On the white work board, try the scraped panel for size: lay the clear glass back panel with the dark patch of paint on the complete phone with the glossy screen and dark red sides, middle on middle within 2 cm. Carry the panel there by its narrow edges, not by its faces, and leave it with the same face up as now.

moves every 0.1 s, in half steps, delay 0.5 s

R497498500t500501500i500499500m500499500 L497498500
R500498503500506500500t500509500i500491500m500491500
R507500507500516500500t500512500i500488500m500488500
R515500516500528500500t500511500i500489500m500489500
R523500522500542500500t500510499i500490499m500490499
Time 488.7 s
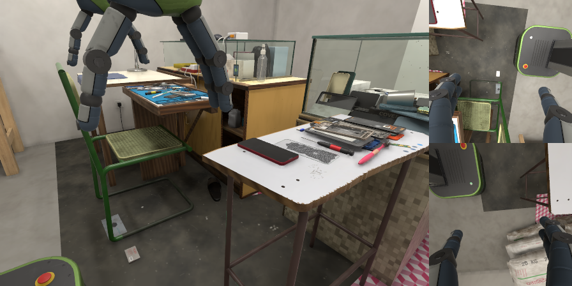C523 R487515311500600500583500556126t500425646i512574647m488574647e428426289 L442507386500600500417500444126t500575645i512426647m488426647e376424379

R530500530500556500500t500511500i500489500m500489500
R535500536500568500500t500511500i500489500m500489500
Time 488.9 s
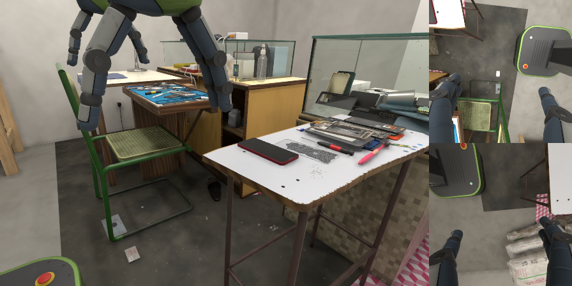C523 R487515311500600500583500555126t500428646i512571647m488571647e428426289 L442507386500600500417500444126t500575645i512426647m488426647e376424379

R539500540500574500500t500512500i500488500m500488500
R540500542500578500500t500501500i500499500m500499500
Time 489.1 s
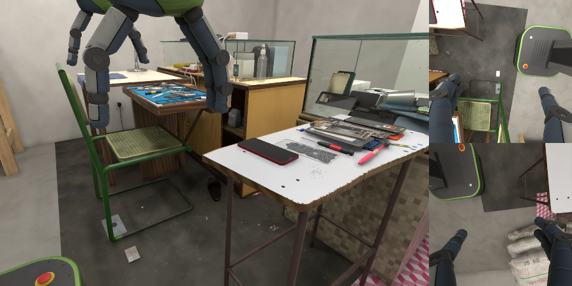C523 R488515312500600500587500549108t500437646i512562647m488562647e430426290 L442507386500600500417500444126t500575645i512426647m488426647e376424379

R540500542500580500500t500508500i500494500m500494500
R540500542501580499500t500504500i500496500m500496500
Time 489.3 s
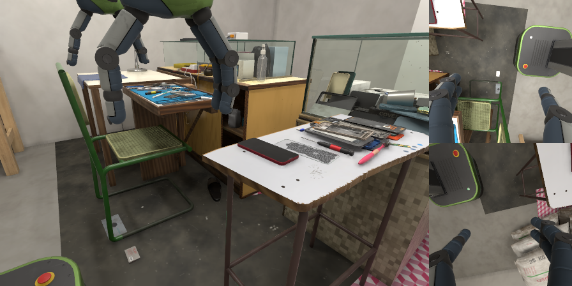C523 R491515315500600500593500536096t500443646i512556647m488556647e434425291 L442507386500600500417500444126t500575645i512426647m488426647e376424379

R542500543501580499500
R542500543501580499500t500506500i500495500m500495500
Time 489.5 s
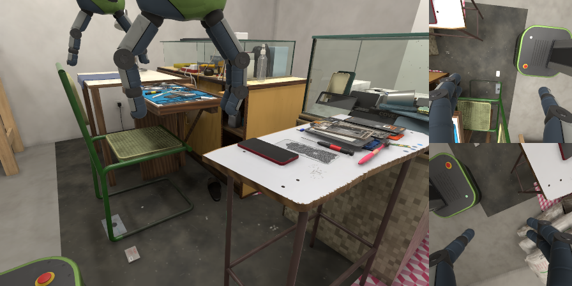C523 R494516318500600499599500515082t500450646i512549647m488549647e438424292 L442507386500600500417500444126t500575645i512426647m488426647e376424379

R542500543501580501500t500515498i500488499m500488499
R542500543501580501500t500500499i500500499m500500499
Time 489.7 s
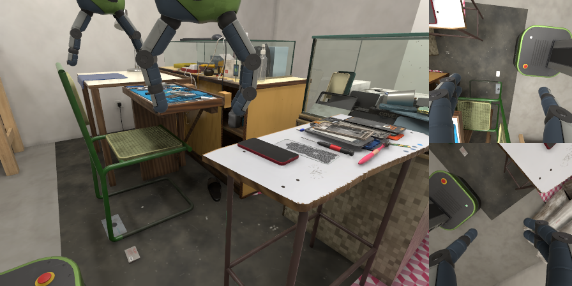C523 R498516322500600499600500491079t500451646i512548647m488548647e442422293 L442507386500600500417500444126t500575645i512426647m488426647e376424379

R540500542501580499500t500495500i500503500m500503500
R542500543501580499500
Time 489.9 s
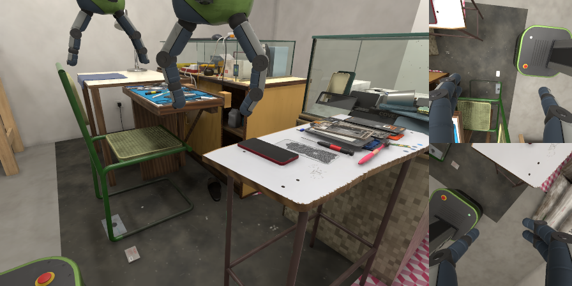C523 R502516326500600499595500468072t500455646i512544647m488544647e445421294 L442507386500600500417500444126t500575645i512426647m488426647e376424379

R539500543501580499500
R539500543501580499500
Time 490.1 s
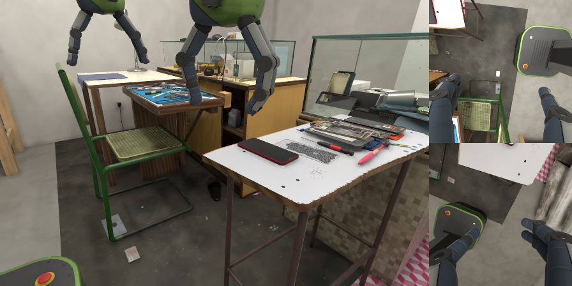C523 R505516329500600499584500446062t500461646i512540647m488540647e448420295 L442507386500600500417500444126t500575645i512426647m488426647e376424379

R542500543501580499500
R542500543501580499500
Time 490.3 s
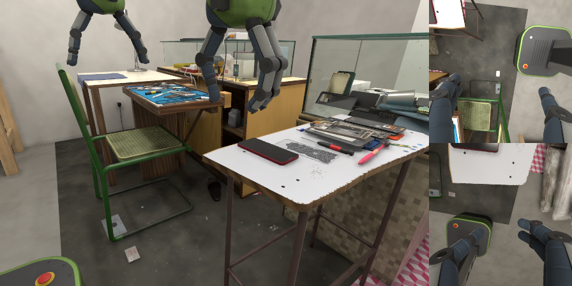C523 R509516333499600500569500428064t500459645i512540646m488540646e450419295 L442507386500600500417500444126t500575645i512426647m488426647e376424379

R542500543500580500500
R540500542500580500500
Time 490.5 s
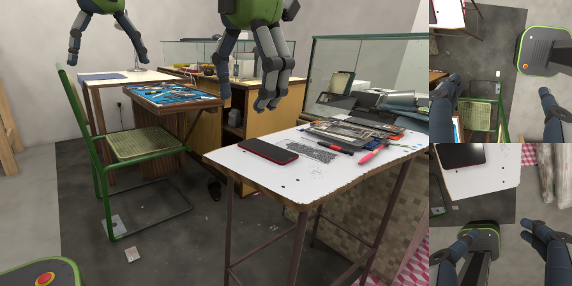C523 R513517337499600500550500413069t500456645i512542647m488542647e451419296 L442507386500600500417500444126t500575645i512426647m488426647e376424379

R540500542501580499500
R540500545500580497500
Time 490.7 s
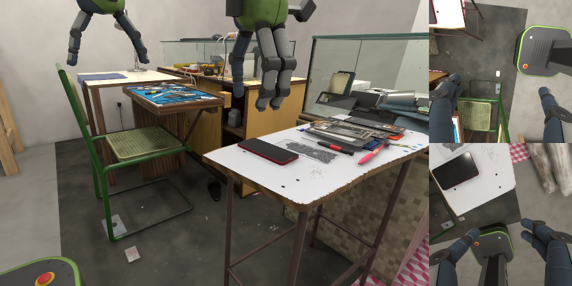C523 R517517341499600500528500404069t500456646i512542647m488542647e451418297 L442507386500600500417500444126t500575645i512426647m488426647e376424379

R537500542500576497500
R535498539500568497500
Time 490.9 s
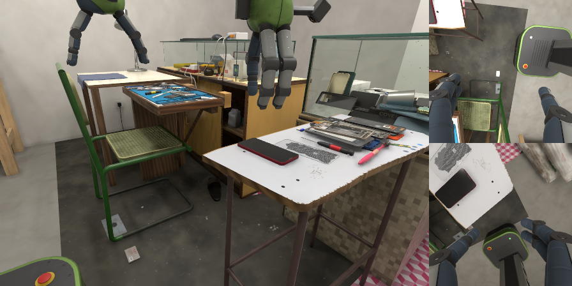C523 R520517344499600500504500400069t500456646i512542647m488542647e452417298 L442507386500600500417500444126t500575645i512426647m488426647e376424379

R528498531501556499500
R521498524501542499500
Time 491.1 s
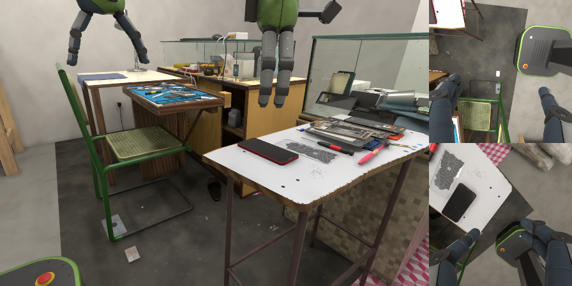C523 R524517348499600500480500402069t500456646i512542647m488542647e454416300 L442507386500600500417500444126t500575645i512426647m488426647e376424379

R511498515501528499500
hold
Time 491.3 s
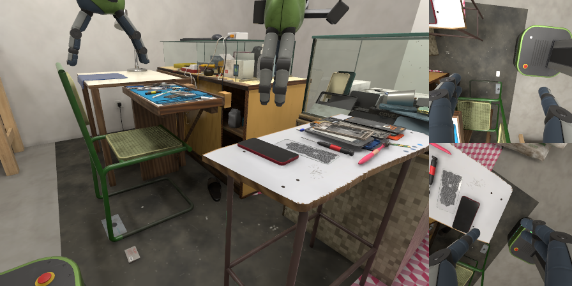C523 R528518352499600500458500409069t500456646i512542647m488542647e455415303 L442507386500600500417500444126t500575645i512426647m488426647e376424379

hold
hold
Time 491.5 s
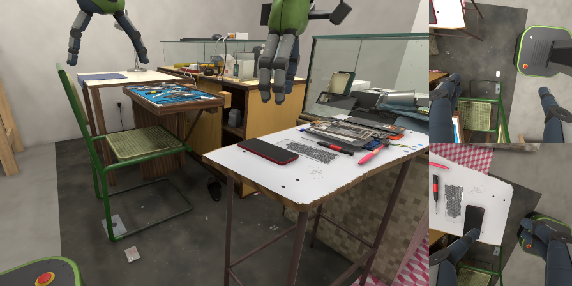C523 R531518355500600500442500418069t500456646i512542647m488542647e458412307 L442507386500600500417500444126t500575645i512426647m488426647e376424379

hold
hold
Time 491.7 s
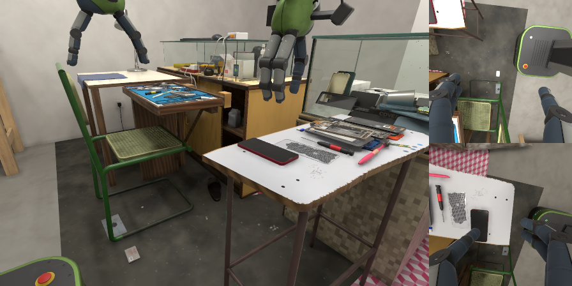C523 R532518356500600501434500425069t500456646i512542647m488542647e460410309 L442507386500600500417500444126t500575645i512426647m488426647e376424379

hold
R496496498
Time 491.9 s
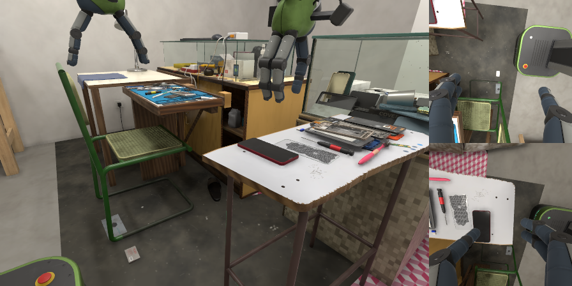C523 R532518357500600501433501426069t500456646i512542647m488542647e460410309 L442507386500600500417500444126t500575645i512426647m488426647e376424379

R496494498
hold
hold
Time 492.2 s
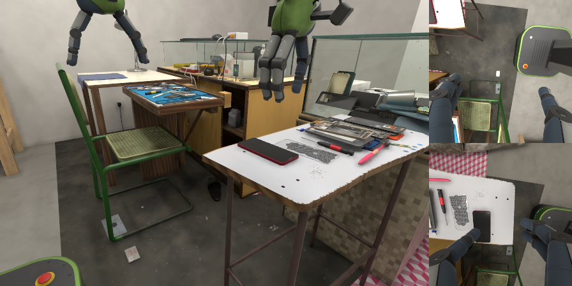C523 R532518357500600501433501426069t500456646i512542647m488542647e460410309 L442507386500600500417500444126t500575645i512426647m488426647e376424379

R496496498
hold
hold
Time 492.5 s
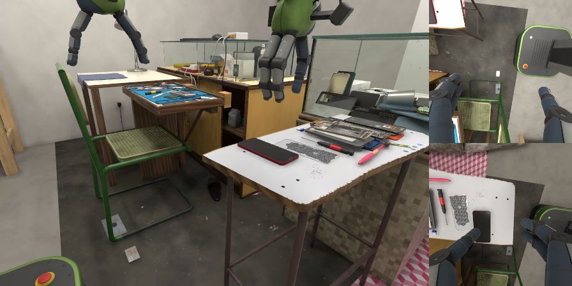C523 R532518357500600501433501426069t500456646i512542647m488542647e459411309 L442507386500600500417500444126t500575645i512426647m488426647e376424379

hold
L499500499
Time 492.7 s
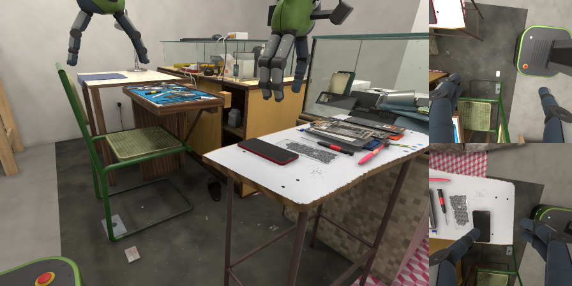C523 R532518357500600501433501426069t500456646i512542647m488542647e459411308 L442507386500600500417500444126t500575645i512426647m488426647e376424379

Re501502501 L499502499
Re497508500 L497506500
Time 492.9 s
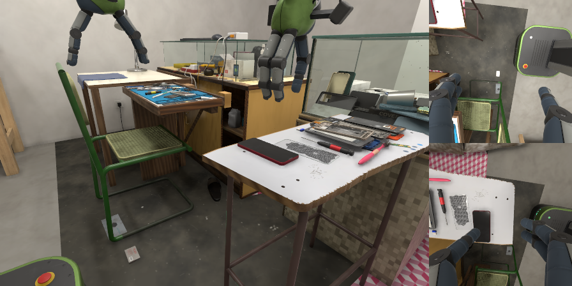C523 R532518357500600501433501426069t500456646i512542647m488542647e459411308 L442507386500600500417500444126t500575645i512426647m488426647e376424379

Re494514497 L497508500
R497496500e490520495 L497512500e503512500
Re489524494 L499514501e504516502
Re486530494 L499518501e504518502
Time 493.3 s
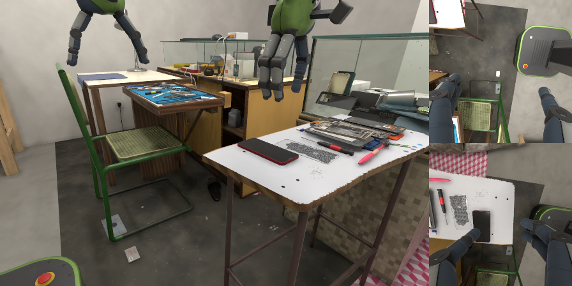C523 R532518357500600501433501426069t500456646i512542647m488542647e459412308 L442507386500600500417500444126t500575645i512426647m488426647e376425379

Re486532494 L500520500e504522502
Re485536492 L499522499e503524500
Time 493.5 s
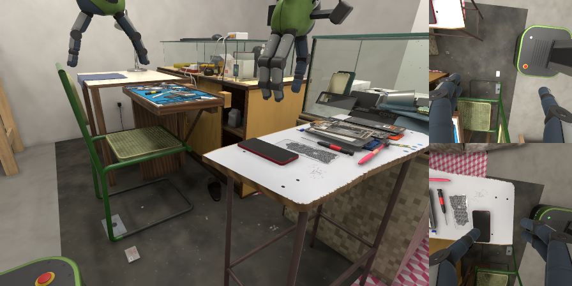C523 R532518357500600501433501426069t500456646i512542647m488542647e458413308 L442508386500600500417500444126t500575645i512426647m488426647e376425379

Re486538494 L499526499e503528500
Re485540492 L497528500e501530501
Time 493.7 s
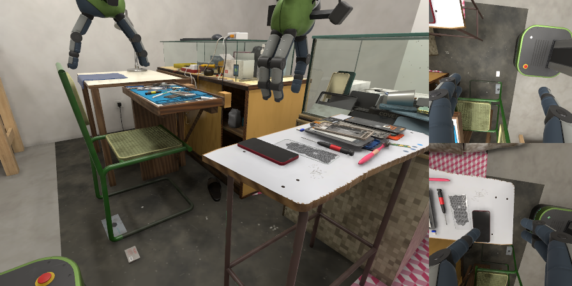C523 R532518357500600501433501426069t500456646i512542647m488542647e456415307 L442509386500600500417500444126t500575645i512426647m488426647e376426379

Re486542494 L497532500e501532501
Re486544494 L497534500e503536500
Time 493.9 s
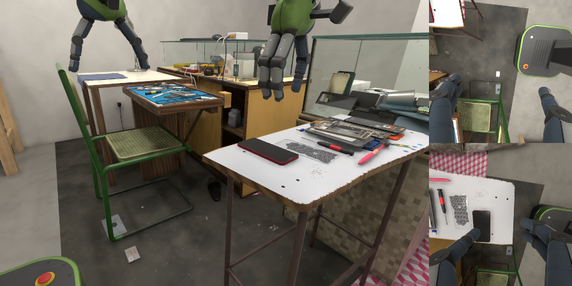C523 R532518357500600501433501426069t500456646i512542647m488542647e455418306 L442511386500600500417500444126t500575645i512426647m488426647e376428379

Re486546494 L497536500e503538500
Re488548492 L499538499e503540500
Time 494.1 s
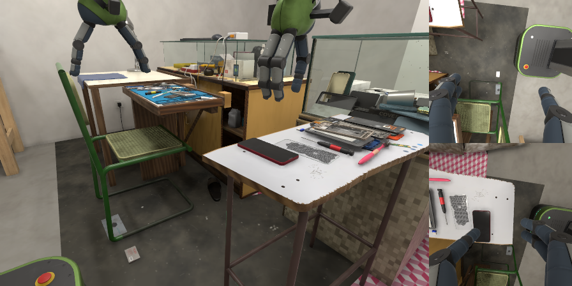C523 R532518357500600501433501426069t500456646i512542647m488542647e453422305 L442513386500600500417500444126t500575645i512426647m488426647e376431379

Re489550494 L499540499e503542500
Re489552494 L499544499e503546500
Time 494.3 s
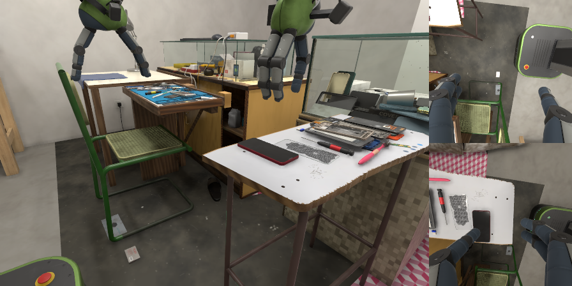C523 R532517357500600501433501426069t500456646i512542647m488542647e451425304 L442516386500600500417500444126t500575645i512426647m488426647e376433379

R500496500e490552495 L499546501e503548500
Re492554497 L499546501e503548500
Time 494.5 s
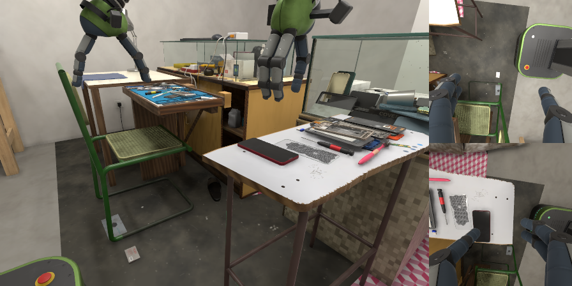C523 R532517357500600501433501426069t500456646i512542647m488542647e450429303 L442519386500600500417500444126t500575645i512426647m488426647e376436379

Re494554497 L499548501e503550500
R497498500499500501500e494554497 L497550500e503550500
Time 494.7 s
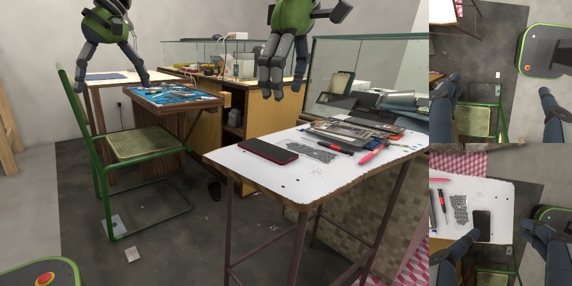C523 R532518357500600501433501426069t500456646i512542647m488542647e448434303 L442523386500600500417500444126t500575645i512426647m488426647e376440379

Re496554498 L499552499e503552500
Re496554498 L499554499e503552500
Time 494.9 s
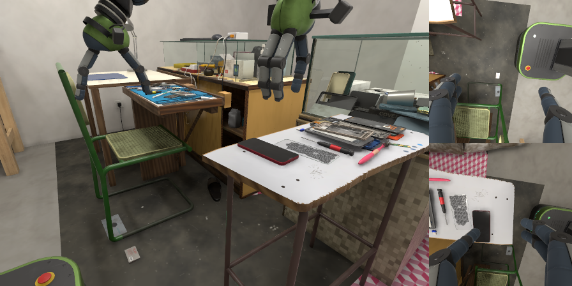C523 R532517357500600501433501426069t500456646i512542647m488542647e447439302 L442527386500600500417500444126t500575645i512426647m488426647e376444379

Re499554499 L499554499e503552500
Re499554499 L497556500e504552502
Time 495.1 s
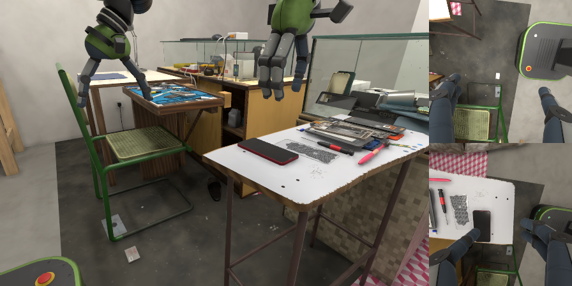C523 R532517357500600501433501426069t500456646i512542647m488542647e446444301 L442531386500600500417500444126t500575645i512426647m488426647e376448379

Re500554500 L497556500e504552502
Re500554500 L497558500e504552502
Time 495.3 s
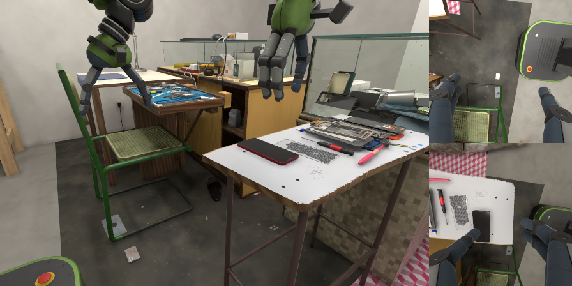C523 R532517357500600500433500426069t500456646i512542647m488542647e446448301 L442536386500600500417500444126t500575645i512426647m488426647e376453379

Re501552501 L500558500e504552502
R499498499e504552502 L500556500e504552502
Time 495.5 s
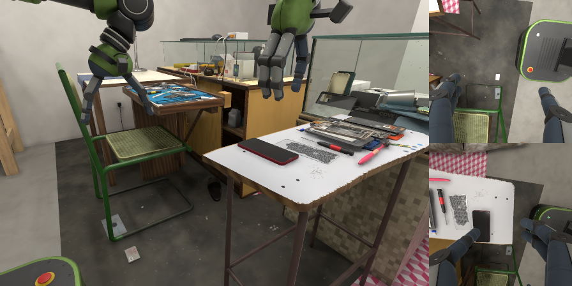C523 R532517357500600500433500426069t500456646i512542647m488542647e445453301 L442541386500600500417500444126t500575645i512426647m488426647e376457379

Re506552503 L497554500e503552500
Re506550503 L497554500e501552501
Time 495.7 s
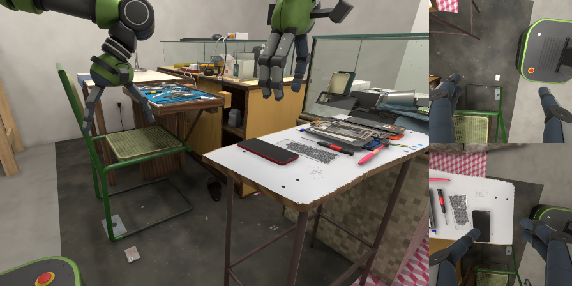C523 R532517357500600500433500426069t500456646i512542647m488542647e445458301 L442546386500600500417500444126t500575645i512426647m488426647e376462379

Re507550505 L497554500e503552500
Re507548505 L497554500e503552500
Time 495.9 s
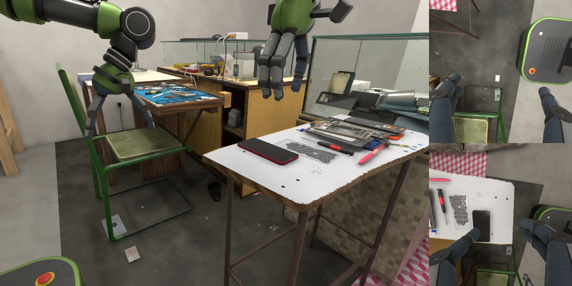C523 R532517357500600500433500426069t500456646i512542647m488542647e445463301 L442551386500600500417500444126t500575645i512426647m488426647e376467379

Re510548505 L499550499e503552500
Re510548505 L499550499e501552501
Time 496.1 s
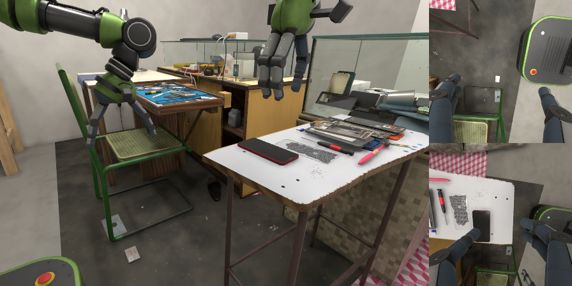C523 R532517357500600500433500426069t500456646i512542647m488542647e445467301 L442555386500600500417500444126t500575645i512426647m488426647e377471379

Re511548506 L499550499e501552501
Re511546506 L499552501e503552500
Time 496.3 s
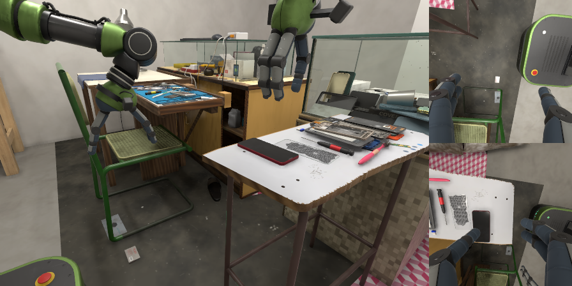C523 R532517356500600500433500426069t500456646i512542647m488542647e445472301 L442560386500600500417500444126t500575645i512426647m488426647e377476379

Re512546508 L499552501e503552500
Re512546508 L499552501e501552501
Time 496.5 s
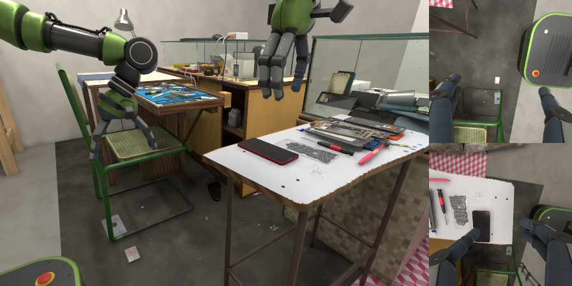C523 R532517356500600500433500426069t500456646i512542647m488542647e446476301 L442565386500600500417500444126t500575645i512426647m488426647e377480379

Re514546509 L499552499e501552501
Re515544508 L499550499e501552501
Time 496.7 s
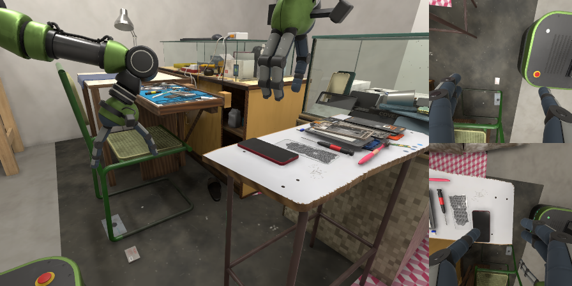C523 R532517356500600500433500426069t500456646i512542647m488542647e447480302 L442569386500600500417500444126t500575645i512426647m488426647e377485379

Re517542509 L499550499e501552501
Re517542509 L497550500e501552501
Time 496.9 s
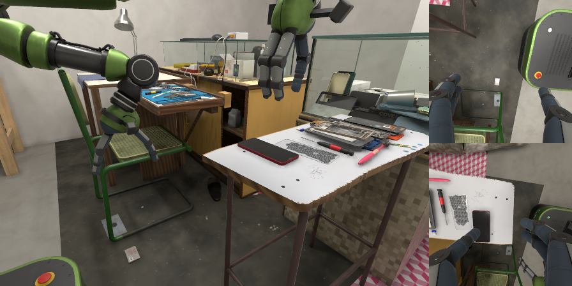C523 R532517357500600500433500426069t500456646i512542647m488542647e448484302 L442574386500600500417500444126t500575645i512426647m488426647e377489379

Re517542509 L497548500e501552501
Re518542511 L499546501e500552500
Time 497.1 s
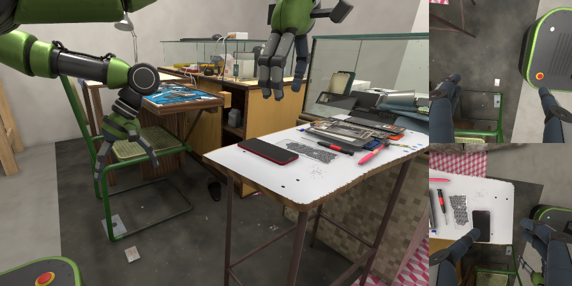C523 R532517356500600500433500426069t500456646i512542647m488542647e449488303 L442578386500600500417500444126t500575645i512426647m488426647e377494379

Re518540511 L500544500e500552500
R497500500e518540511 L500542500e500552500
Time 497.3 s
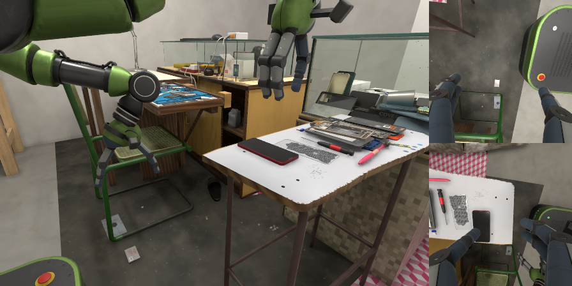C523 R532517357500600500433500426069t500456646i512542647m488542647e450492303 L442583386500600500417500444126t500575645i512426647m488426647e376499379

Re518536511 L499540499e500548500
Re517530509 L499538499e500542500
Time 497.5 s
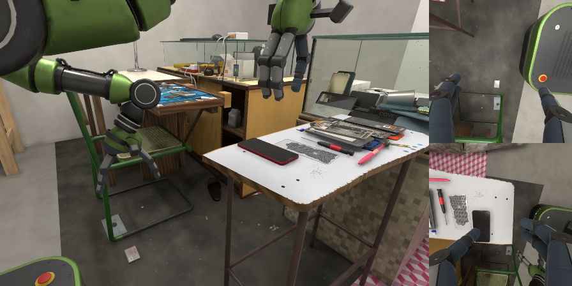C523 R532517356500600500433500426069t500456646i512542647m488542647e451496304 L442587386500600500417500444126t500575645i512426647m488426647e376503379

Re515526508 L499536499e501536501
Re512524508 L500532500e503532500
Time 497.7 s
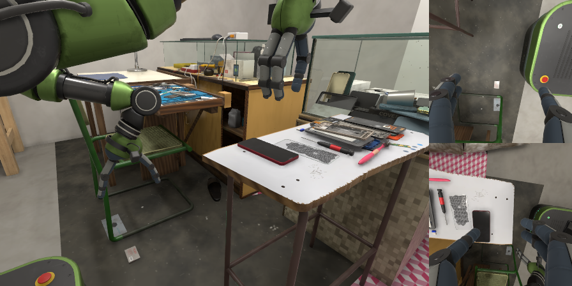C523 R532517357500600500433500426069t500456646i512542647m488542647e453499305 L442591386500600500417500444126t500575645i512426647m488426647e376508379

Re512522508 L499530501e503530500
Re511520506 L499526501e503526500
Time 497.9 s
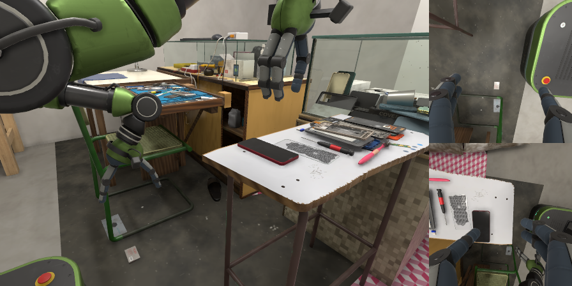C523 R532517357500600500433500426069t500456646i512542647m488542647e454503306 L442595386500600500417500444126t500575645i512426647m488426647e376512379

Re511516506 L499524501e503524500
Re510514505 L499522499e503522500
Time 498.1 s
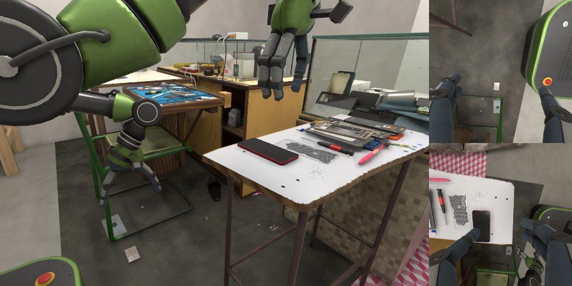C523 R532517357500600500432500426069t500456646i512542647m488542647e455505306 L442598386500600500417500444126t500575645i512426647m488426647e376516379

L499520499e503518500
L499516499e503516500
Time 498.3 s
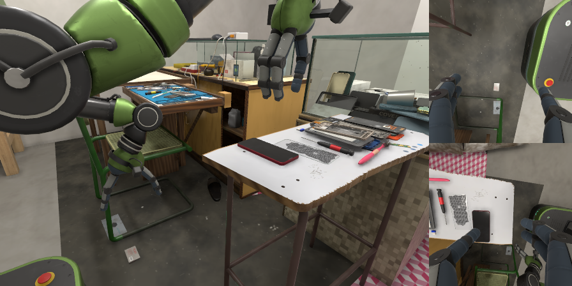C523 R532517357500600500432500426069t500456646i512542647m488542647e456507307 L442601386500600500417500444126t500575645i512426647m488426647e376518379

L500512500e503512500
L500510500e503510500
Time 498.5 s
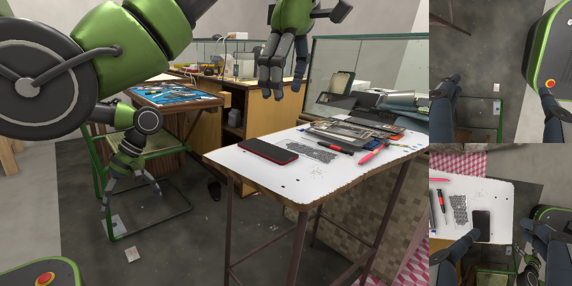C523 R532517357500600500433500426069t500456646i512542647m488542647e457509308 L442603386500600500417500444126t500575645i512426647m488426647e376520379

R499500499
hold
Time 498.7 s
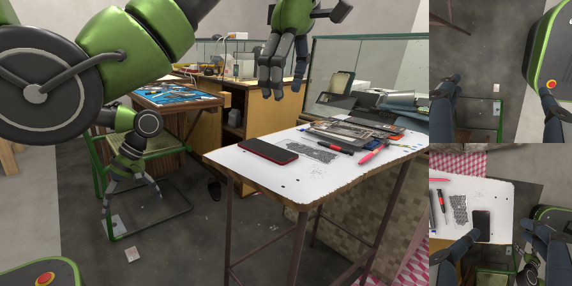C523 R532517357500600500433500426069t500456646i512542647m488542647e458510308 L442605386500600500417500444126t500575645i512426647m488426647e376522379

hold
L497500500
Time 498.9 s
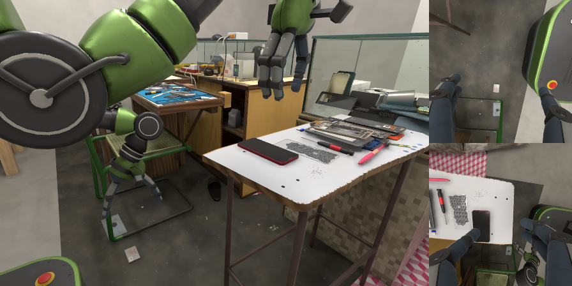C523 R532517357500600500433500426069t500456646i512542647m488542647e459511308 L442606386500600500417500444126t500575645i512426647m488426647e376524379

hold
hold
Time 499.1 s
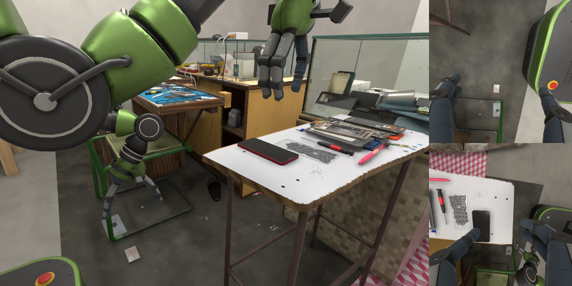C523 R532517357500600500433500426069t500456646i512542647m488542647e459511308 L442607386500600500417500444126t500575645i512426647m488426647e376524379

hold
R513510518t500501500
R528522537500502500500t500507500i500495500m500495500
R546536560500504500500t500503500i500497500m500497500 L500500500
R558548574500506500500t500507499i500494499m500494499
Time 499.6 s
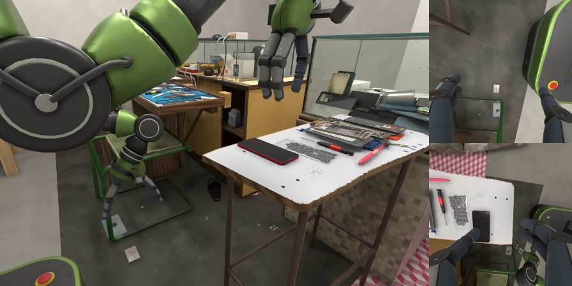C523 R532517356500600500433500426069t500456646i512542647m488542647e459511308 L442607386500600500417500444126t500575645i512426647m488426647e376524379

R565556581t500516497i500487498m500487498
R566562583500506497500t500504500i500497500m500497500
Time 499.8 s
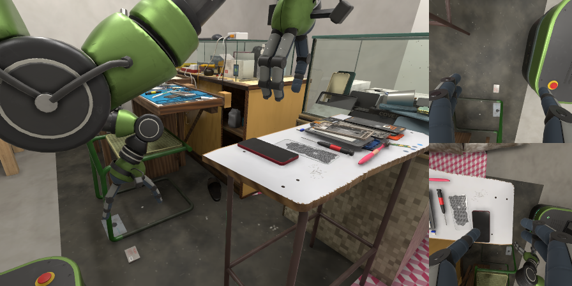C523 R533518357500600500432500426069t500456646i512542647m488542647e459511309 L442607386500600500417500444126t500575645i512426647m488426647e376524379

R565568581500506497500t500496501i500502501m500502501
R561574577500506497500i500506501m500506501
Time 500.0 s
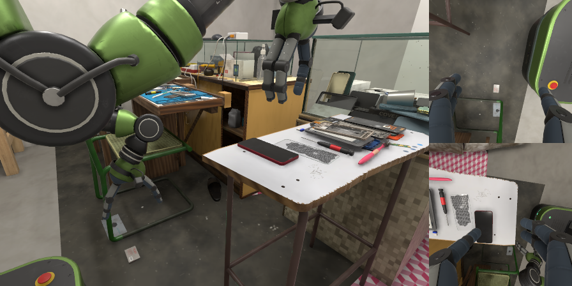C523 R536521362499600500432500427062t500460646i512540647m488540647e461509311 L442607386500600500417500444126t500575645i512426647m488426647e376524379

R557584570500506497500
R551590562t500498500
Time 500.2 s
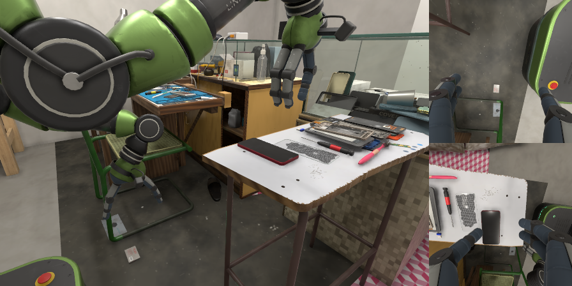C523 R542526368499600500431499428052t500466645i512535646m488535646e464505314 L442607386500600500417500444126t500575645i512426647m488426647e376524379

R536586546501504499500
R524576530
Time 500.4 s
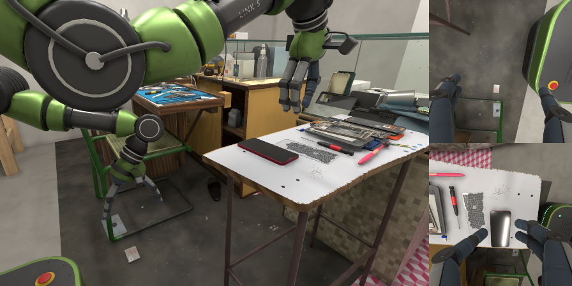C523 R548531376499600499429499429051t500466645i512534646m488534646e467501318 L442607386500600500417500444126t500575645i512426647m488426647e376524379

R511558515
R504538507
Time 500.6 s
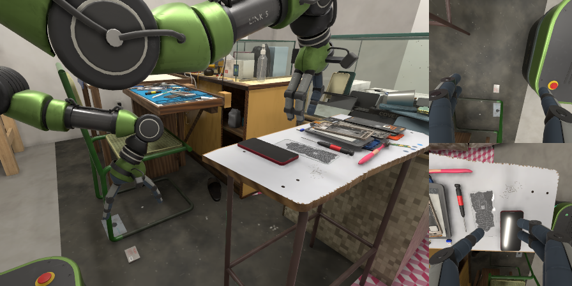C523 R553538382499600499428499431058t500462646i512537647m488537647e471496322 L442607386500600500417500444126t500575645i512426647m488426647e376524379

R499520501
hold
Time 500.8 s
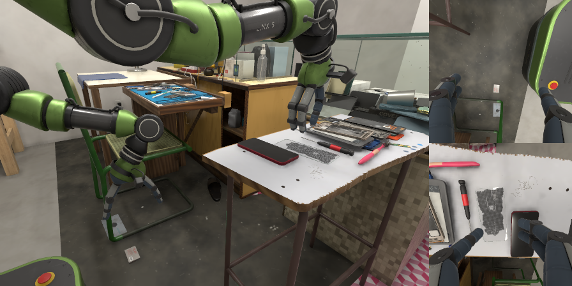C523 R557546387499600499427498431059t500462646i512538647m488538647e474490325 L442607386500600500417500444126t500575645i512426647m488426647e376524379

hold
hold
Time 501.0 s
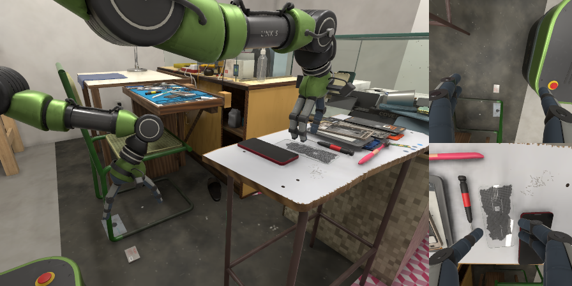C523 R559552388499600499427499432059t500462645i512538647m488538647e476486327 L442607386500600500417500444126t500575645i512426647m488426647e376524379

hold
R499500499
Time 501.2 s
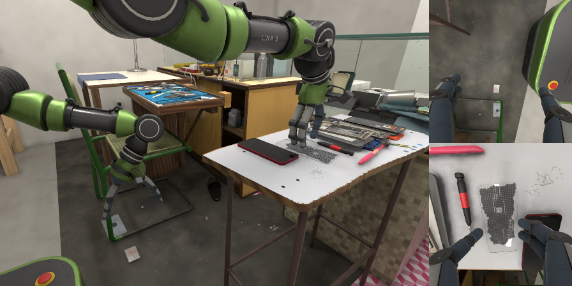C523 R559555389499600499427499432059t500462645i512538647m488538647e476485328 L442607386500600500417500444126t500575645i512426647m488426647e376524379

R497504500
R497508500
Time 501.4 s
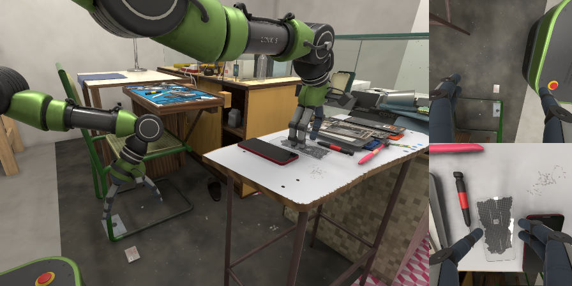C523 R559555389499600500427499432059t500462645i512538647m488538647e476485327 L442607386500600500417500444126t500575645i512426647m488426647e376524379

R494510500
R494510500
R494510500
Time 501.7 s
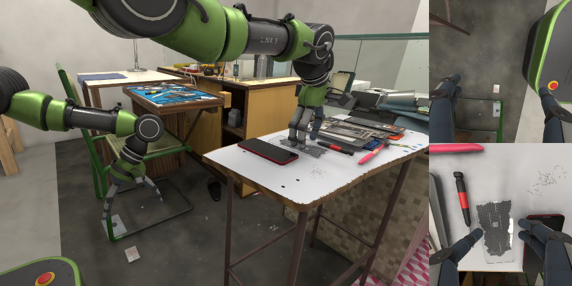C523 R559555389499600500427499432059t500462645i512538647m488538647e476485327 L442607386500600500417500444126t500575645i512426647m488426647e376524379

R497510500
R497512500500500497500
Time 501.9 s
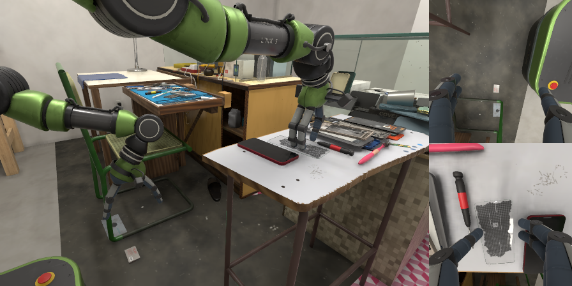C523 R559556389499600500427499432059t500462645i512538647m488538647e476485328 L442607386500600500417500444126t500575645i512426647m488426647e376524379

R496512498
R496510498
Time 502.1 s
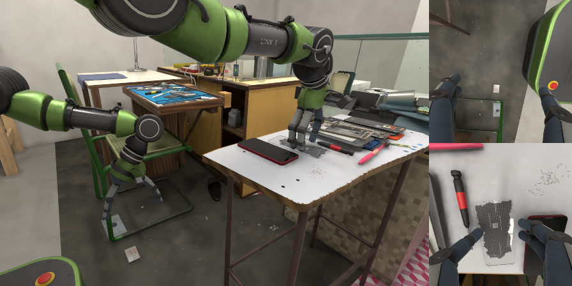C523 R559557389499600500427499432059t500462645i512538647m488538647e476485328 L442607386500600500417500444126t500575645i512426647m488426647e376524379

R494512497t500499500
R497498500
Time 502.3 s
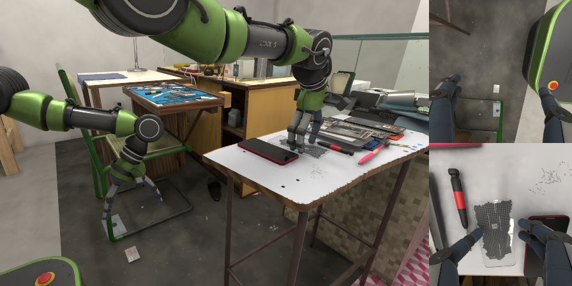C523 R558558389499600500427499432059t500462645i512538647m488538647e477485328 L442607386500600500417500444126t500575645i512426647m488426647e376524379

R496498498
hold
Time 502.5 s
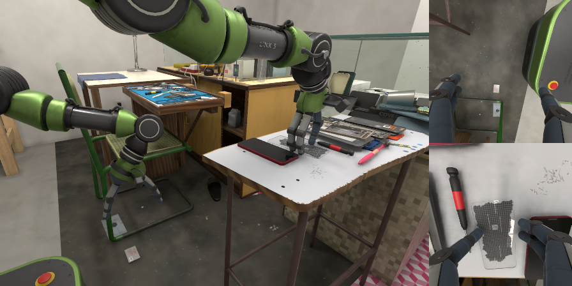C523 R559559389500600500427500432058t500462645i512538647m488538647e476485328 L442607386500600500417500444126t500575645i512426647m488426647e376524379

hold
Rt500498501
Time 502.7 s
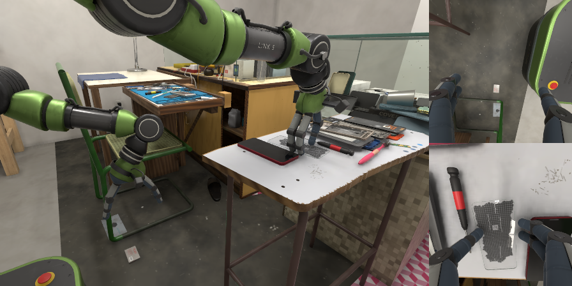C523 R559559389501600500427501432059t500462645i512538646m488538646e476485328 L442607386500600500417500444126t500575645i512426647m488426647e376524379

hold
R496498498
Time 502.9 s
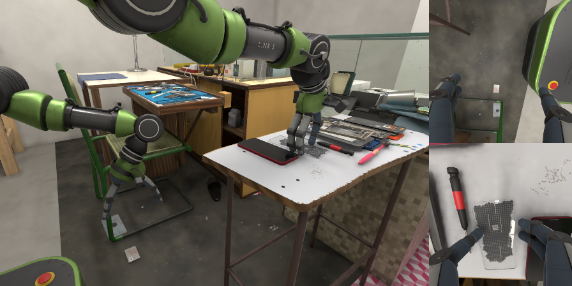C523 R559559389501600500427501432059t500462645i512538647m488538646e477485328 L442607386500600500417500444126t500575645i512426647m488426647e376524379

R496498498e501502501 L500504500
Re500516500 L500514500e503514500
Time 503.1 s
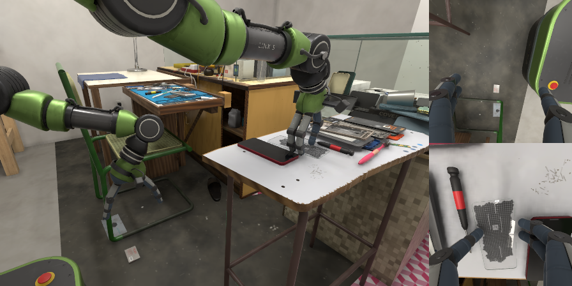C523 R559559389501600500427500432059t500462645i512538647m488538647e476485328 L442607386500600500417500444126t500575645i512426647m488426647e376524379

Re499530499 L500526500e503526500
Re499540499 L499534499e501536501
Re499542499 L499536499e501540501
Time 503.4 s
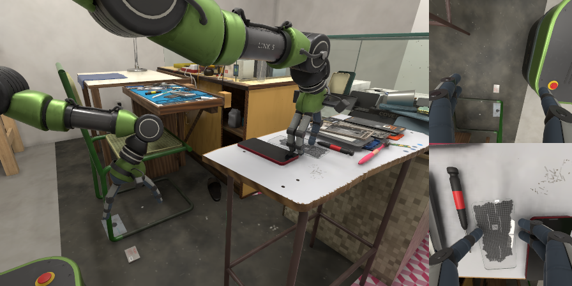C523 R558559389501600500427500432060t500461646i512538647m488538647e476485328 L442607386500600500417500444126t500575645i512426647m488426647e376524379

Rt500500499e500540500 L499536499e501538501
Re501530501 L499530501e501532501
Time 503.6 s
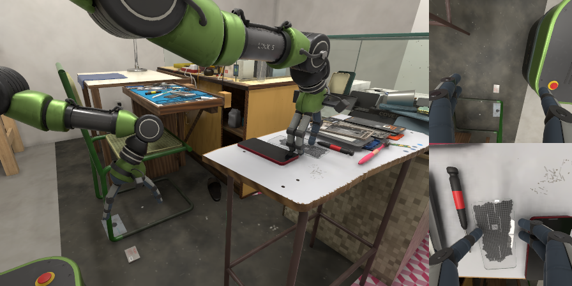C523 R558559389501600500427500432060t500460646i512538647m488538647e476487328 L442608386500600500417500444126t500575645i512426647m488426647e376525379

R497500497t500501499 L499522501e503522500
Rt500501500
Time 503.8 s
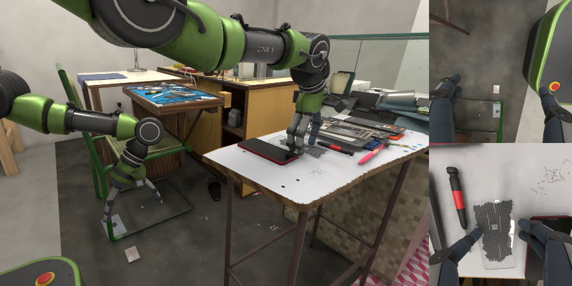C523 R558559389501600500427501432060t500460646i512538647m488538647e475490327 L442611386500600500417500444126t500575645i512426647m488426647e376528379

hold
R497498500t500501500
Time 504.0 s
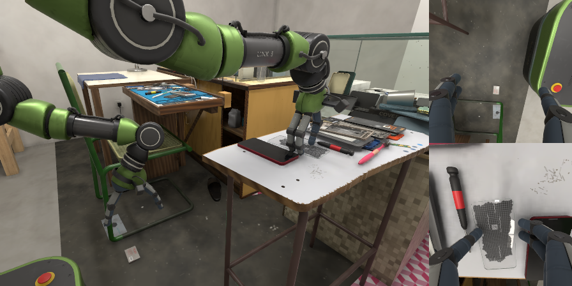C523 R558559389501600500427500432061t500460646i512538647m488538647e475495327 L442614386500600500417500444126t500575645i512426647m488426647e376531379

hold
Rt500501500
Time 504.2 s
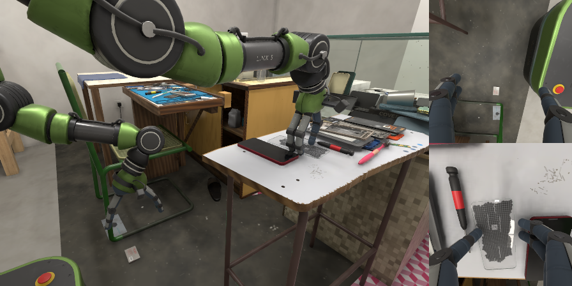C523 R558559389501600500427500432061t500460645i512538647m488538647e475497327 L442616386500600500417500444126t500575645i512426647m488426647e376534379

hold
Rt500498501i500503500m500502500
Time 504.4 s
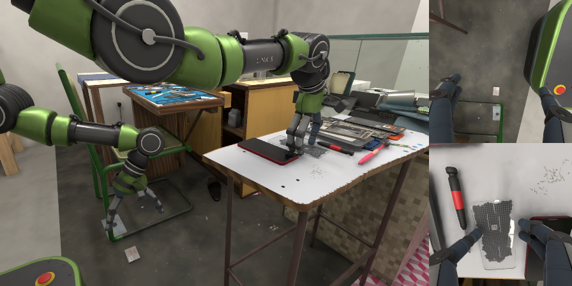C523 R558559389501600500427500432060t500461645i512538647m488538647e475498327 L442617386500600500417500444126t500575645i512426647m488426647e376534379

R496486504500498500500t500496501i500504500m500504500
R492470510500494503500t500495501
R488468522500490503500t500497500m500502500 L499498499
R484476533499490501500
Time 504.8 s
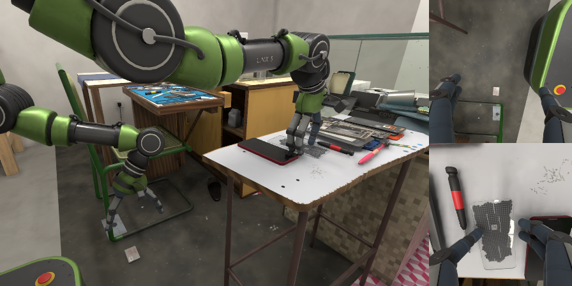C523 R558559389501600500427500432060t500461645i512538647m488538647e475498327 L442617386500600500417500444126t500575645i512426647m488426647e376534379

R484494530500492500500t500500499
R489506521
hold
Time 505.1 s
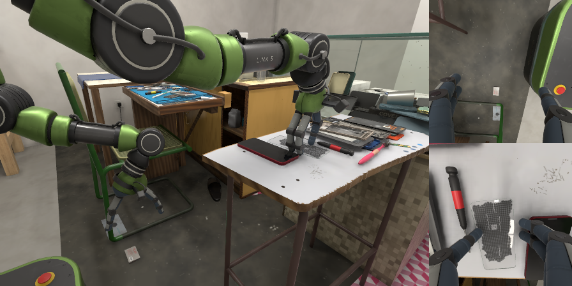C523 R558558390500600500427500431065t500459646i512540647m488540647e475498327 L442617386500600500417500444126t500575645i512426647m488426647e376534379

R496504504
hold
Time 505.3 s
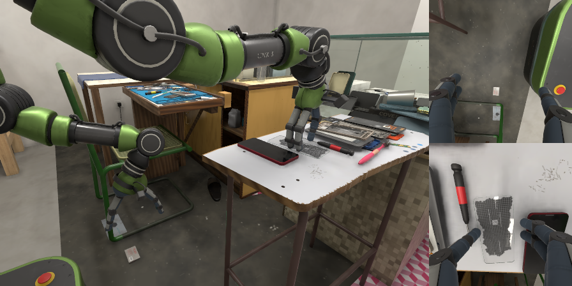C523 R557555392499600500429499429067t500457646i512541647m488541647e475496329 L442617386500600500417500444126t500575645i512426647m488426647e376534379

R497498500
hold
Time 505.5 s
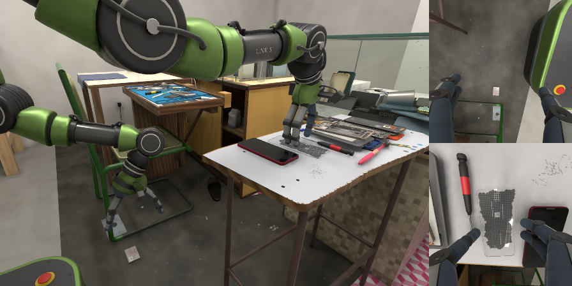C523 R556555394499600499431499428067t500457645i512541647m488541647e475495330 L442617386500600500417500444126t500575645i512426647m488426647e376534379

hold
R499500499
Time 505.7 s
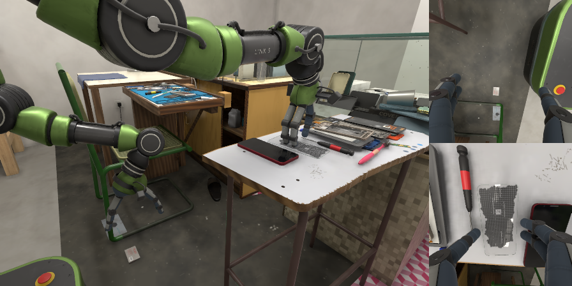C523 R556556395499600499431499427067t500457645i512541647m488541647e475495330 L442617386500600500417500444126t500575645i512426647m488426647e376534379

R499504499
R497506500
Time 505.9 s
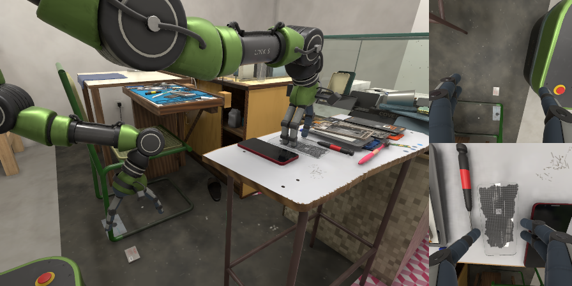C523 R555556395499600500431499427067t500457645i512541647m488541647e475495330 L442617386500600500417500444126t500575645i512426647m488426647e376534379

R497508500500498500500
R497510500
R500510500
R500510500
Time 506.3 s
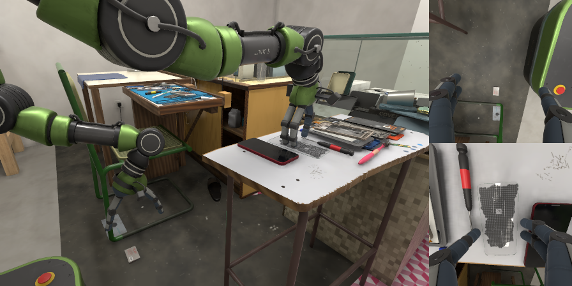C523 R555556395499600500431499427067t500457645i512541646m488541647e475495330 L442617386500600500417500444126t500575645i512426647m488426647e376534379

R499510499
R496508498
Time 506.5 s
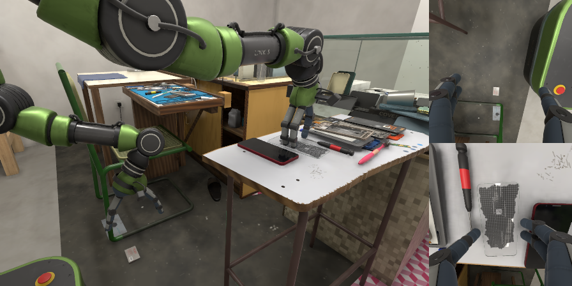C523 R556557395499600500431499427067t500457645i512541647m488541647e475494330 L442617386500600500417500444126t500575645i512426647m488426647e376534379

R496510498
R499498499
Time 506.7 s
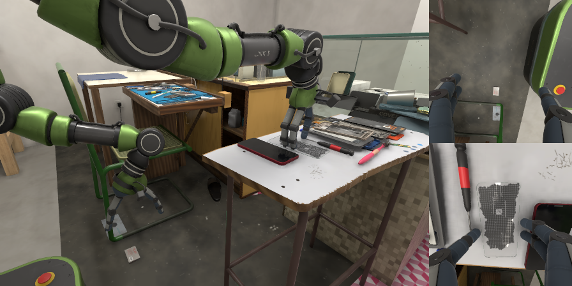C523 R555558395499600500432499427067t500457645i512541646m488541647e475494330 L442617386500600500417500444126t500575645i512426647m488426647e376534379

hold
hold
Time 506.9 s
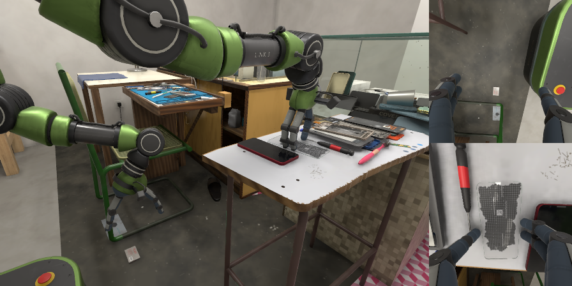C523 R556559396499600500432499427067t500457645i512541646m488541647e476493331 L442617386500600500417500444126t500575645i512426647m488426647e376534379

hold
R496498498t500500501
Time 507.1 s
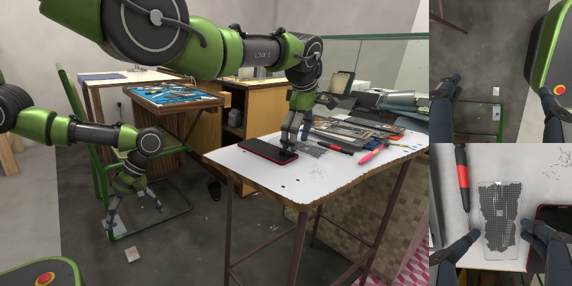C523 R556559396499600500432499427067t500457645i512542646m488541646e476493331 L442617386500600500417500444126t500575645i512426647m488426647e376534379

hold
Rt500505500i500496500m500496500
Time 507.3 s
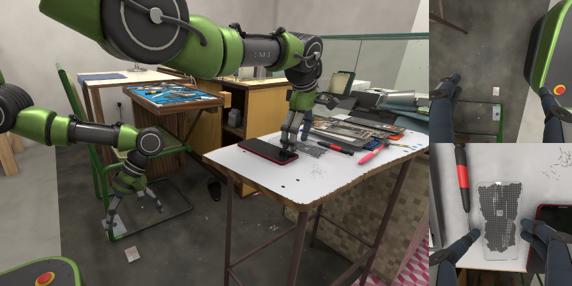C523 R556559396499600499432499427067t500457645i512542646m488541646e476493331 L442617386500600500417500444126t500575645i512426647m488426647e376534379

Rt500512500i500488500m500488500
Rt500512500i500488500m500488500
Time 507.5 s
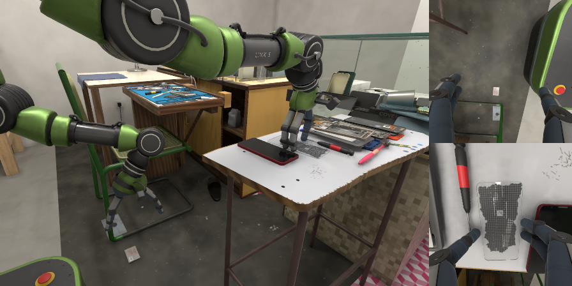C523 R556559396499600500432499427068t500457645i512542646m488542646e476493331 L442617386500600500417500444126t500575645i512426647m488426647e376534379

Rt500511500i500489500m500489500
Rt500503500i500498500m500498500
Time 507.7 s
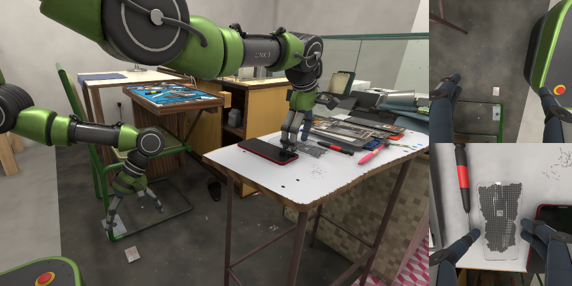C523 R556559396499600500432499427068t500457645i512542646m488542646e476493330 L442617386500600500417500444126t500575645i512426647m488426647e376534379

R497502497t500507498i500495499m500496499
Rt500510497i500493498m500494498
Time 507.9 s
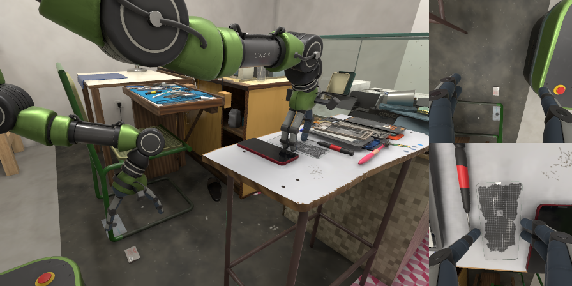C523 R556559396499600500432499427064t500459646i512540646m488540646e475494330 L442617386500600500417500444126t500575645i512426647m488426647e376534379

hold
Rm500494499
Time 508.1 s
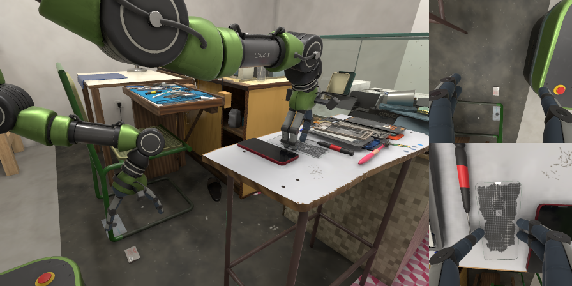C523 R556559396500600500432500427051t500465646i512534647m488533647e475494330 L442617386500600500417500444126t500575645i512426647m488426647e376534379

hold
Ri500493499
R499502499
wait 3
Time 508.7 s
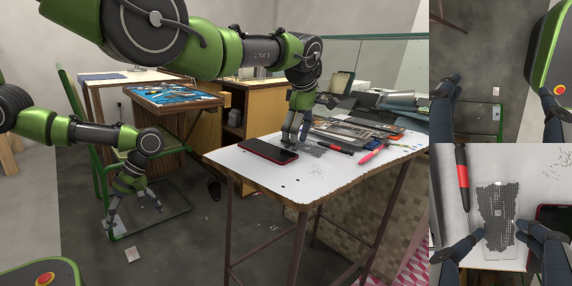C523 R556559396499600500432499427051t500465645i512534646m488533646e475494330 L442617386500600500417500444126t500575645i512426647m488426647e376534379

R499492499
R497482497
R494464497
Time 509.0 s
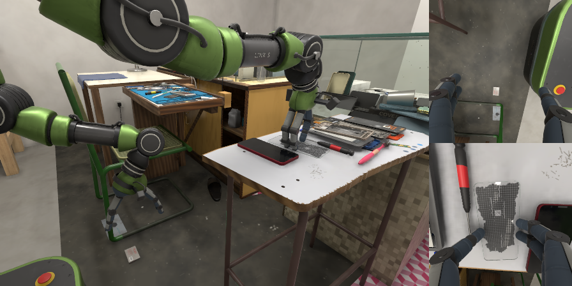C523 R556559396499600500432499427051t500465645i512534646m488533647e476493331 L442617386500600500417500444126t500575645i512426647m488426647e376534379

R488450495500498500500
R461448484500496500500
R432454472500494500500
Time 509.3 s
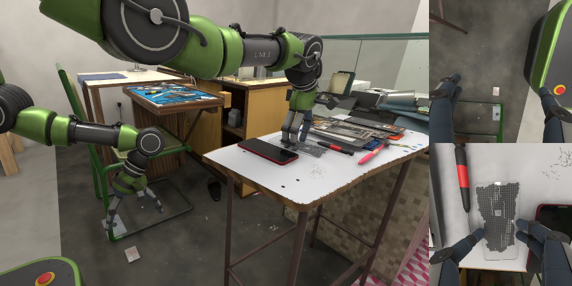C523 R556559396499600500432499427051t500465645i512534646m488533647e476493331 L442617386500600500417500444126t500575645i512426647m488426647e376534379

R409474461500492500500
R399494456500492500500
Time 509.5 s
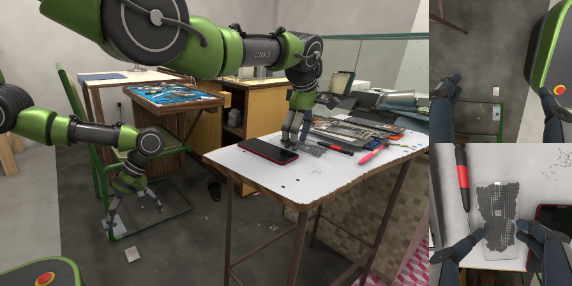C523 R556558396499600500432499427051t500465645i512534647m488533647e475494330 L442617386500600500417500444126t500575645i512426647m488426647e376534379

R409514461499492501500
R427526469499494501500
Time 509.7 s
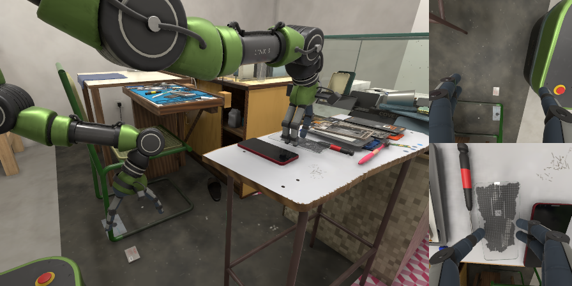C523 R555553395499600500432499426051t500465645i512534647m488533647e473497329 L442617386500600500417500444126t500575645i512426647m488426647e376534379

R453528481
R474524489
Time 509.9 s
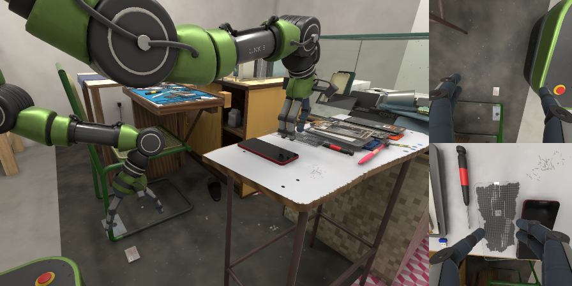C523 R549550393500600500434500425051t500465645i512534647m488533647e468506326 L442617386500600500417500444126t500575645i512426647m488426647e376534379

R488514495
hold
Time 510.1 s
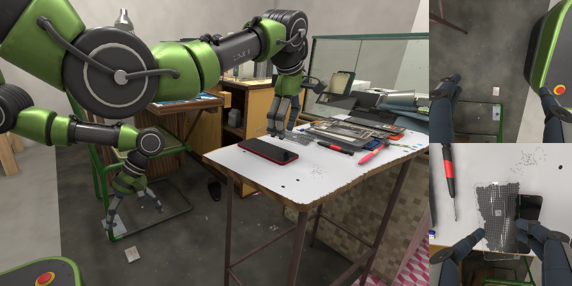C523 R540550389500600500436500424051t500465645i512534647m488533647e461514322 L442617386500600500417500444126t500575645i512426647m488426647e376534379

hold
hold
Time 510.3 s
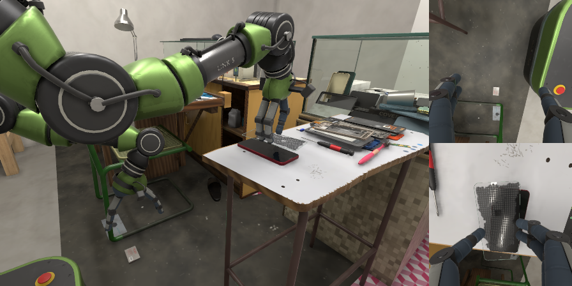C523 R534552386500600500437500422051t500465645i512534647m488533647e458517319 L442617386500600500417500444126t500575645i512426647m488426647e376534379

hold
hold
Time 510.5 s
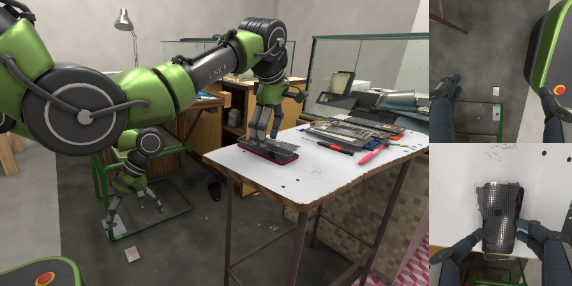C523 R532554386500600499437499422051t500465645i512534647m488533647e456518319 L442617386500600500417500444126t500575645i512426647m488426647e376534379

R500500500
R501500501
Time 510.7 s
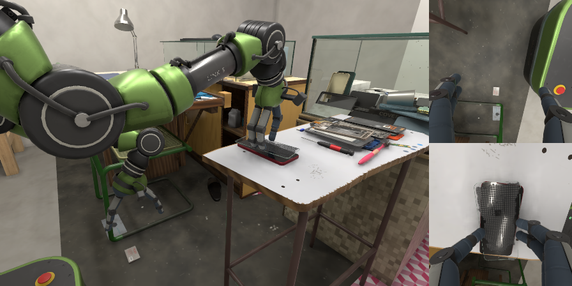C523 R532555386499600499437499422051t500465645i512534647m488533647e456518319 L442617386500600500417500444126t500575645i512426647m488426647e376534379

hold
R500498500
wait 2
R499500499
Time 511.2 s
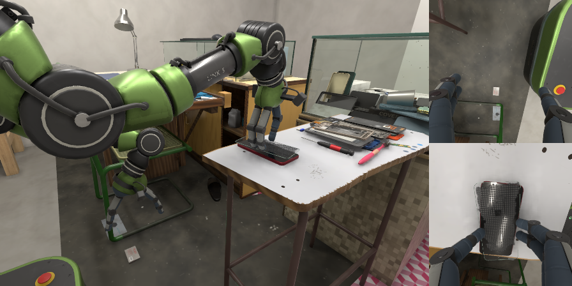C523 R532555386499600499437499422051t500465645i512534647m488533647e456518319 L442617386500600500417500444126t500575645i512426647m488426647e376534379

R499502499
R501506499
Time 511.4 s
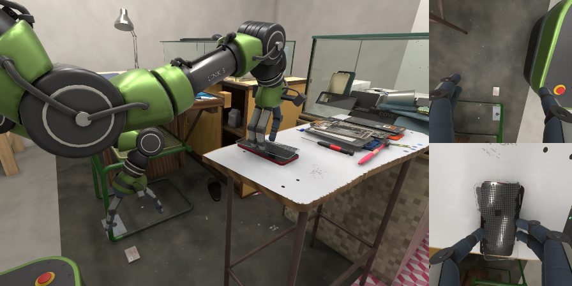C523 R532555386499600499437499422051t500465645i512534647m488533647e457518319 L442617386500600500417500444126t500575645i512426647m488426647e376534379

R501508499501502499500
R501508499
R499506499
R497504500
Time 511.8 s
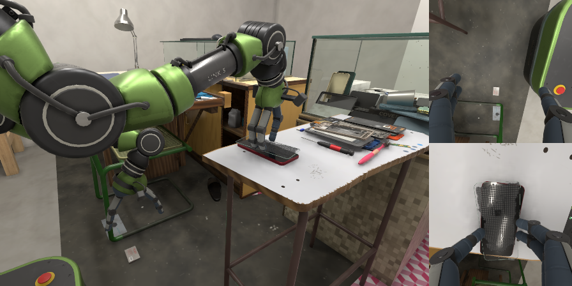C523 R532555386499600499437499422051t500465645i512534647m488533647e457518319 L442617386500600500417500444126t500575645i512426647m488426647e376534379

R497504500
R497506500
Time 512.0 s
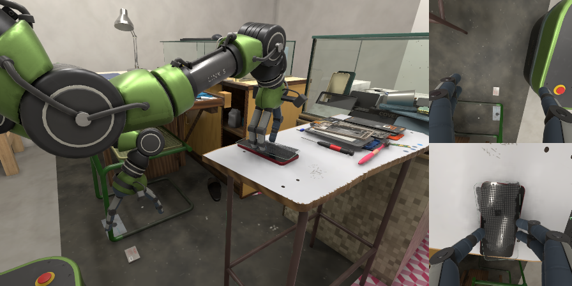C523 R533556386500600500437499422051t500465645i512534647m488533647e457518319 L442617386500600500417500444126t500575645i512426647m488426647e376534379

R499498499
hold
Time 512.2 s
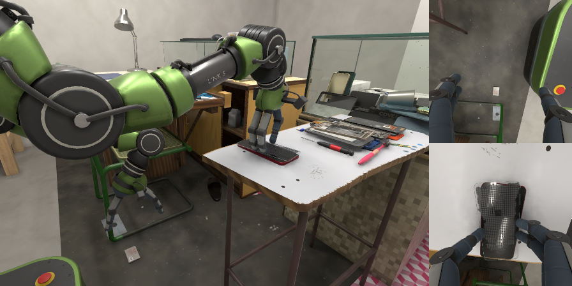C523 R533557386500600500437500423051t500465645i512534647m488533647e456519318 L442617386500600500417500444126t500575645i512426647m488426647e376534379

hold
hold
hold
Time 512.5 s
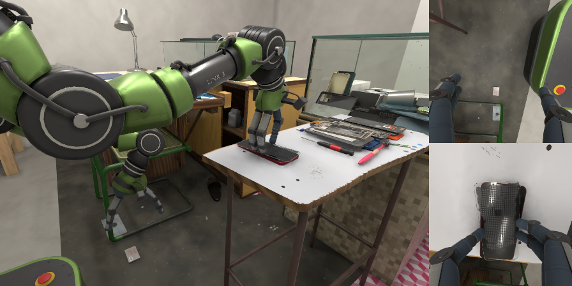C523 R533557386500600500437500423051t500465645i512534647m488533647e456518318 L442617386500600500417500444126t500575645i512426647m488426647e376534379

hold
R499498501t500509499i500493499m500494499
Rt500503500i500498500m500499500
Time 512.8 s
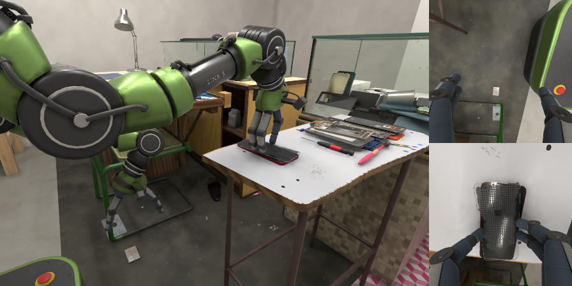C523 R533557386500600500437500423051t500465645i512534647m488533647e456519318 L442617386500600500417500444126t500575645i512426647m488426647e376534379

Rt500495500i500505500m500506500
Rt500489500i500510500m500511500
Rt500488500i500510500m500511500
Rt500493500
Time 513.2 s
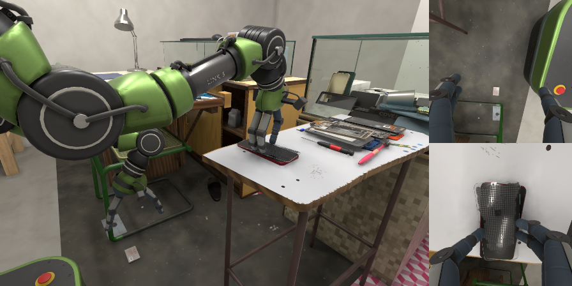C523 R533557386500600500437500423051t500465645i512534647m488533647e456519318 L442617386500600500417500444126t500575645i512426647m488426647e376534379

hold
hold
hold
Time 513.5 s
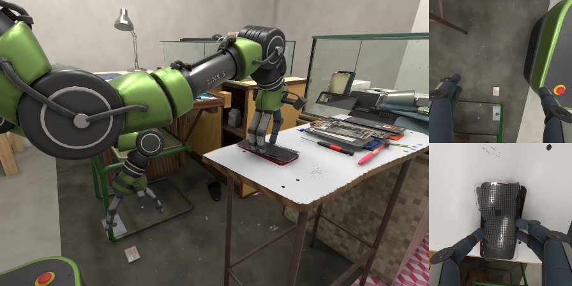C523 R533557386500600500437500423055t500464645i512536647m488536647e456518318 L442617386500600500417500444126t500575645i512426647m488426647e376534379

hold
R499492499
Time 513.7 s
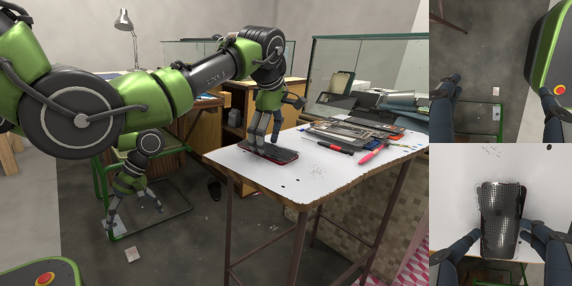C523 R533557386500600500437500423071t500455645i512543647m488543647e456519318 L442617386500600500417500444126t500575645i512426647m488426647e376534379

R499478499
R497456497
R492424494
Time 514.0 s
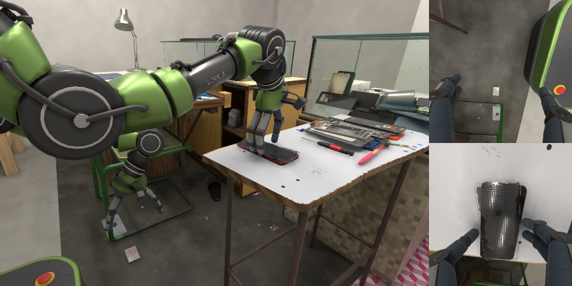C523 R533557386500600500437500423073t500454645i512544647m488545647e456519318 L442617386500600500417500444126t500575645i512426647m488426647e376534379

R484398488
R470388476
R458394465
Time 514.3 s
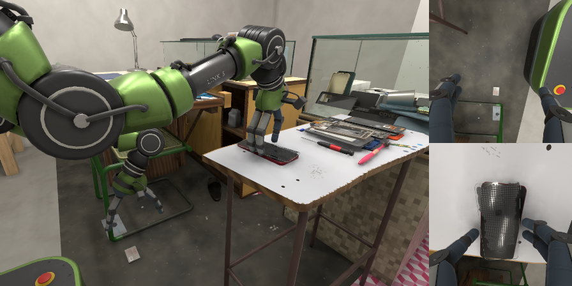C523 R533556386500600500437500423073t500454645i512544647m488545647e456518318 L442617386500600500417500444126t500575645i512426647m488426647e376534379

R454418461
R457444464
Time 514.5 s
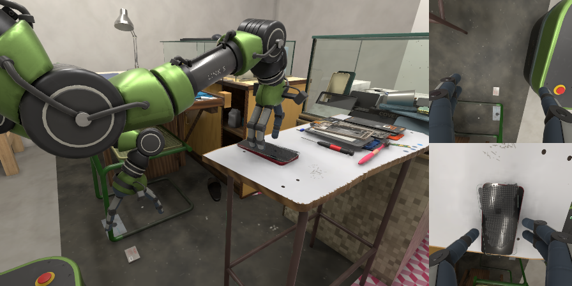C523 R532551385500600500436500423073t500454645i512544647m488545647e457518319 L442617386500600500417500444126t500575645i512426647m488426647e376534379

R470472476
hold
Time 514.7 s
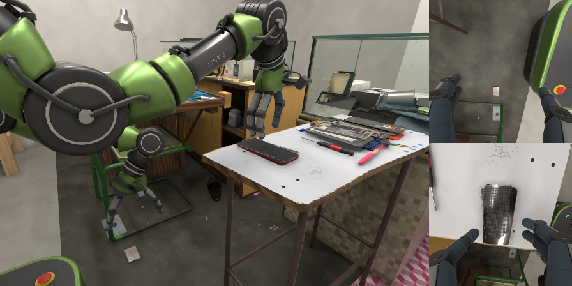C523 R531541384500600500436500423073t500454645i512544647m488545647e457517319 L442617386500600500417500444126t500575645i512426647m488426647e376534379

hold
R499498499
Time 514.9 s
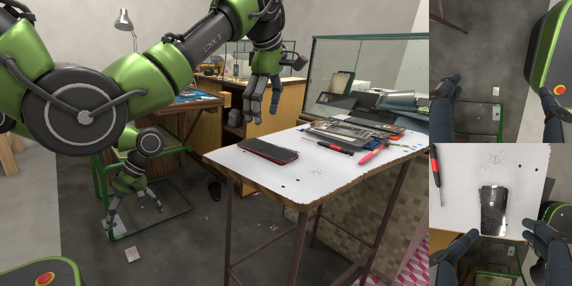C523 R527533381501600500437501423073t500454645i512544647m488545647e457518319 L442617386500600500417500444126t500575645i512426647m488426647e376534379

hold
hold
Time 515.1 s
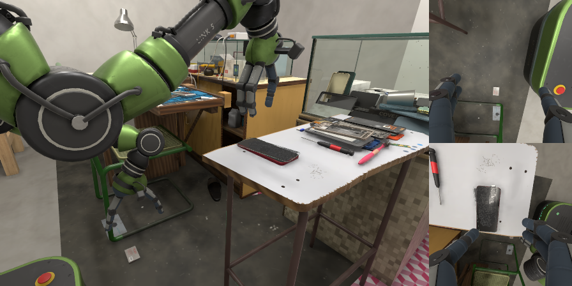C523 R524530378500600500436500423073t500454645i512544647m488545647e455519318 L442617386500600500417500444126t500575645i512426647m488426647e376534379

hold
hold
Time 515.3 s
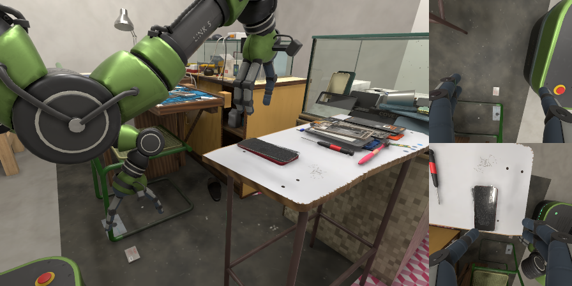C523 R523529378500600500436500423073t500454645i512544647m488545647e455519318 L442617386500600500417500444126t500575645i512426647m488426647e376534379

hold
hold
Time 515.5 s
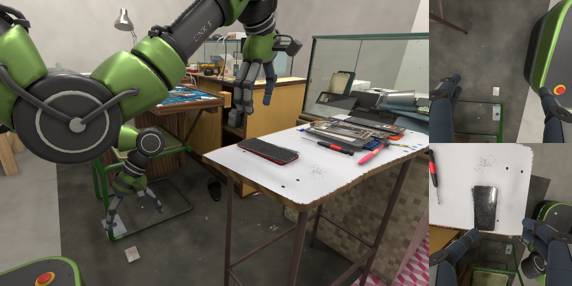C523 R523529378500600500436500423073t500454645i512544647m488545647e455519318 L442617386500600500417500444126t500575645i512426647m488426647e376534379

hold
hold
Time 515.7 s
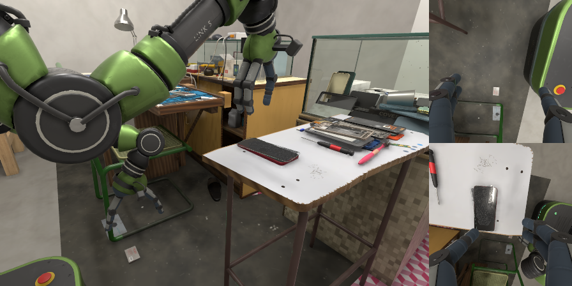C523 R523529377500600500436500423073t500454645i512544647m488545647e456519318 L442617386500600500417500444126t500575645i512426647m488426647e376534379

hold
hold
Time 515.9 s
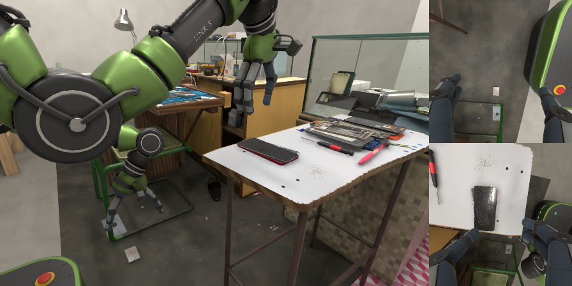C523 R523529377500600500436500423073t500454645i512544647m488545647e456519318 L442617386500600500417500444126t500575645i512426647m488426647e376534379

done
